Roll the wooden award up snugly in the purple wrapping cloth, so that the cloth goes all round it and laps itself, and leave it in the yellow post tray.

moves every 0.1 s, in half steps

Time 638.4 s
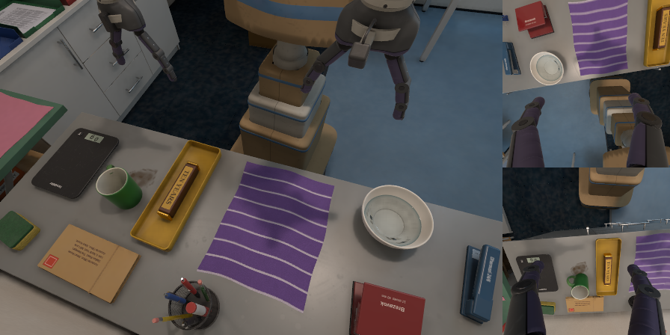C559 R437594375500600499590500456126t500426646i500574647e436522435 L537578328500600500411500545126t500575646i500426647e566514377

R500504508 L500504506
B503504503
B510514509
R502506506 B518527517
B524537524
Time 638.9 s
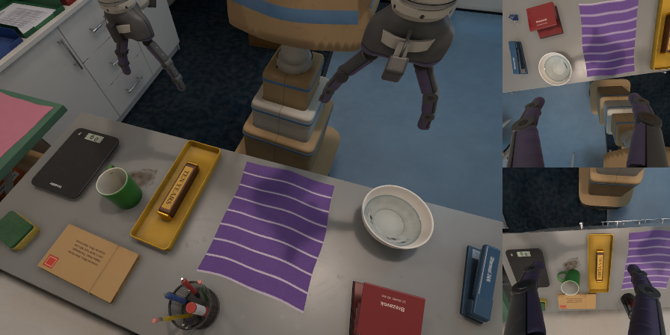C559 R445594363500600499591500459126t500426646i500574647e441522425 L547578319500600500409500542126t500575646i500426647e572514371

B528542527
L497500507 B528541526
R494502511 L494498511 B524535523
B516525516
B508513508
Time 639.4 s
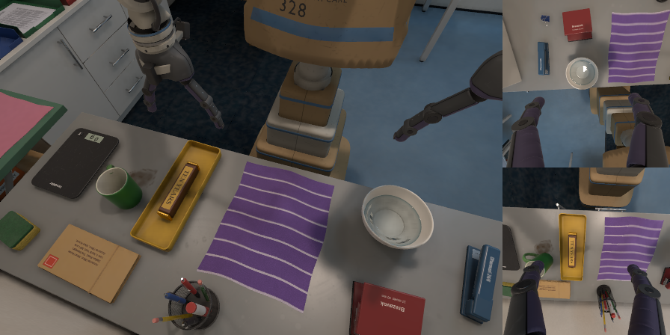C559 R465594337499600499594500467126t500426646i500574647e456522398 L570578302500600500406500535126t500575646i500426647e592514356

R497506517
L496504511
hold
hold
hold
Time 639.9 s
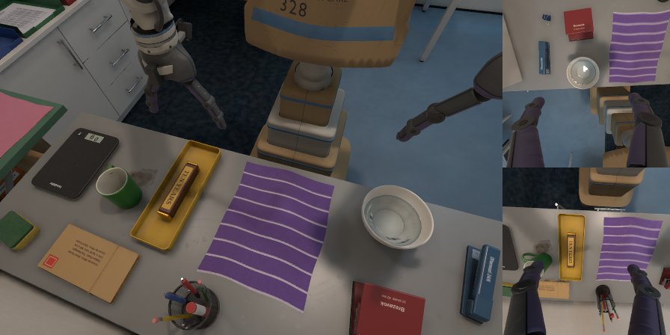C559 R465594338500600499594500467126t500426646i500574647e457522397 L570578303500600500406500534126t500575646i500426647e593514355

hold
hold
R491508510496500503500t500510500i500490500 L490506512502486500500
R487508508490500504500t500512500i500488500 L481510519502470502500e500510488
R485508507488502504500t500511500i500489500 L470514525505458503500e509506492
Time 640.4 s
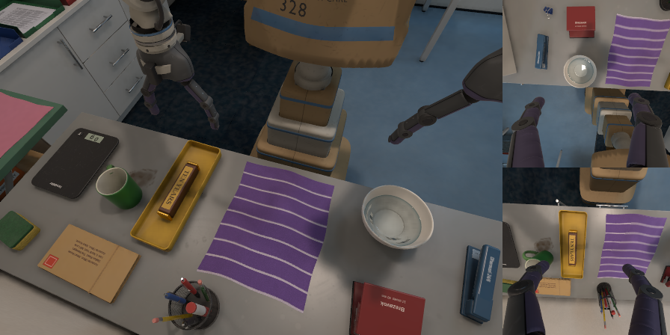C559 R463595338498600495594500467111t500436646i500564647e454522399 L567579305499600501402499520126t500575646i500426647e592514355

R483506509487502504500t500508499i500490499 L464514530505448503500e507506493
R483508509487500504500t500506500i500489500 L463514532507446503500e507506491
R481508507487500504500t500506500i500489500 L462512530507446503500e509506492
R479508507483502505500t500506500i500488500 L464514530505444503500e513506490
R475508508481502507500t500507500i500489500 L462514530505444503500e516508489
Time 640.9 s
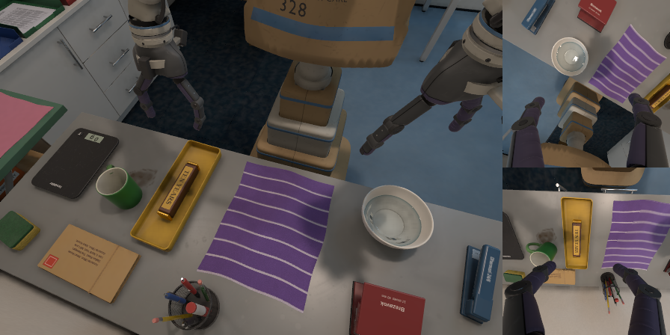C559 R458596338493598480594500465086t500445646i500548647e443521405 L557583312495600505405497468126t500575646i500426647e594513356

R475508508481500507500t500507500i500489500 L463512532507446505500e514512484
R475508508481500507500t500508500i500488500 L462512530507446505500e516514483
R477508508483502507500t500508500i500488500 L464514530507444503500e515514481
R479508506485502505500t500508500i500495500 L462514530507444503500e516514483
R481508507487502504500t500508500i500495500 L462514530507444503500e515516481
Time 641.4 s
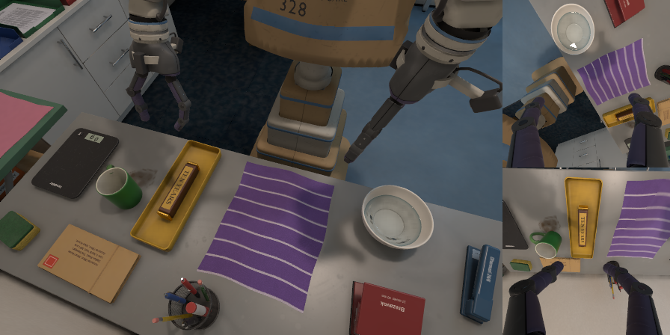C559 R452598339487593465593500464060t500457646i500534647e434522411 L547586319489599507434498425126t500575646i500426647e596515353

R483508507488500504500t500508500i500497500 L464512530507446503500e515520479
R483506505488500504500t500502500i500495499 L468512528505452503500e514516484
R483506507488502504500t500512498i500479495 L471510523505460503500e512512488
R489504506492502503500t500505500i500499500 L482504515503476504500
Rt500505500
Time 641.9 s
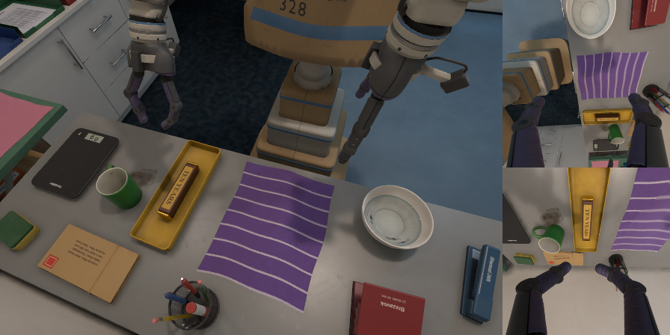C559 R448599339483589457593500464038t500469646i500523645e430523415 L540588324484599506464500407126t500575646i500426647e598517351

hold
R499502504
L499502504
hold
R499502506 L499502506
L499504508
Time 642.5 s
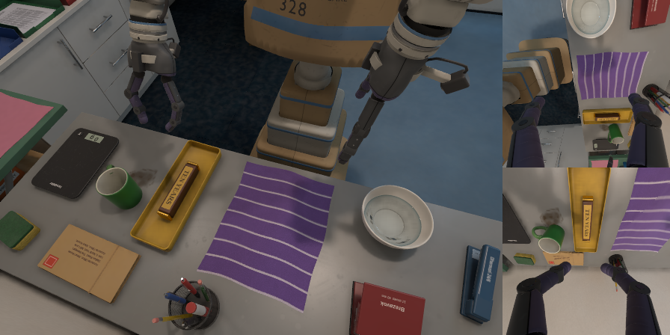C559 R448599339483589457593500464045t500468646i500530647e430523415 L540588324484598506463500407126t500575646i500426647e598517351

R497502507
hold
hold
hold
R499506504 L498504502
R499514504e508524476 L498512502e502522489
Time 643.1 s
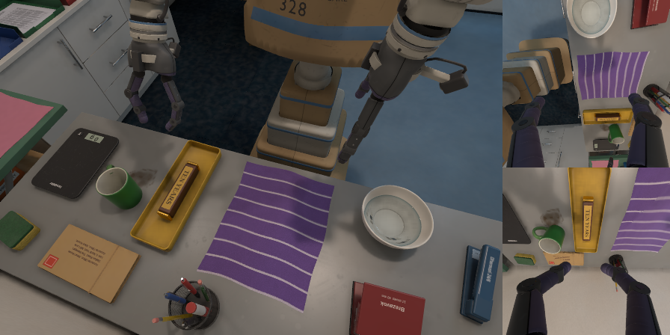C559 R448599339483589457593500464045t500468646i500530647e429523415 L540588325484598506463500407126t500575646i500426647e598517351

R498528502e500550474 L499526504e502540486
R498540502e497568470 L499540504e503554483
R498548502e499572470 L498548502500500500500e505560481
R499560504500500500500e499578468 L499558504e506568477
R498554502e503570469 L499554504e507562479
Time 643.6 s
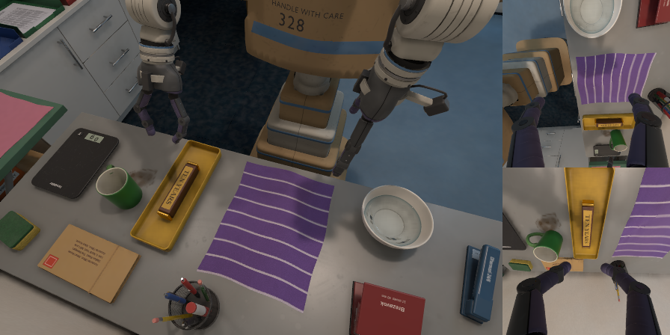C559 R448611339484589458593500464045t500468646i500531647e425542411 L540600324484599506463500407126t500575646i500426647e598531347

R498546502e506560473 L499546504e505556483
R499544504e508556474 L499542504e504554485
R499544504500500500500e508556474 L499544504502500500500e504556485
R499548504e508554474 L501548504e505558483
R498544502e510546476 L499544504e506556485
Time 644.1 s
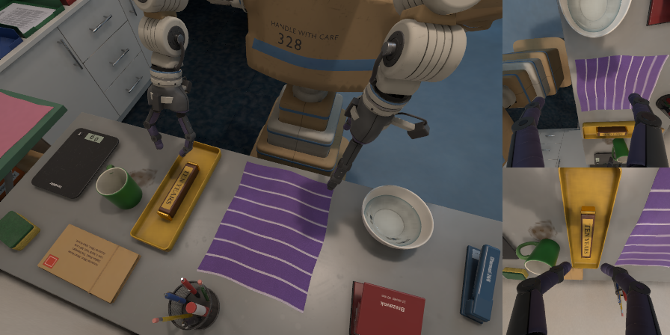C559 R448622339484589458593500464045t500468646i500531647e422558409 L540611324484598507463501407126t500575646i500426647e599545344

R499542504e511542480 L499542504e506556485
R499544504e511540480 L499544504e508556485
R499544504e513538480 L499544504e508552487
R501536504e513532482 L499534504e507544491
R499522504e514524484 L499522504498500500500e507534495
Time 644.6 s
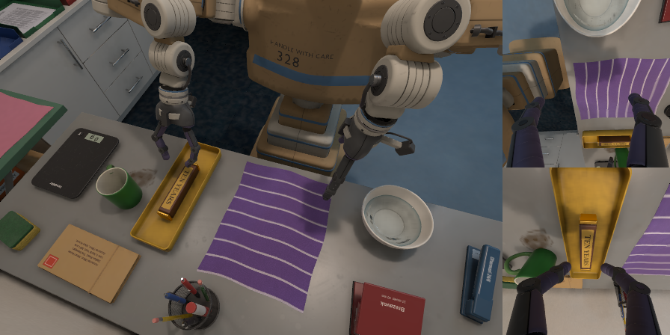C559 R448635339484589458593500464045t500468646i500531647e422569408 L540624325484598507463501407126t500575646i500426647e599558342

hold
hold
hold
hold
hold
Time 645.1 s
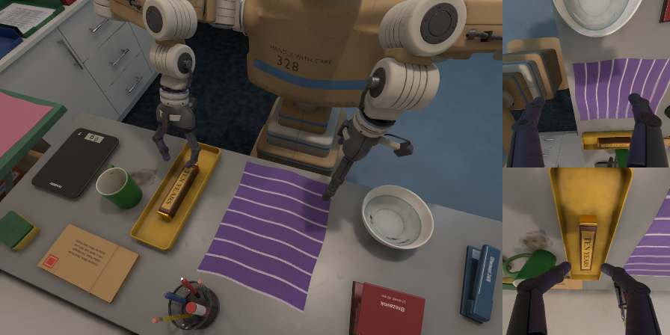C559 R448635339484589458593500464045t500468646i500531647e422571408 L540625325484598506463500407126t500575646i500426647e599559342

R497520494e517498481
R495536485e517500479
R493548479e520502474
R490556475498500500500e525506468
R490556475e519514469
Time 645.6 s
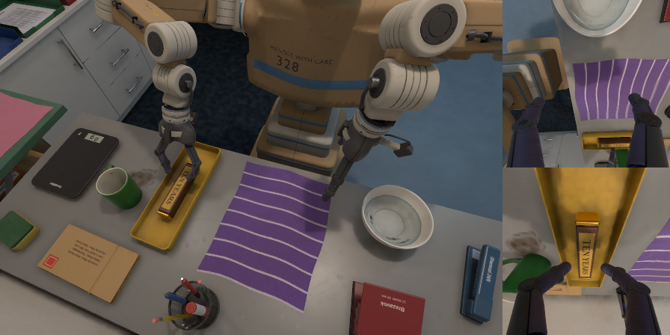C559 R447645334483589458593500464045t500468646i500531647e424572405 L540625325484598506463500407126t500575646i500426647e599559342

R489550480
R490542485
R494532491
R497520494
R498508500
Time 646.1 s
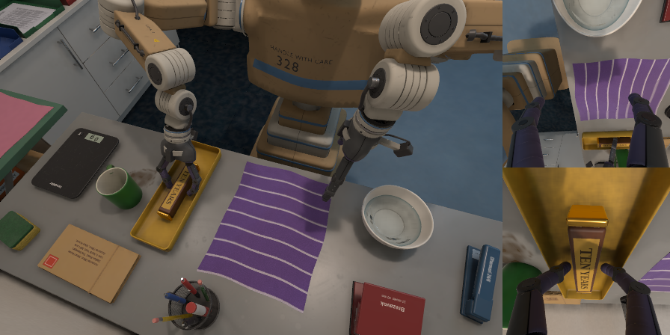C559 R445655330483589457593500464045t500468646i500531647e424577402 L540625325484598506463500407126t500575646i500426647e599559342

hold
hold
R498504502t500506500i500494500
Rt500512500i500488500
R498504502t500512500i500488500
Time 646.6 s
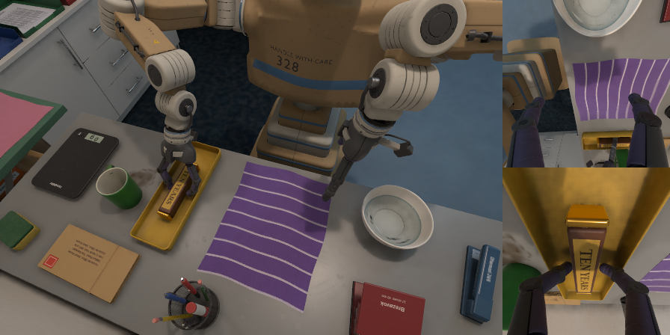C559 R445655330483589457593500464040t500471646i500528647e424577402 L540625325484598506463500407126t500575646i500426647e599559342

R498500502t500504499i500493498
R498484502t500508496i500485494
R500464502t500515493i500475489
R506446501500498500500t500518493i500475489
R515440495500492500500t500520493i500473489
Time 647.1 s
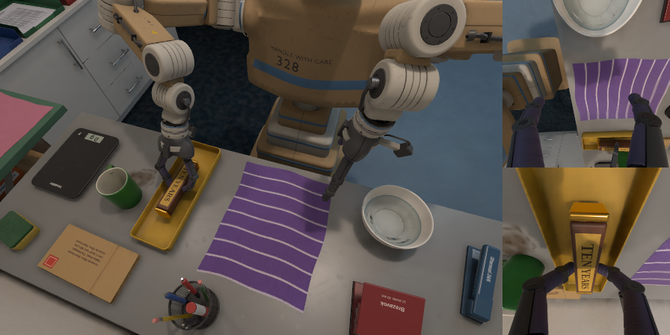C559 R445650329484589457593500464028t500477645i500522646e425574403 L540625325484598507463500407126t500575646i500426647e599559342

R535456488500474500500
R552480481500456500500
R559496476500448500500e526498475
R565502475500446500500e530502471
R567504475498448500500e533506466
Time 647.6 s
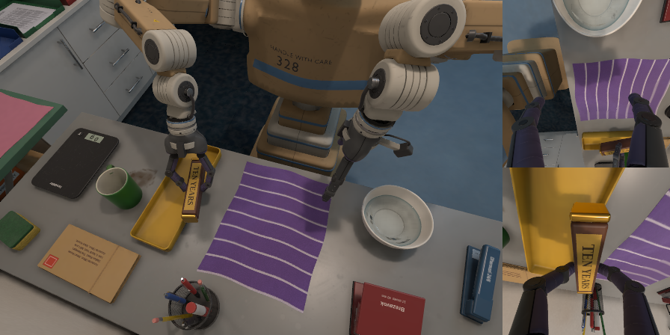C559 R460642323501589455600500503028t500478645i500522646e428571401 L540625325484598507463500407126t500575646i500426647e599559342

R569504475500448498500e538508461
R567504473500448498500e542510459
R567504473498446498500e548510458
R568504473498446498500
R567504475500448500500
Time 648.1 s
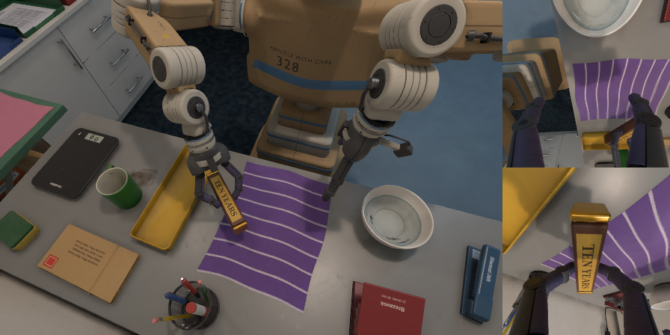C559 R480643315524589461586500551028t500478645i500522646e437573393 L540625325484598506463500407126t500575646i500426647e599559342

R569504475500446500500
R567504475498448498500
R565506475498450498500
R564510480500450500500
R552516485500458500500
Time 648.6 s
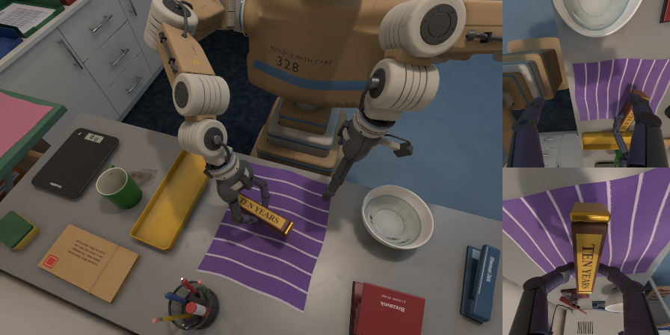C559 R499645307540589478551499586028t500478645i500522646e457577382 L540625325484598506463500407126t500575646i500426647e599559342

R541524489498468500500
R522536498498482500500
R507544507
R499542508
R497534509
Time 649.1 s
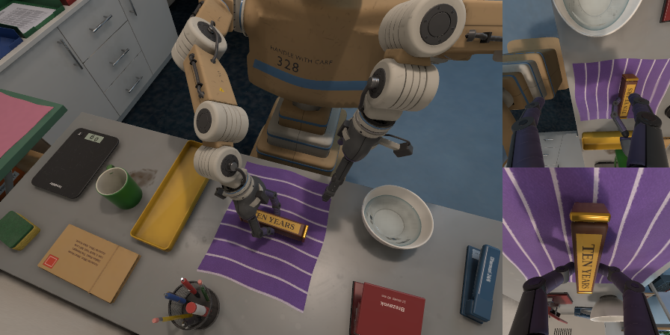C559 R506653305543589485536499593028t500478645i500522646e468585378 L540625325484598506463500407126t500575646i500426647e599559342

R498520511
hold
hold
hold
R498500511t500514495i500478492 L497510505500500498500t500495500i500506500
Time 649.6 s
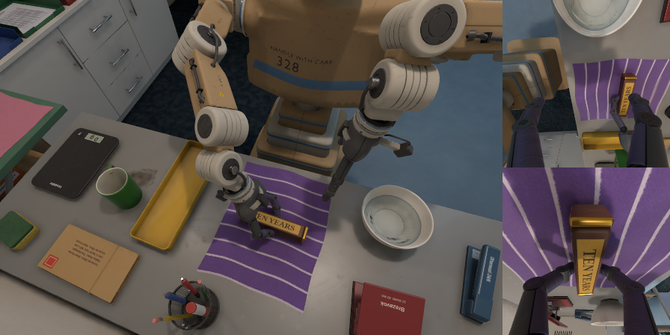C559 R506656304542589484536499593028t500478645i500522646e467586378 L540625325484598507463500407126t500575646i500426647e599559342

R498494511t500505499i500492498 L495520505497500496500t500488500i500512500
R498482511t500499500i500501500 L495524505497500496500t500488500i500512500e501504496
R498468512t500497500i500503500 L495524507499500496500t500490500i500511500e502502498
R496458523500500502500t500495500i500505500 L493530507497500494500t500493500i500511500e495508495
R493458534503500506500t500490500i500510500 L491538506497500494500t500495500i500511500e491508495
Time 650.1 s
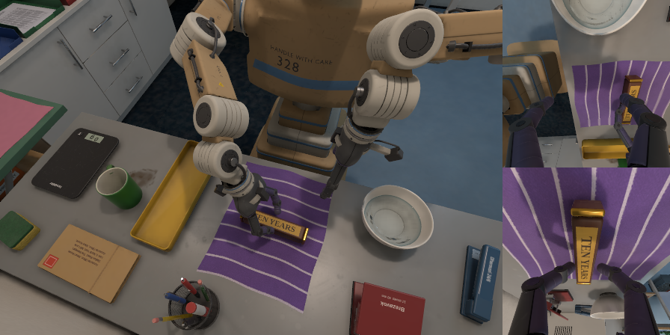C559 R506649305542589484536500593034t500474646i500525646e467582379 L539631325488599505463500407101t500560646i500442647e596560342

R493474556507500515500t500492500i500508500 L489540506497500494500t500495500i500511500e489508496
R492492576510500525500 L491540506497500494500t500494500i500511500e487508496
R488504587513500530500 L491542508497500492500t500493500i500511500
R488508589515500530500 L491542508497500492500t500492500i500511500
R490508587515502530500 L489540506497500494500t500492500i500512500
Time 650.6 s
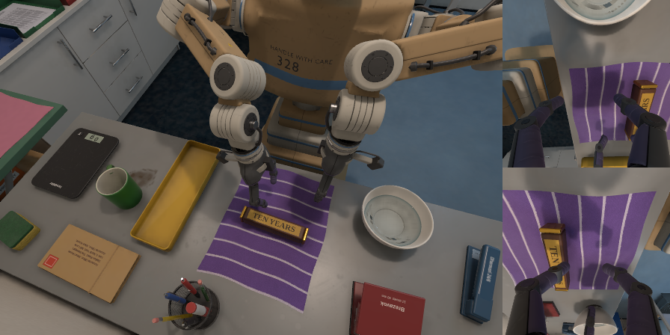C559 R503645323521597491536500593050t500466646i500533647e465568384 L537642326495600503463501407075t500550646i500458647e590561342

R490510587513500530500 L489540506497500494500t500492500i500505500
R488518577512500526500 L491534506497500494500t500492500i500505500
R490528562511500520500 L493526505497500496500t500492500i500503500
R494534537508500511500 L494524503497500496500t500498500i500502500
R497534517 L495524505497500496500t500492499i500515497
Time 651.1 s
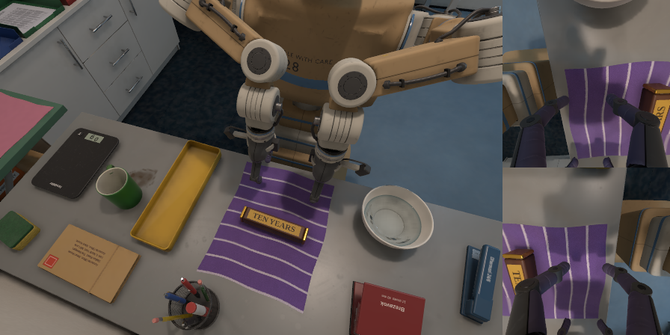C559 R501649339502600499537500593050t500466646i500533647e467564386 L535650327499600501463501407057t500539646i500466647e584566341

R497524507500500502500 L495514505t500495500i500501500
Li500499500
R499502506500500500500
hold
hold
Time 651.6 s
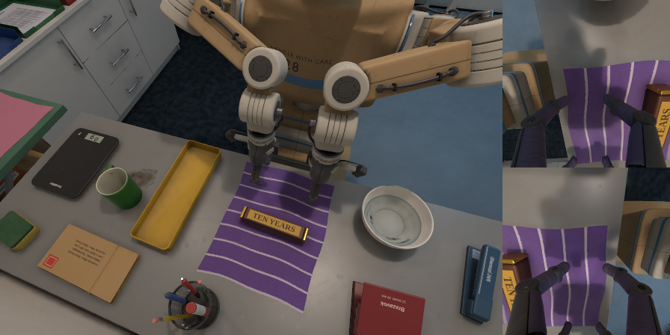C559 R501653340501600500537500593050t500466646i500533647e467566386 L534653327500600500463500407050t500534646i500468647e583567341

hold
L498500500
hold
hold
L500500502
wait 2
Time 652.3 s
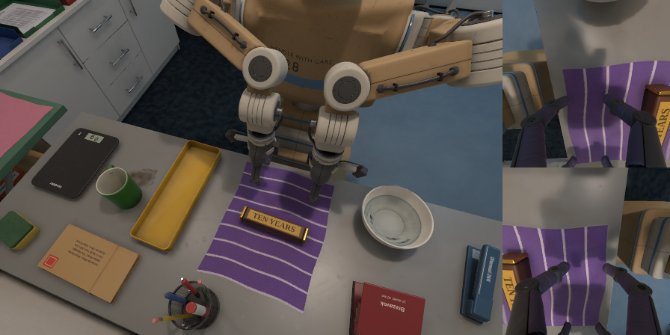C559 R501653340501600500537500593050t500466646i500533647e467566386 L534653327500600500463500407050t500534646i500467647e583567341

R497510505 L498508500
R496522503 L498520498
R496526501 L498526498
R498522502 L498522502
R499518504 L499516504
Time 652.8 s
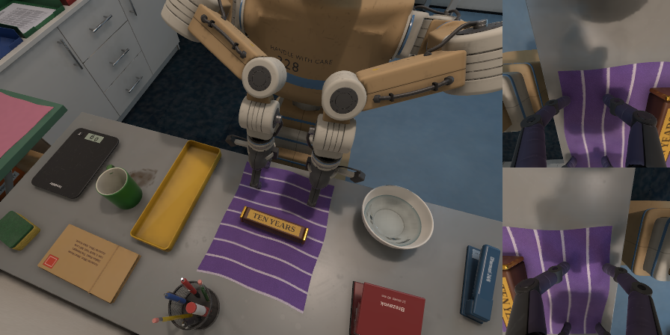C559 R501657339501600500537499593050t500466646i500533647e467568384 L534657326501600500463500407050t500534646i500467647e582569340

R499514506 L499512504
R499510506 L498510502
R499510504 L498510502
hold
hold
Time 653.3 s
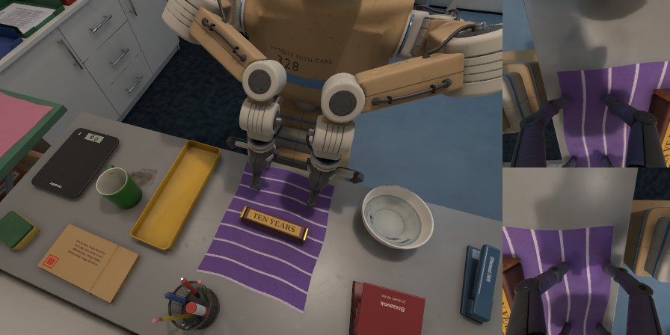C559 R501658339501600500537500593050t500466646i500533646e467569384 L534658326500600500463500407050t500534646i500467646e582570339

Rt500504501i500496501 Lt500495500i500504501
L498508502
R499508506 Lt500495500
R497508507t500505500i500496501 L498506502t500495500i500505500
R497508507t500506499i500495500 Lt500494500i500505500
Li500505500
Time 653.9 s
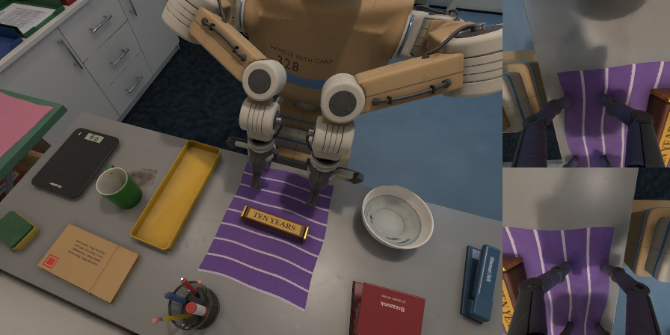C559 R501658339501600500537500593041t500471646i500529646e467569384 L534658326500600500463500407040t500528646i500472646e582570339

R499506506t500505500i500495500 L501506504t500495500i500504501
Rt500504500 Lt500495500i500504501
Rt500504500i500496500 Lt500495500i500504501
R497508507t500505500i500496500 Lt500495500i500505500
Lt500495500i500505500
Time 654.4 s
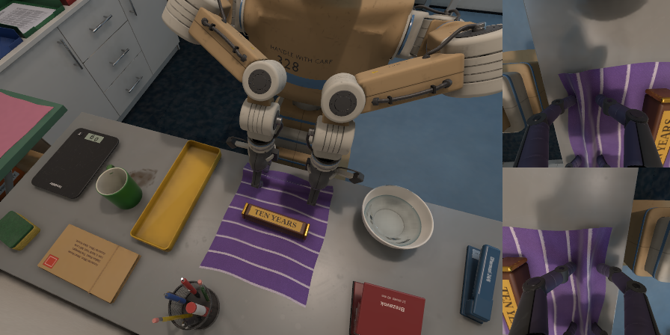C559 R501658339501600500537500593031t500476646i500524646e467569384 L534658326500600500463500407029t500522646i500476647e582570339

Rt500504501i500496501 Lt500495500i500505500
Rt500504501 Lt500495500i500505500
Rt500504500i500496500 Lt500495500i500504500
Rt500505500i500496500 Lt500495500i500504500
R499508506t500505500i500495500 Lt500495500i500504500
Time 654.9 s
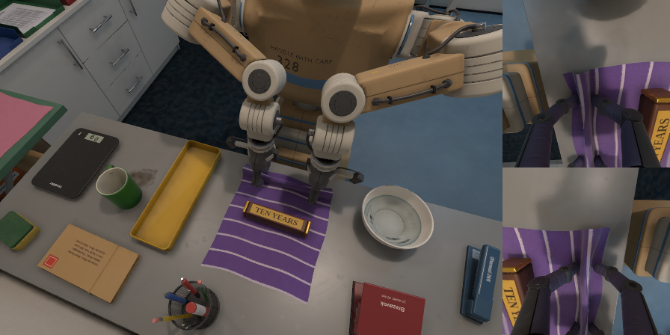C559 R501658339500600500537500593020t500482646i500519646e467569384 L534658326500600500463500407016t500516646i500483646e582570339

Rt500505500 Lt500495500i500504501
Rt500505500i500496500 Lt500495500i500504501
Rt500504500i500496500 Lt500495500i500504500
Rt500504500i500496500 Lt500495500i500504500
Rt500504501i500496501 Lt500495500i500504500
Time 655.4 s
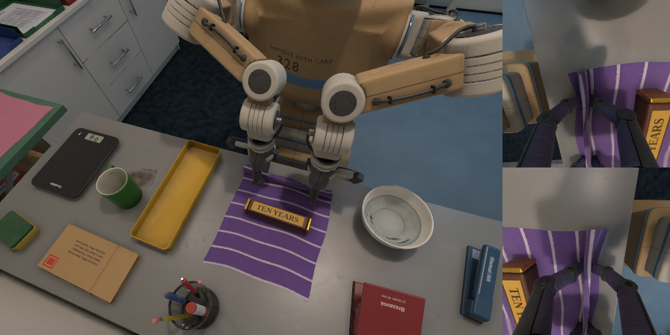C559 R501658339500600500537500593005t500490645i500512646e467569384 L534658326500600500463500407001t500507646i500490646e582570339

Rt500504501i500497501 Lt500496500i500504500
Rt500504501i500496501 L499508504t500495500i500504500
Rt500505500i500495500 Lt500500499i500505500
Rt500501500i500494500 L501508504t500488494i500517492
Rt500503499i500497499 Lt500476486i500533480
Rt500515493i500480490 L498506502t500467478i500542467
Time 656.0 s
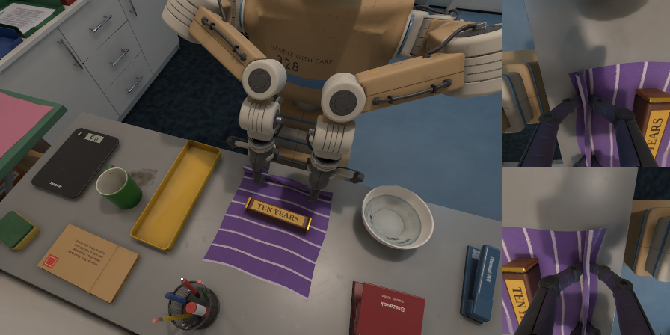C559 R501658339501600500537500593000t500493647i500509647e467569384 L534658326500600500463500407000t500507646i500491646e582570339

Rt500526485i500465478 Li500542468
R497508507t500533478i500456467
Li500542469
Lt500468479
hold
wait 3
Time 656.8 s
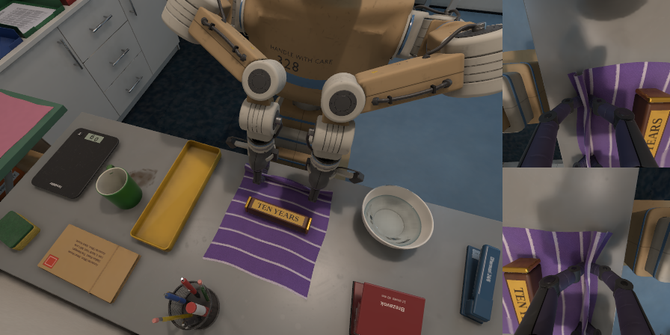C559 R500658339500600500537500593000t500494647i500509647e467569384 L534658326500600500463500407000t500506646i500492646e582570339

hold
hold
hold
hold
hold
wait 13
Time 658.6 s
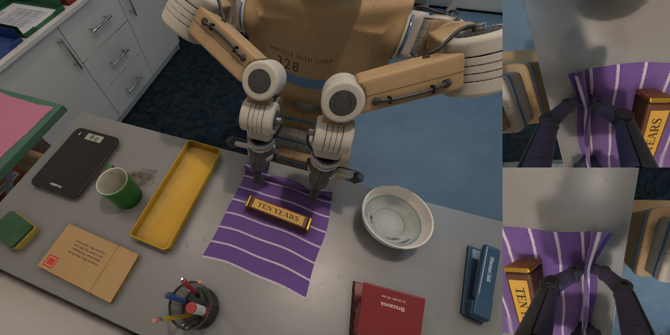C559 R500658339500600500537500593000t500494647i500509647e467569384 L534658326500600500463500407000t500506646i500492646e582570339

R496492503499502496500 L497490494500502502500
R493476495499502492500 L494472487503504506500
R488462486496504490500 L491454479504504510500
R484458478494504489500 L487448472504504513500
R479460471493504485500 L483452460507504515500
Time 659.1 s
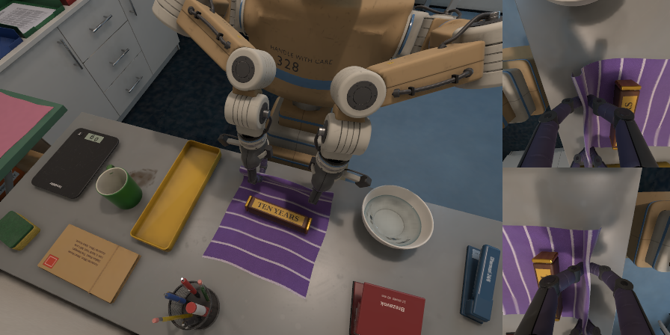C559 R498649334509600496539500592000t500494647i500509647e463566386 L532648320492600503460500408000t500507646i500492646e585567340

R476468463493502483500 L480464451507502517500
R473478458493500483500 L475474443507500519500
R475488459493500485500 L477486443507500517500
R475498461492500485500 L480500451505500515500
R476508465490500487500 L483512460502500514500
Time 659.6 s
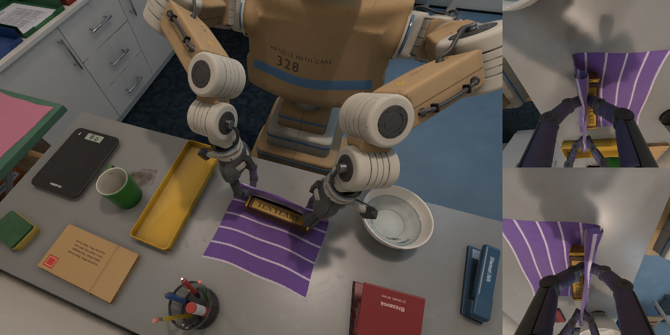C559 R492645321523597490539500592000t500494647i500509647e458568386 L525643305476597510460500409000t500507646i500492646e581570340

R481514473492500489500 L484520466500500512500
R484520476492502491500i500457468 L487526470500500510500
R485520482493502493500 L490524477500498510500
R488518488493500493500 L491520483499498508500
R493512497 L495512493
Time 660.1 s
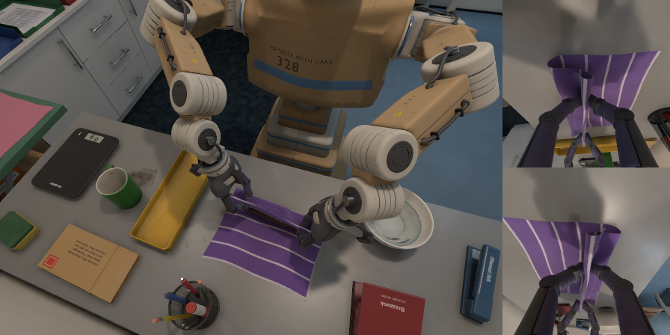C559 R489649314531594484540503592000t500494647i500509646e454574384 L522649297468594511460497408000t500507646i500492646e579577338

hold
hold
hold
hold
hold
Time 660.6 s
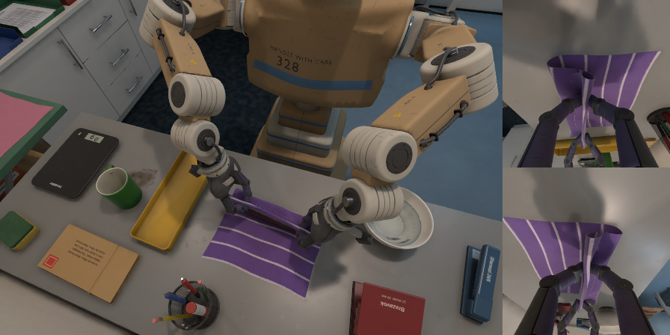C559 R489649314531594484540503592000t500494647i500508646e453574384 L522649297468594511460497408000t500507646i500492646e579577338

hold
hold
R494502499496500501500t500529480i500461472 L500500498497500505500t500471481i500539472
R492500491490500500500t500514490i500477486 L496500490493500507500t500486490i500523486
R490502485486500500500t500494498i500502498 L491502483491500508500t500506498i500499498
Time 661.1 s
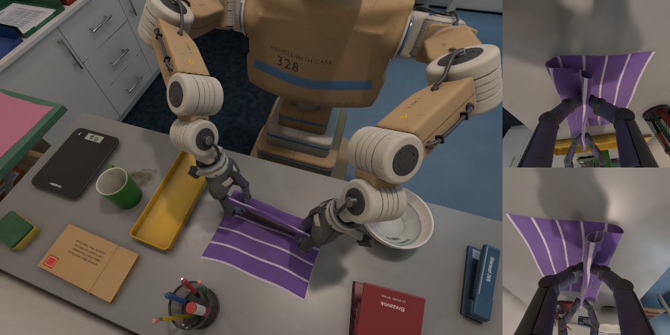C559 R488648312531593479540508591000t500493646i500507646e452574384 L521648295465593508460492409000t500508646i500492646e581577337

R485504482486500500500t500485500i500513501 L489502480491500510500t500514500i500487501
R487500482486500502500t500484500i500516501 L491500481489500510500t500515500i500485501
R490498487486500502500 L494498487489502510500t500512501i500486502
Rt500496500i500506501 L497498494t500504500i500494500
R496502503 Li500499500
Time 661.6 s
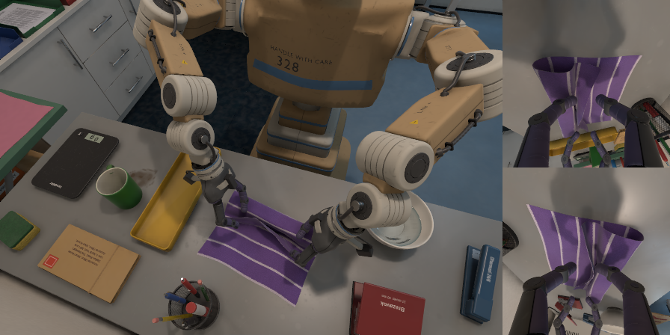C559 R486648307530591470539517590028t500477646i500522646e449575385 L519648290458591502460483410028t500523646i500478647e584579335

Ri500499500 L499500504498498500500
Rt500501500i500499500 Lt500499500
L501502506500500500500
L501502506
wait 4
L501502506
hold
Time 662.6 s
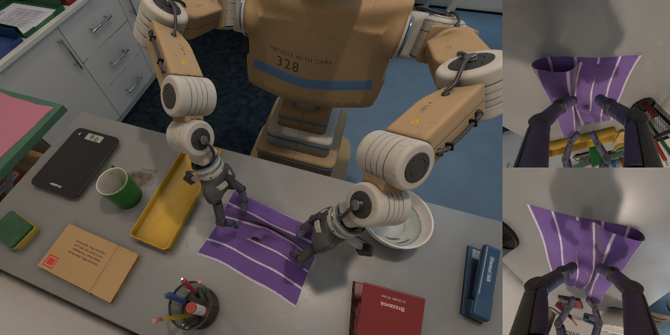C559 R486648307530591470539517590026t500478646i500521647e449575385 L519648290458591501460483410026t500522646i500479646e584579335

hold
R517492516501500496500t500494500i500506500 L500490524504502499500t500507500i500493500
R534482525503502491500t500482500i500518500 L499482543506502499500t500518500i500482500
R541488528502502489500 L496488549508504501500
R539504526504502487500 L495504545510504500500
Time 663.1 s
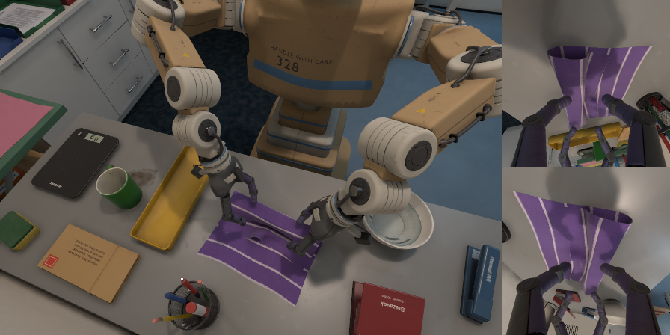C559 R492645310534589471541514590052t500465646i500533647e448574386 L519645296458591505459486410053t500536646i500466647e587576335

R528524520504502489500t500496500 L498522535510504498500t500504500
R517536516504502489500 L498536525510504498500
R508536509504502489500 L498536514508504501500
R501530506504502489500 L501528506508504501500
R499518506501502494500 L503516504
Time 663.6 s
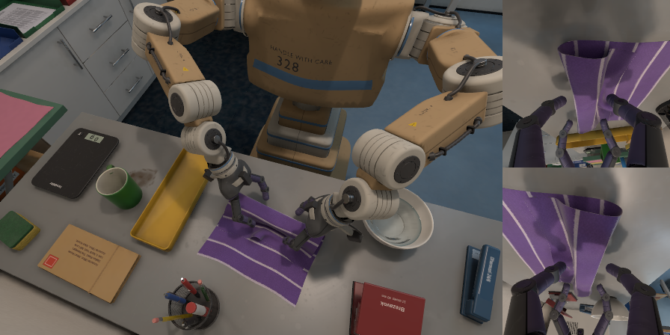C559 R497653313542587474544505590061t500461646i500539647e445581385 L518653301459590515455494411062t500540646i500461646e586581334

hold
hold
hold
R498504502t500506500i500494500 L499506504t500494500i500506500
R499508504t500512500i500488500 L499508504t500488500i500512500
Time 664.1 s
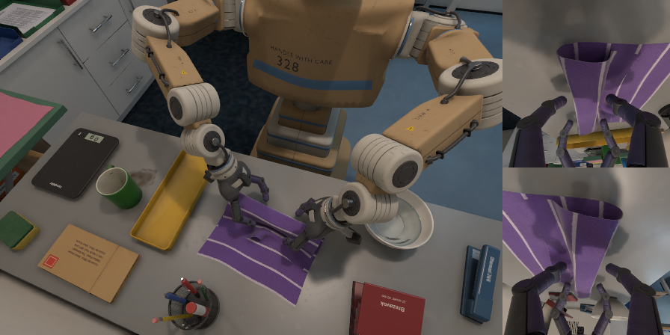C559 R497654313543586474544505589060t500461646i500538647e444581385 L518654301459590515455495411061t500539646i500462646e586581334

R499508504t500512500i500488500 L501508504t500488500i500512500
R499506504t500512500i500488500 Lt500488500i500512500
Rt500511500i500488500 Lt500489500i500512500
R497502509502500498500t500503499i500495499 L499502508502500498500t500498499i500504499
R499500520513498492500t500508497i500487496 L501500520513498494500t500493498i500511497
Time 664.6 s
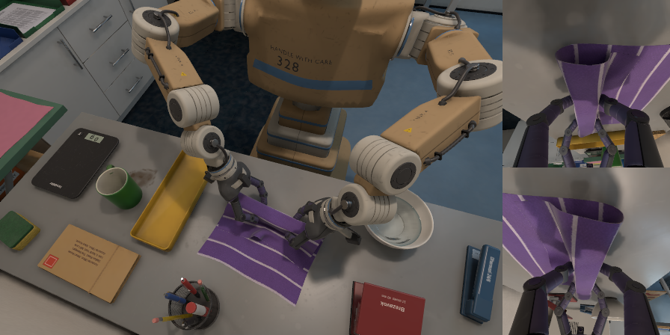C559 R497654313544586475544503590034t500475646i500525647e444582385 L518654302460590517455497411034t500525646i500475647e585582334

R501500532524498488500t500513495i500480493 L504500536524498488500t500488496i500518494
R505498542528496487500t500514496 L507498545528498485500t500487496i500518494
R506498550530496485500 L509496553528496485500
R507500554530496485500 L509498557528496485500
R507500556530496487500 L509500557530496487500
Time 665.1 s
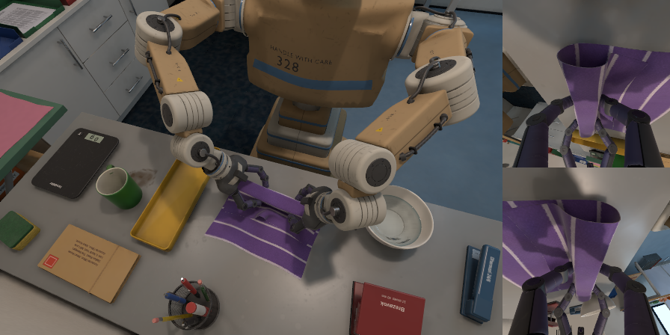C559 R499654325556583501540473588033t500475646i500525647e445584384 L520654315471587540460527412032t500524646i500476646e575583337

R507500556530496487500 L509500557530496487500
R509502553528496487500 L511500555528496485500
R506502550530496487500 L511502553530496485500
R506504548532496487500 L508504549530496487500
R504504540530496487500 L506504539531498489500
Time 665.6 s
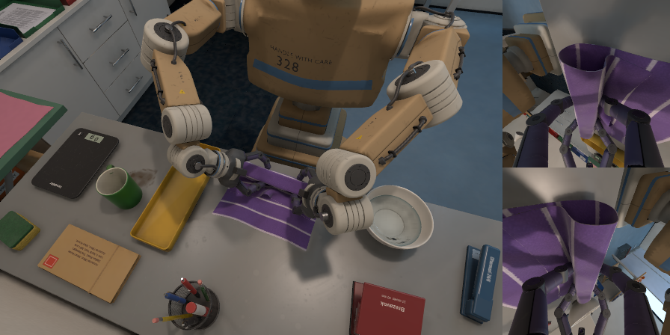C559 R501653337564574523533447578033t500475646i500525647e448587382 L523653327478577560468553421033t500525646i500476646e570586339

R503504532530496487500 L503504530531498489500e491544497
R502506522530498487500 L501506520529498489500e497554494
R502506514526498488500 L502504514527498490500e499560492
R502504510515498493500 L502504510517500493500e505548491
R500502510506500497500 L501502508e503530495
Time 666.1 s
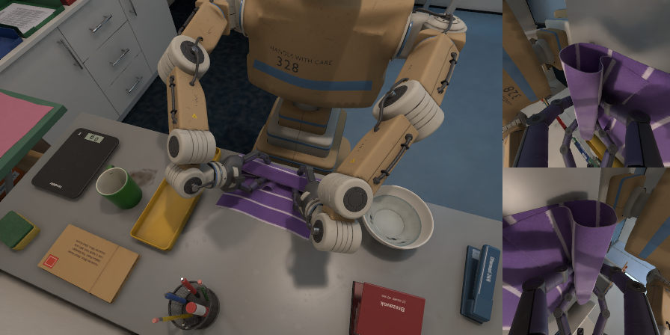C559 R501654341570559541525427564033t500475646i500525647e457594378 L523654331485561578474573437032t500525646i500476646e568596339

R500500510 Le503514495
L501500508
R501502508500500500500
hold
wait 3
L501500506
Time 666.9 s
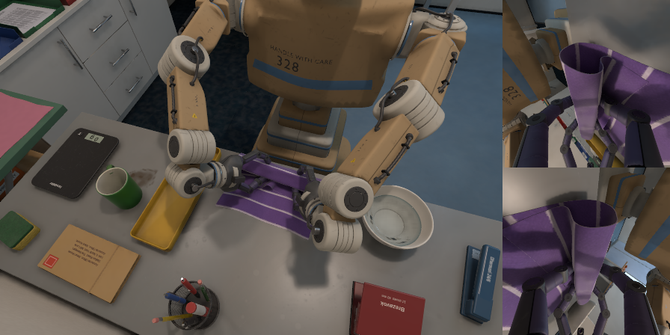C559 R501654341570559541525426563033t500475646i500525647e457594378 L523654331484561578474573437032t500525646i500476646e568596339

hold
L501500506
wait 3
R498502500498500500500t500512497i500483495 L498502498498500500500t500489497i500516496
R494502491494500501500t500505499i500492498 L494502491496500501500t500495499i500507498e500532498
R492500487488500504500t500497500i500502500 L492498487488500504500t500503500i500498500e511508492
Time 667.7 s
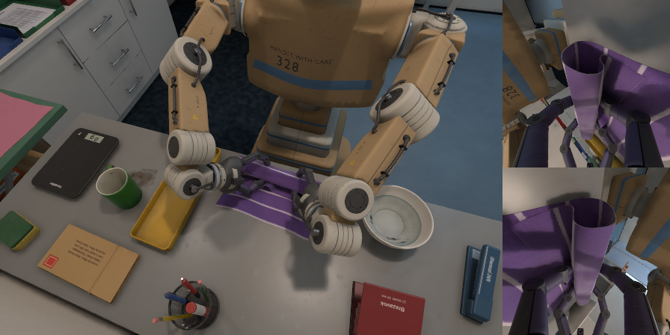C559 R501654339570559540525427564033t500475646i500525647e458595378 L523654330484562577474573436033t500525646i500476646e567599339

R492496485483500507500t500494500i500505500 L491494483481498507500t500506500i500494500e520480487
R492492487475502510500t500494500i500506500 L491492483476498512500t500507500i500494500
R492492489473502510500 L493490485474500512500t500504500
R494494499483500507500t500499500i500502500 L497492494481500507500i500498500
R497500505
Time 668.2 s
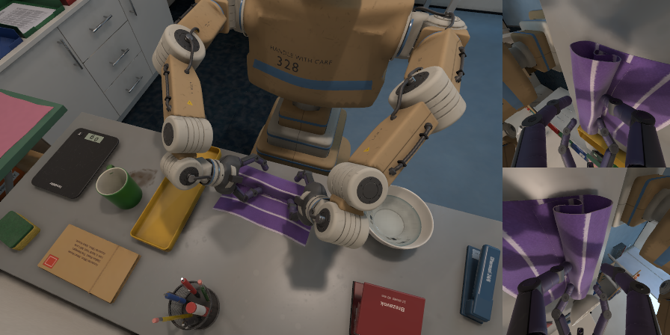C559 R499653334565571528530442576044t500469646i500530647e455588379 L520652324479574564469557424045t500531646i500470646e572588338

hold
hold
R502494510487502504500t500494500i500506500 L501494506487500506500t500506500i500494500
R502488514473502510500t500491500i500509500 L501488508473500510500t500508500i500491500
R501488516468502513500t500492500 L502486512468500513500
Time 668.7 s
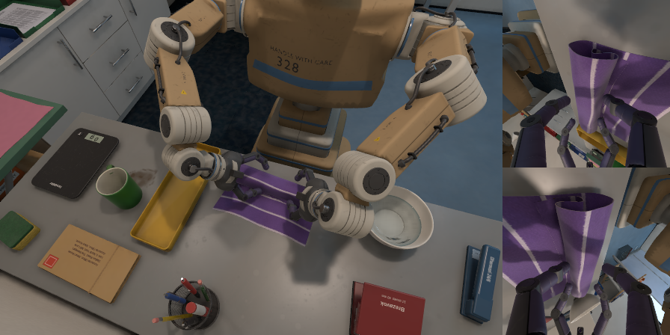C559 R499651334562576520533452582053t500465646i500534647e449585382 L520651324475579556467547418053t500535646i500466646e577580337

R500492514468502513500 L502490512468500513500t500504500
R502492510468500513500 L504490510467502511500
R502492510468500513500 L503492508467502511500
R502500510470502513500 L501500508470502513500
R502510510470502513500 L501508508470502513500
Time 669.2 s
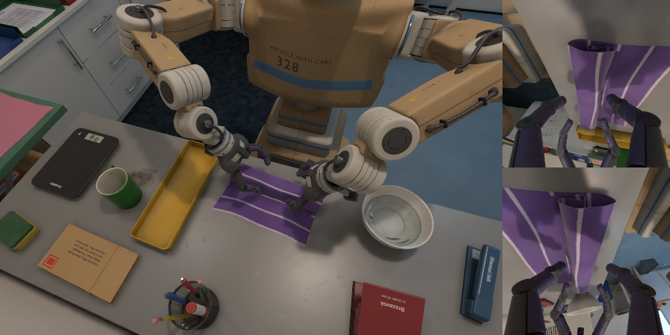C559 R500650335552585494538484591062t500460646i500539647e434582391 L521650325466589530462516409062t500539646i500461646e592569337

R499520508470500513500e487496508 L501518508470500513500
R499524508469500511500 L501522506470500513500
R499516506481502507500 L499516504481500507500
R499506504
hold
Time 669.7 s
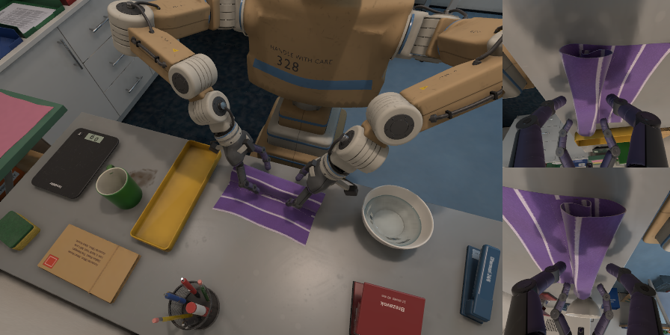C559 R500653336544586476539505592062t500460646i500539647e430582394 L521653326458590513461495408062t500539646i500461646e598567337

hold
R499504504t500506500i500494500 L501504504t500494500i500506500
R499508504t500512500i500488500 L501508504t500488500i500512500
R498508502t500512500i500488500 Lt500488500i500512500
R498506502t500512500i500488500 L498504502t500488500i500512500
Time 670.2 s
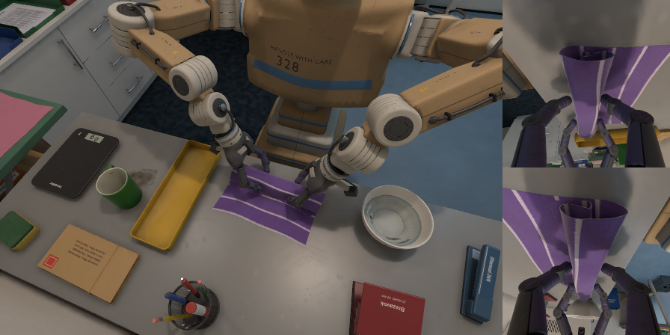C559 R500654335544586476539505592041t500471646i500529647e430582394 L521654326458590513461495408041t500528646i500471646e599567337

Rt500511500i500488500 L498504502t500489500i500512500
R499502504502498498500t500504499i500494499 L499502504502500500500t500497499i500504499
R501498506515498493500t500509497i500487496 L501498506515500493500t500492498i500511497
R501498508528500487500t500514495i500480493 L501498508528500487500t500487495i500518494
R502498512534500484500 L502498510534500486500t500486496i500519494
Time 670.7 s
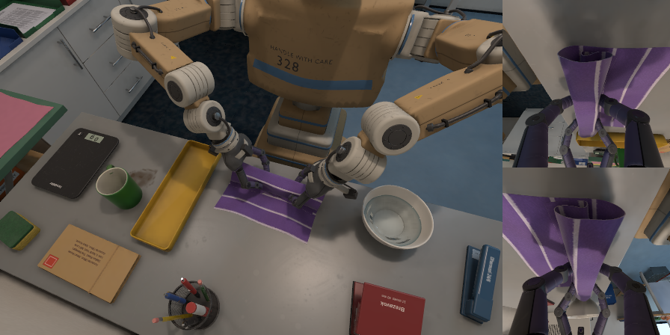C559 R500654336550586489538489592033t500475646i500525647e431583392 L522654326464589526461511408032t500524646i500475646e596569336

R502498514534498486500 L502498514534498486500
R505498515534498486500 L505498515534498484500
R505500515534500484500 L503500516536500484500
R503502516536500486500 L502500514534500486500
R503502516536498486500 L502502512534498486500
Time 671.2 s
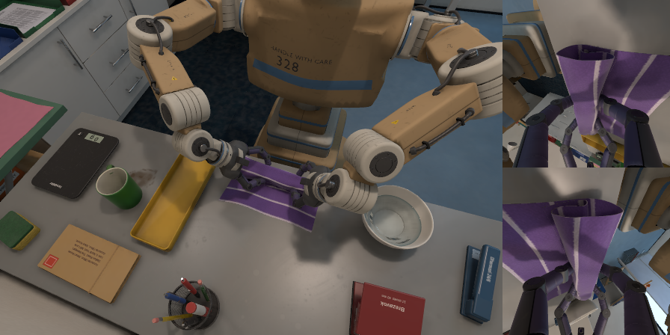C559 R501653340562577518533454582033t500476646i500525647e440586386 L523653330475580554466545417032t500523646i500475646e586576335

R502504514534498486500 L502504512536498484500
R502506512534500486500 L501504508536500484500
R501506508534500486500 L501506504536500486500
R499506504530500487500 L498506502533500489500
R499504506519498493500 L501504506519500491500
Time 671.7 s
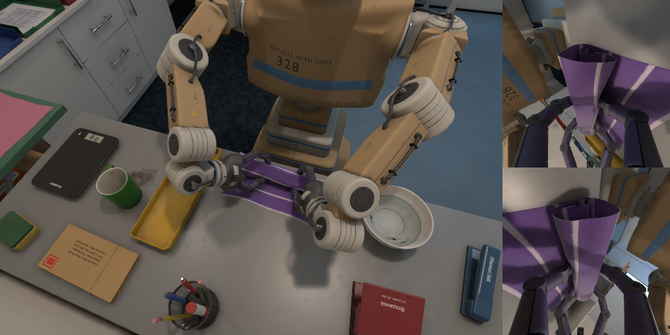C559 R501654340570559540525427564033t500476646i500525647e457593378 L523654331484562577474573436032t500523646i500475646e570594338

hold
R500502510502500500500
hold
hold
hold
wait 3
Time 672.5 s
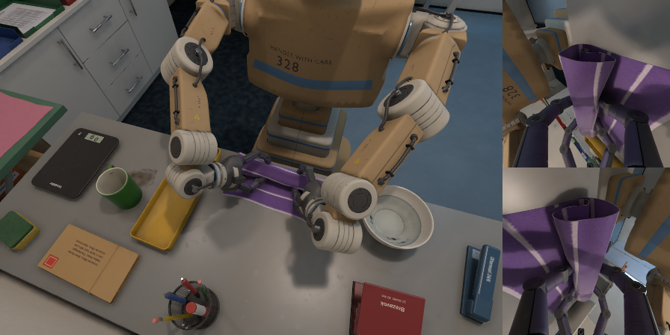C559 R502654341570558541525426563033t500476646i500525647e459595378 L523654331484561577475573437032t500523646i500475646e569595338

R496502501498502500500t500513496i500481494 L498502498t500489496i500518495e503526495
R493502493494500501500t500508498i500488497e515516495 L494502491496500503500t500494498i500511497e503530495
R492500487488500504500t500499499i500499499e512506498 L493500485489500506500t500503499i500501499e505512493
R490496485481502507500t500494500i500504500e506492499 L491496483481500507500t500508500i500496500e515488493
R492494485475502510500t500493500i500505500e498478500 L491492483475498510500t500508500i500495500
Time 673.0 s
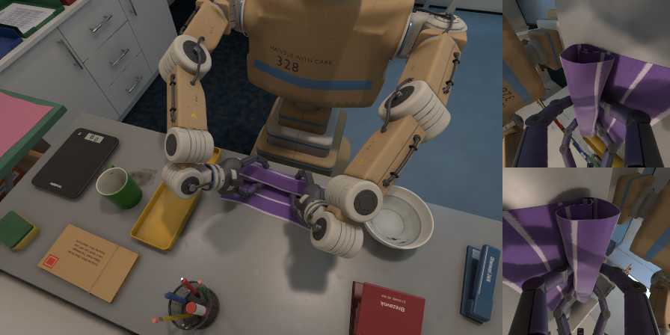C559 R500654336568564536527433569035t500474646i500526647e458593378 L521654327483567572472567431035t500526645i500474646e570595337

R492492489473500510500i500506500e495474505 L493492485474498512500i500495501
R496494499483500507500t500498500i500503500e506488501 L497494494481500507500i500497500
Ri500501500 Li500499500
hold
L501500504t500499500
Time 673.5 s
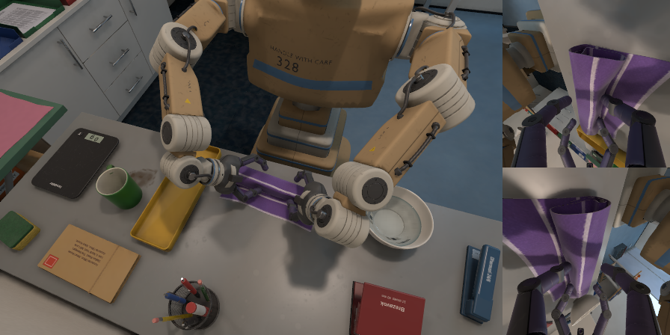C559 R499653334565571527530443577045t500469646i500531647e454588380 L520653324479575563469556423045t500531646i500470646e574587337

hold
R499500508498500500500t500494500i500506500 L501500504498500500500t500506500i500494500
R499496508487502504500t500492500i500509500 L501494506487500506500t500509500i500491500
R502490512473502510500i500508500 L501486508475500510500i500492500
R502488514470502513500t500496500 L502486512470500513500
R500492512470502513500 L502492510468500513500
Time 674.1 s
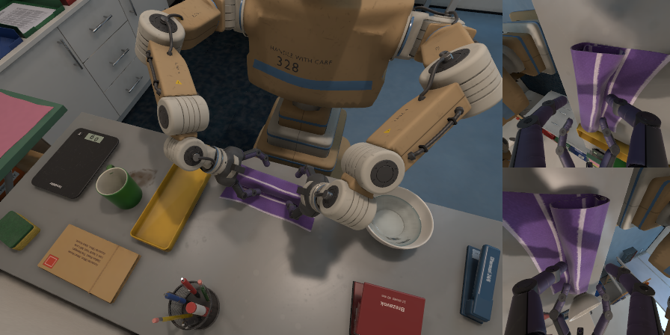C559 R499651334560579515534458584060t500461646i500538647e445583384 L520651325473582551466542416061t500539646i500462646e582576337

R500492510468500513500 L503492508468502513500
R502492510468500513500 L501490508470502513500e550474498
R502500510468502513500 L501498508470500513500e552486494
R502510510468502513500 L503510508467500511500e548492494
R501518508469500511500 L501518508467502511500e541498493
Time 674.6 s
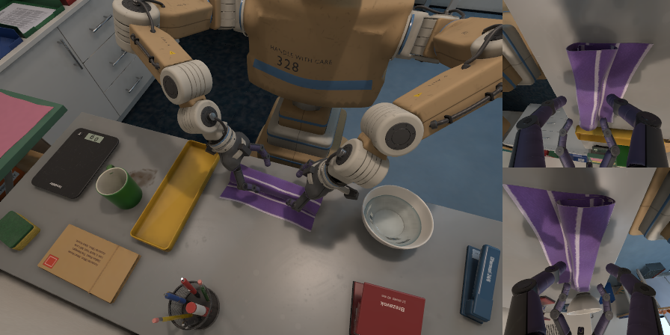C559 R500650335549586488538491592061t500461646i500539647e433579392 L521650325463590525462510408062t500539646i500461646e595567338

R499524506473500510500 L501522506471502511500e537508490
R499516506483500507500 L501516504483500507500
L499506504494500503500
R499502504498500500500
hold
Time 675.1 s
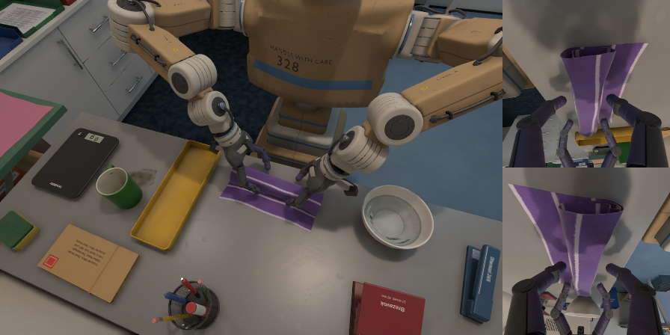C559 R500653335545586477538505592061t500461646i500539647e430580394 L521653326458590513461495408062t500539646i500461646e599567337

hold
R498504502t500506500i500494500 L500504502t500494500i500506500
R498508502t500512500i500488500 L500508502t500488500i500512500
Rt500512500i500488500 L498508502t500488500i500512500
R499506504t500512500i500488500 Lt500488500i500512500
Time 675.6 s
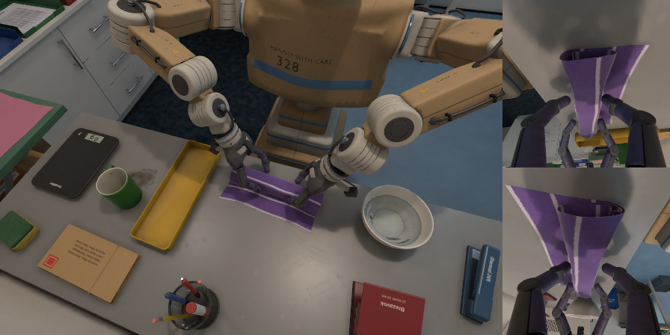C559 R500654335545586477538505592043t500470646i500530647e430581394 L521654325458590513461495408043t500530646i500470647e599568337

Rt500511500i500488500 Lt500489500i500512500
R499502504502500500500t500504499i500494499 L501502504502500498500t500497499i500505499
R501498506515500493500t500509497i500487496 L501500506513500494500t500492498i500513497
R501498508528500487500t500515495i500480493 L501498508528498487500t500487495i500520493
R502498510534500486500 L502498510534498486500t500486496
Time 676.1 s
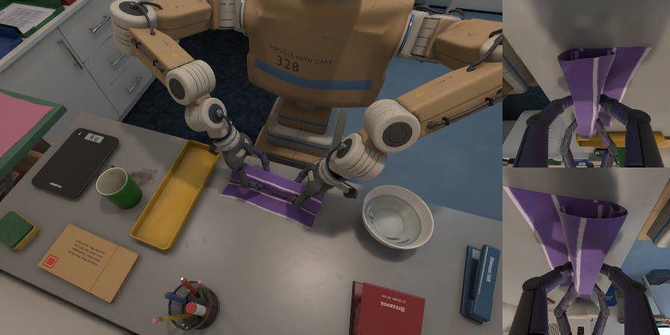C559 R500654336549586486538493592033t500475646i500525647e432582393 L521654326463590523461507408034t500525646i500475647e596569336

R502498514534500486500 L502498514534498486500
R505498515534498484500 L503498516534498484500
R503500516534498484500 L503500516534500484500
R503502518536500486500 L502500514536500486500
R505502515534500486500 L504502512534498486500
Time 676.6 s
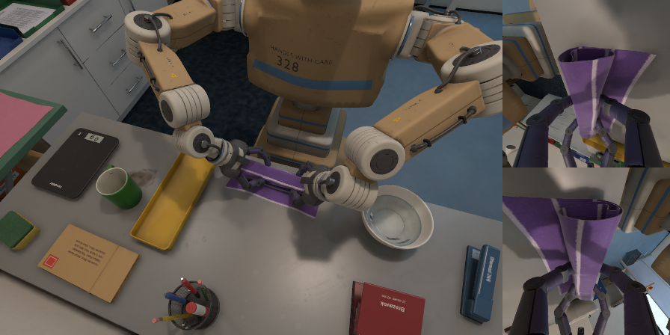C559 R501654339559579513534461585033t500476646i500525647e440585386 L523653330473583549465539415033t500524646i500475647e585577336

R504504513534498486500 L504502512534498486500
R502504512536498486500 L501504508536498484500
R499504506534500486500 L499506504534498484500
R499506504530500487500 L499506504532500487500
R499504506519500491500 L501504506521500493500
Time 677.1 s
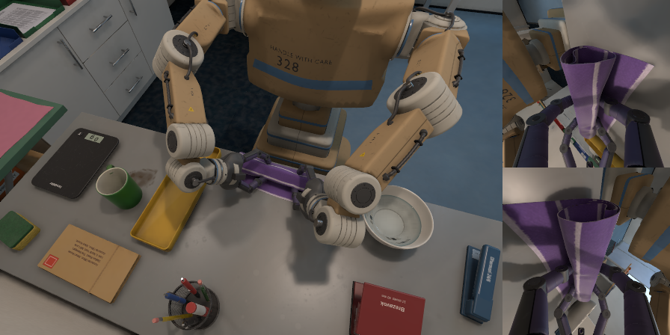C559 R502654341569562537527431567032t500476646i500525647e456593378 L523654331483565574473569433033t500524646i500475647e570593338

hold
L501500508500500500500
R499500508500500500500
hold
L501500506
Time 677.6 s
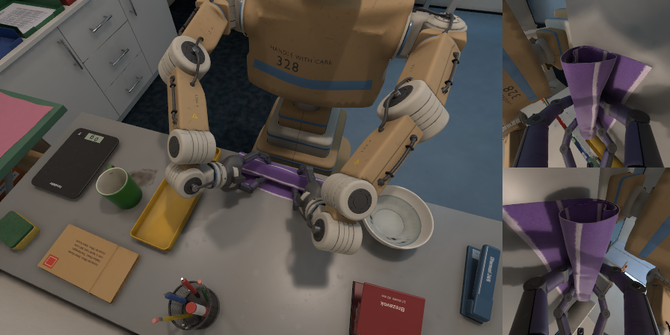C559 R502654341570558541525426563032t500476646i500525647e457594378 L523654331484561578475573437033t500524646i500475647e569596338

Rt500513496 Lt500488496i500519494
R496502501498500500500t500509497i500486496 L498500498498500500500t500492498i500514496e505522495
R493502493494500501500t500500499i500497499 L494502491494500501500t500500499i500503498e505528495
R492500489488500504500t500494500i500504500 L494500487488500504500t500506500i500496500
R492496485481500507500t500494500i500505500 L493496485483500509500t500506500i500495500
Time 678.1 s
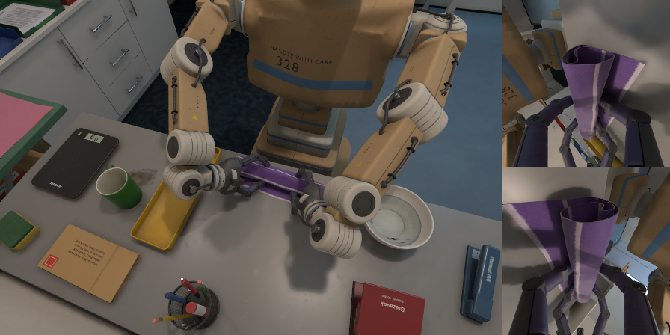C559 R500654338569561538526430566035t500474646i500526647e459594378 L522654328484564575473570434035t500526646i500474646e569596338

R492492485475502510500t500494500i500506500 L491492483476498512500t500506500i500495500
R492492489473502510500t500497500i500503500 L492490485471498511500t500502500i500497500
R494494499483500507500t500499500 L497492492481500507500i500499500
R497500507494500503500t500501500
R499502506
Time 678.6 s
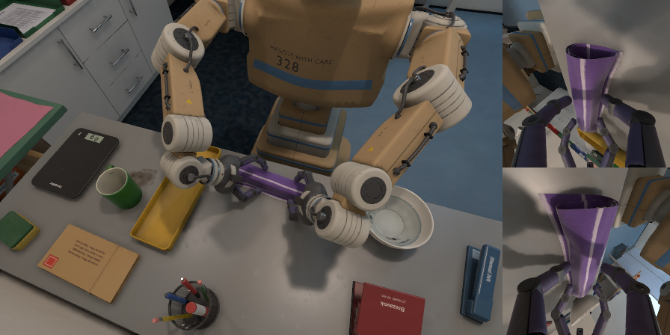C559 R499653334565571527530444577045t500469646i500530647e455588379 L520652324479574563469556423045t500531646i500470647e573587337

hold
R501500508498500500500t500495500i500505500 L501498506t500506500i500494500
R510498509489500508500t500491500i500509500 L509488503t500510500i500490500
R517496507480500515500 L518478499i500491500
R525492506471498523500 L530464495498500500500
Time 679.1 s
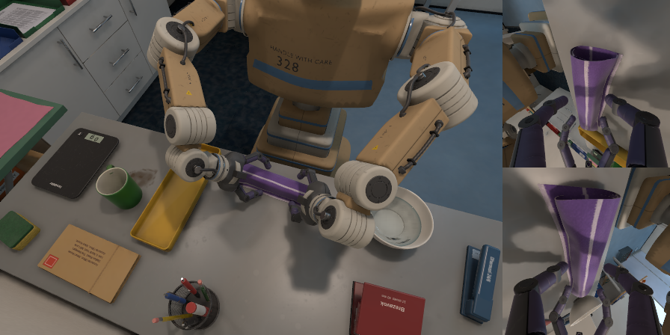C559 R501652333560577521533452581058t500462646i500537647e453585381 L522650323478575563469556423060t500539646i500462647e575585337

R529490503464498528500 L538456494494500501500
R531488503460498531500 L548442496478502502500
R529490501460498531500 L557434503464504502500
R527498502466498528500 L562430508458504503500
R523510502473498521500 L562430508458504503500
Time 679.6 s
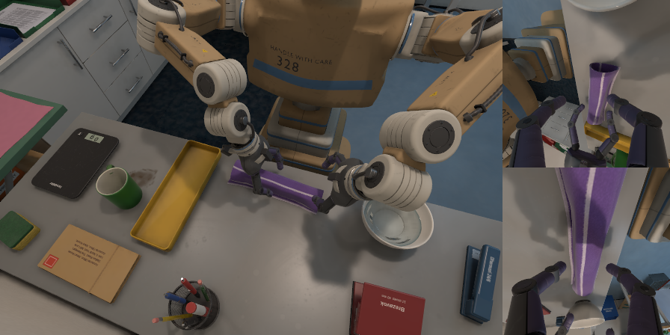C559 R508650332537593493539492592062t500460646i500539647e450575385 L536634321477587544466535413064t500541646i500460647e592560342

R511522502485498510500 L562432506458506503500e575426549
R501526504 L558436505458506501500e574448545
R499518504 L552444506464506500500e567466536
L542456507472504501500e553480526
L521476505486502498500e528494510
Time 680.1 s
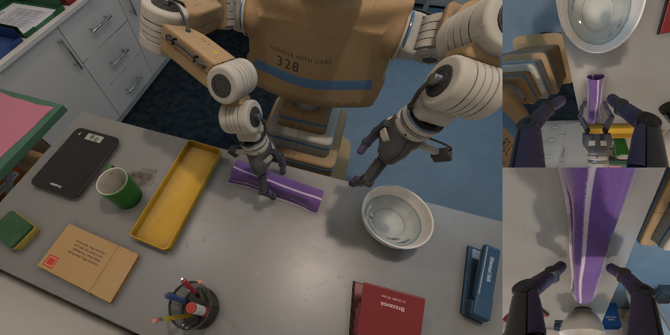C559 R510654331532594488538499593062t500460646i500539647e451576384 L550619321476596514462504407064t500541646i500460647e612545355

L505494503
hold
hold
R499504504t500506500i500494500
R499506504t500512500i500488500
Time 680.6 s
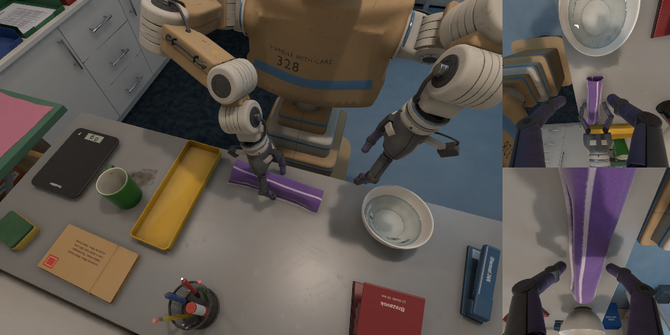C559 R510654331532594488538499593060t500461646i500539647e451577384 L552617321477597510462501408064t500541646i500460647e612545356

R499506504t500512500i500488500
R499506504t500513500i500488500
Rt500511500i500488500
R499498504t500506499i500491498
R499478506t500513495i500480493
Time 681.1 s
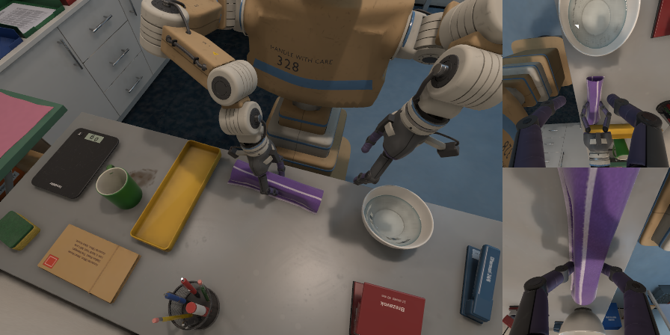C559 R510655331532594488538499593034t500476647i500526648e451577384 L552617321477597510462501408064t500541646i500460647e612545356

R499454504t500521492i500469488 L498502502498500500500
R499430504i500470488 L499500504
R495418505500502500500
R481422507500508500500
R463432508500516500500
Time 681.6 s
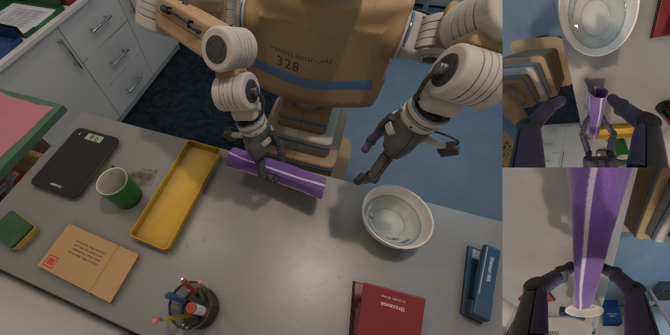C559 R508636331532594486540500591033t500476646i500526647e451567389 L552617321477597510462500408064t500541646i500460647e613545356

R437454510500534500500
R417480512500552500500
R405496512500558500500
R400500510500560500500
R396502511502560500500
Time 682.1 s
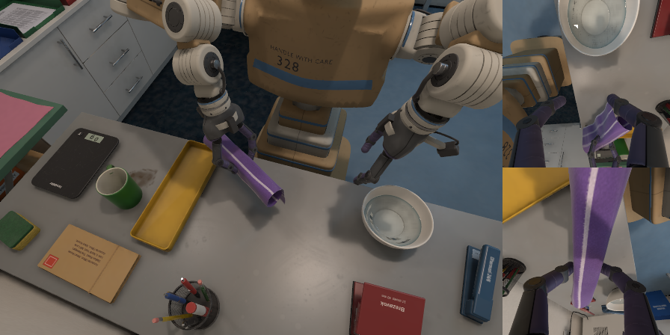C559 R486630333522594473577500563033t500476646i500526647e436565398 L552617321477597510462500408064t500541646i500460647e613545356

R396502511502560500500e477496522
R396502511500562502500e488484524
R398500510500560502500e495484519
R396500509500562502500e499484516
R398500509500560500500e503488508
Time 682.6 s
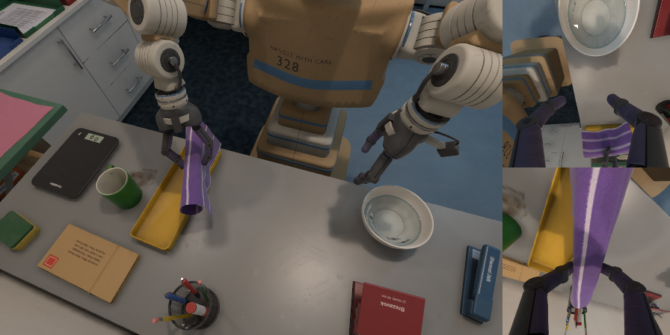C559 R459630334506594466599499516033t500476646i500526647e427563408 L552617321477597510462500408064t500541646i500460647e613545356

R396500509500560500500e507488503
R400506508500560502500e512488498
R428522506500546502500e514500484
R462542502500530502500
R495554497500516502500
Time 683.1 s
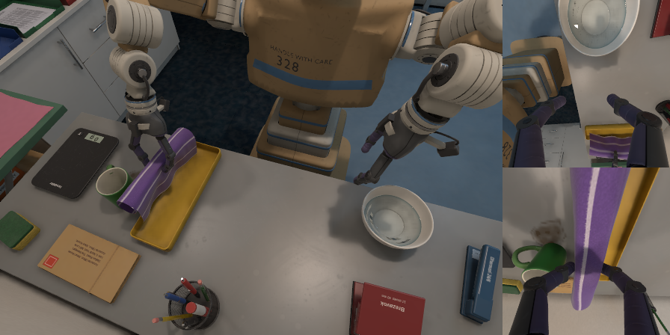C559 R435635335488594468593500464033t500476647i500526647e425564410 L552617321477597510462500408064t500541646i500460647e613545356

R523556492
R539556488
R542552487
R537546490
R527542494
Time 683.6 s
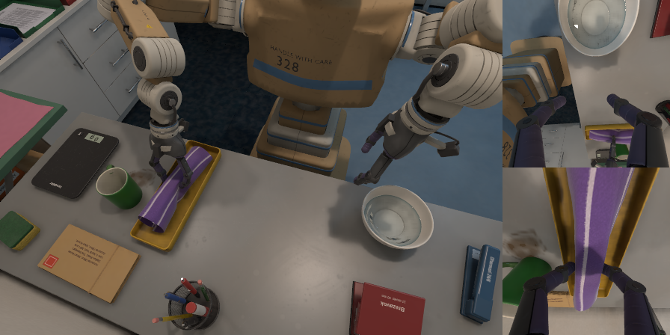C559 R443649331487594468593500462033t500476647i500525647e428570402 L552617321477597510462500408064t500541646i500460647e613545356

R514534498
R506524501
R503512504
hold
R499508504
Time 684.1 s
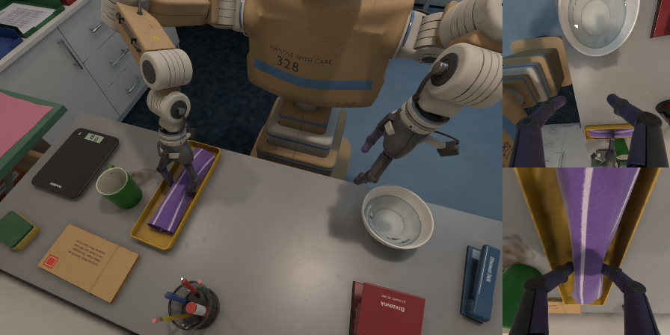C559 R445653330487594468593500462033t500475647i500525646e428572400 L552617321477597510462500408064t500541646i500460647e613545356

hold
hold
hold
hold
hold
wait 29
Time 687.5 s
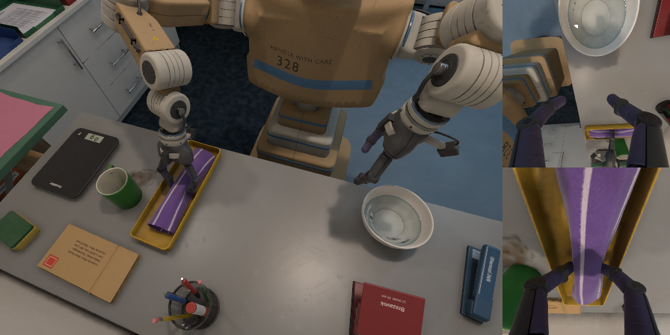C559 R446653330487594468593500463032t500475647i500525646e428573400 L552617321477597510462500408064t500541646i500460647e613545356

hold
hold
hold
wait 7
R499502504
R499498504t500516494i500478492
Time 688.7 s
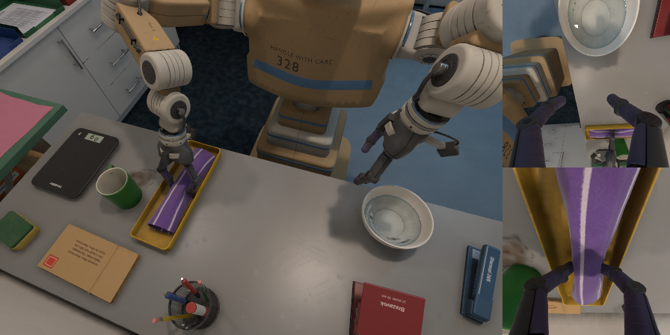C559 R446653330487594468593500463032t500475647i500525646e428573400 L552617321477597510462500408064t500541646i500460647e613545356

R499484504t500503498i500494498
R499468504t500491499i500507500
R499450506t500489499i500510500
R500440510t500489500i500512500
R504430524t500495500i500507500e524454512
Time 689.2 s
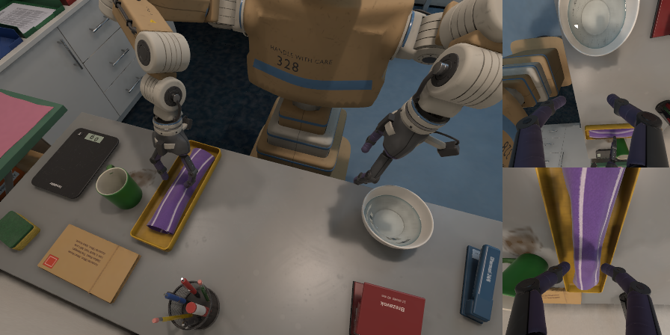C559 R446645331487594468593500463047t500467646i500531646e429567402 L552617321477597510462500408064t500541646i500460647e613545356

R510420537e527440526
R512416549500500500500e530436534
R513418553e532438537
R512428549
R511446541
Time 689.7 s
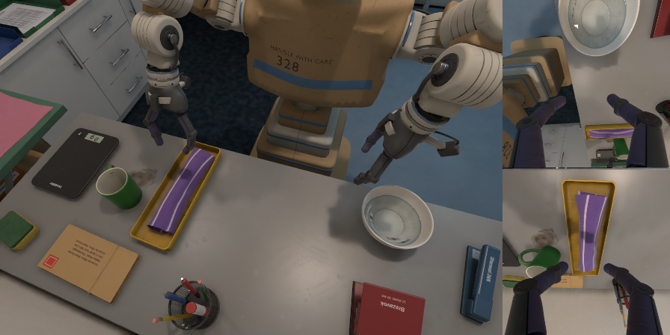C559 R449620342487593467593500463055t500464646i500535646e432552416 L552617321477597510462500408064t500541646i500460647e613545356

R506472523
L498502502
hold
hold
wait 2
R497502505
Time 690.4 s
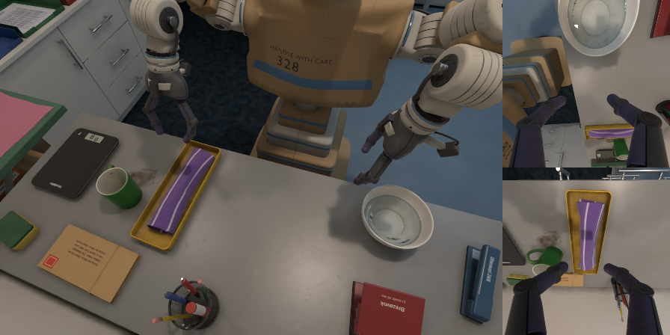C559 R450617345487594468593500463055t500464646i500535646e433550418 L552617321477597510462500408064t500541646i500460647e613545356

hold
hold
hold
hold
hold
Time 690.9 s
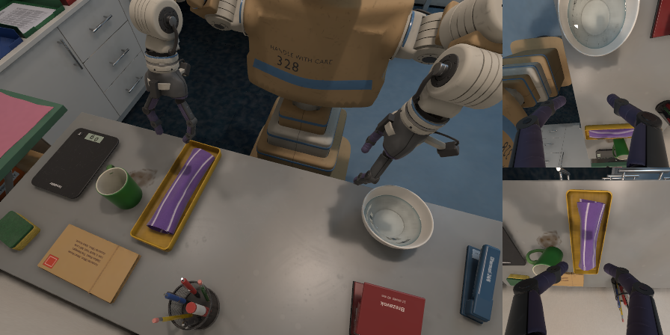C559 R450617345487594468593500463055t500464646i500535646e433550418 L552617321477597510462500408064t500541646i500460647e613545356

hold
hold
hold
hold
hold
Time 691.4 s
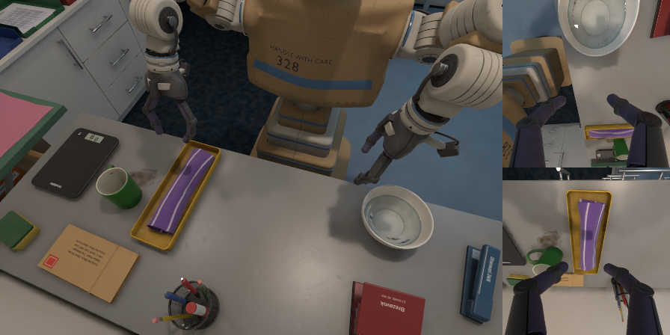C559 R450617345487594468593500463055t500464646i500535646e433550418 L552617321477597510462500408064t500541646i500460647e613545356

done
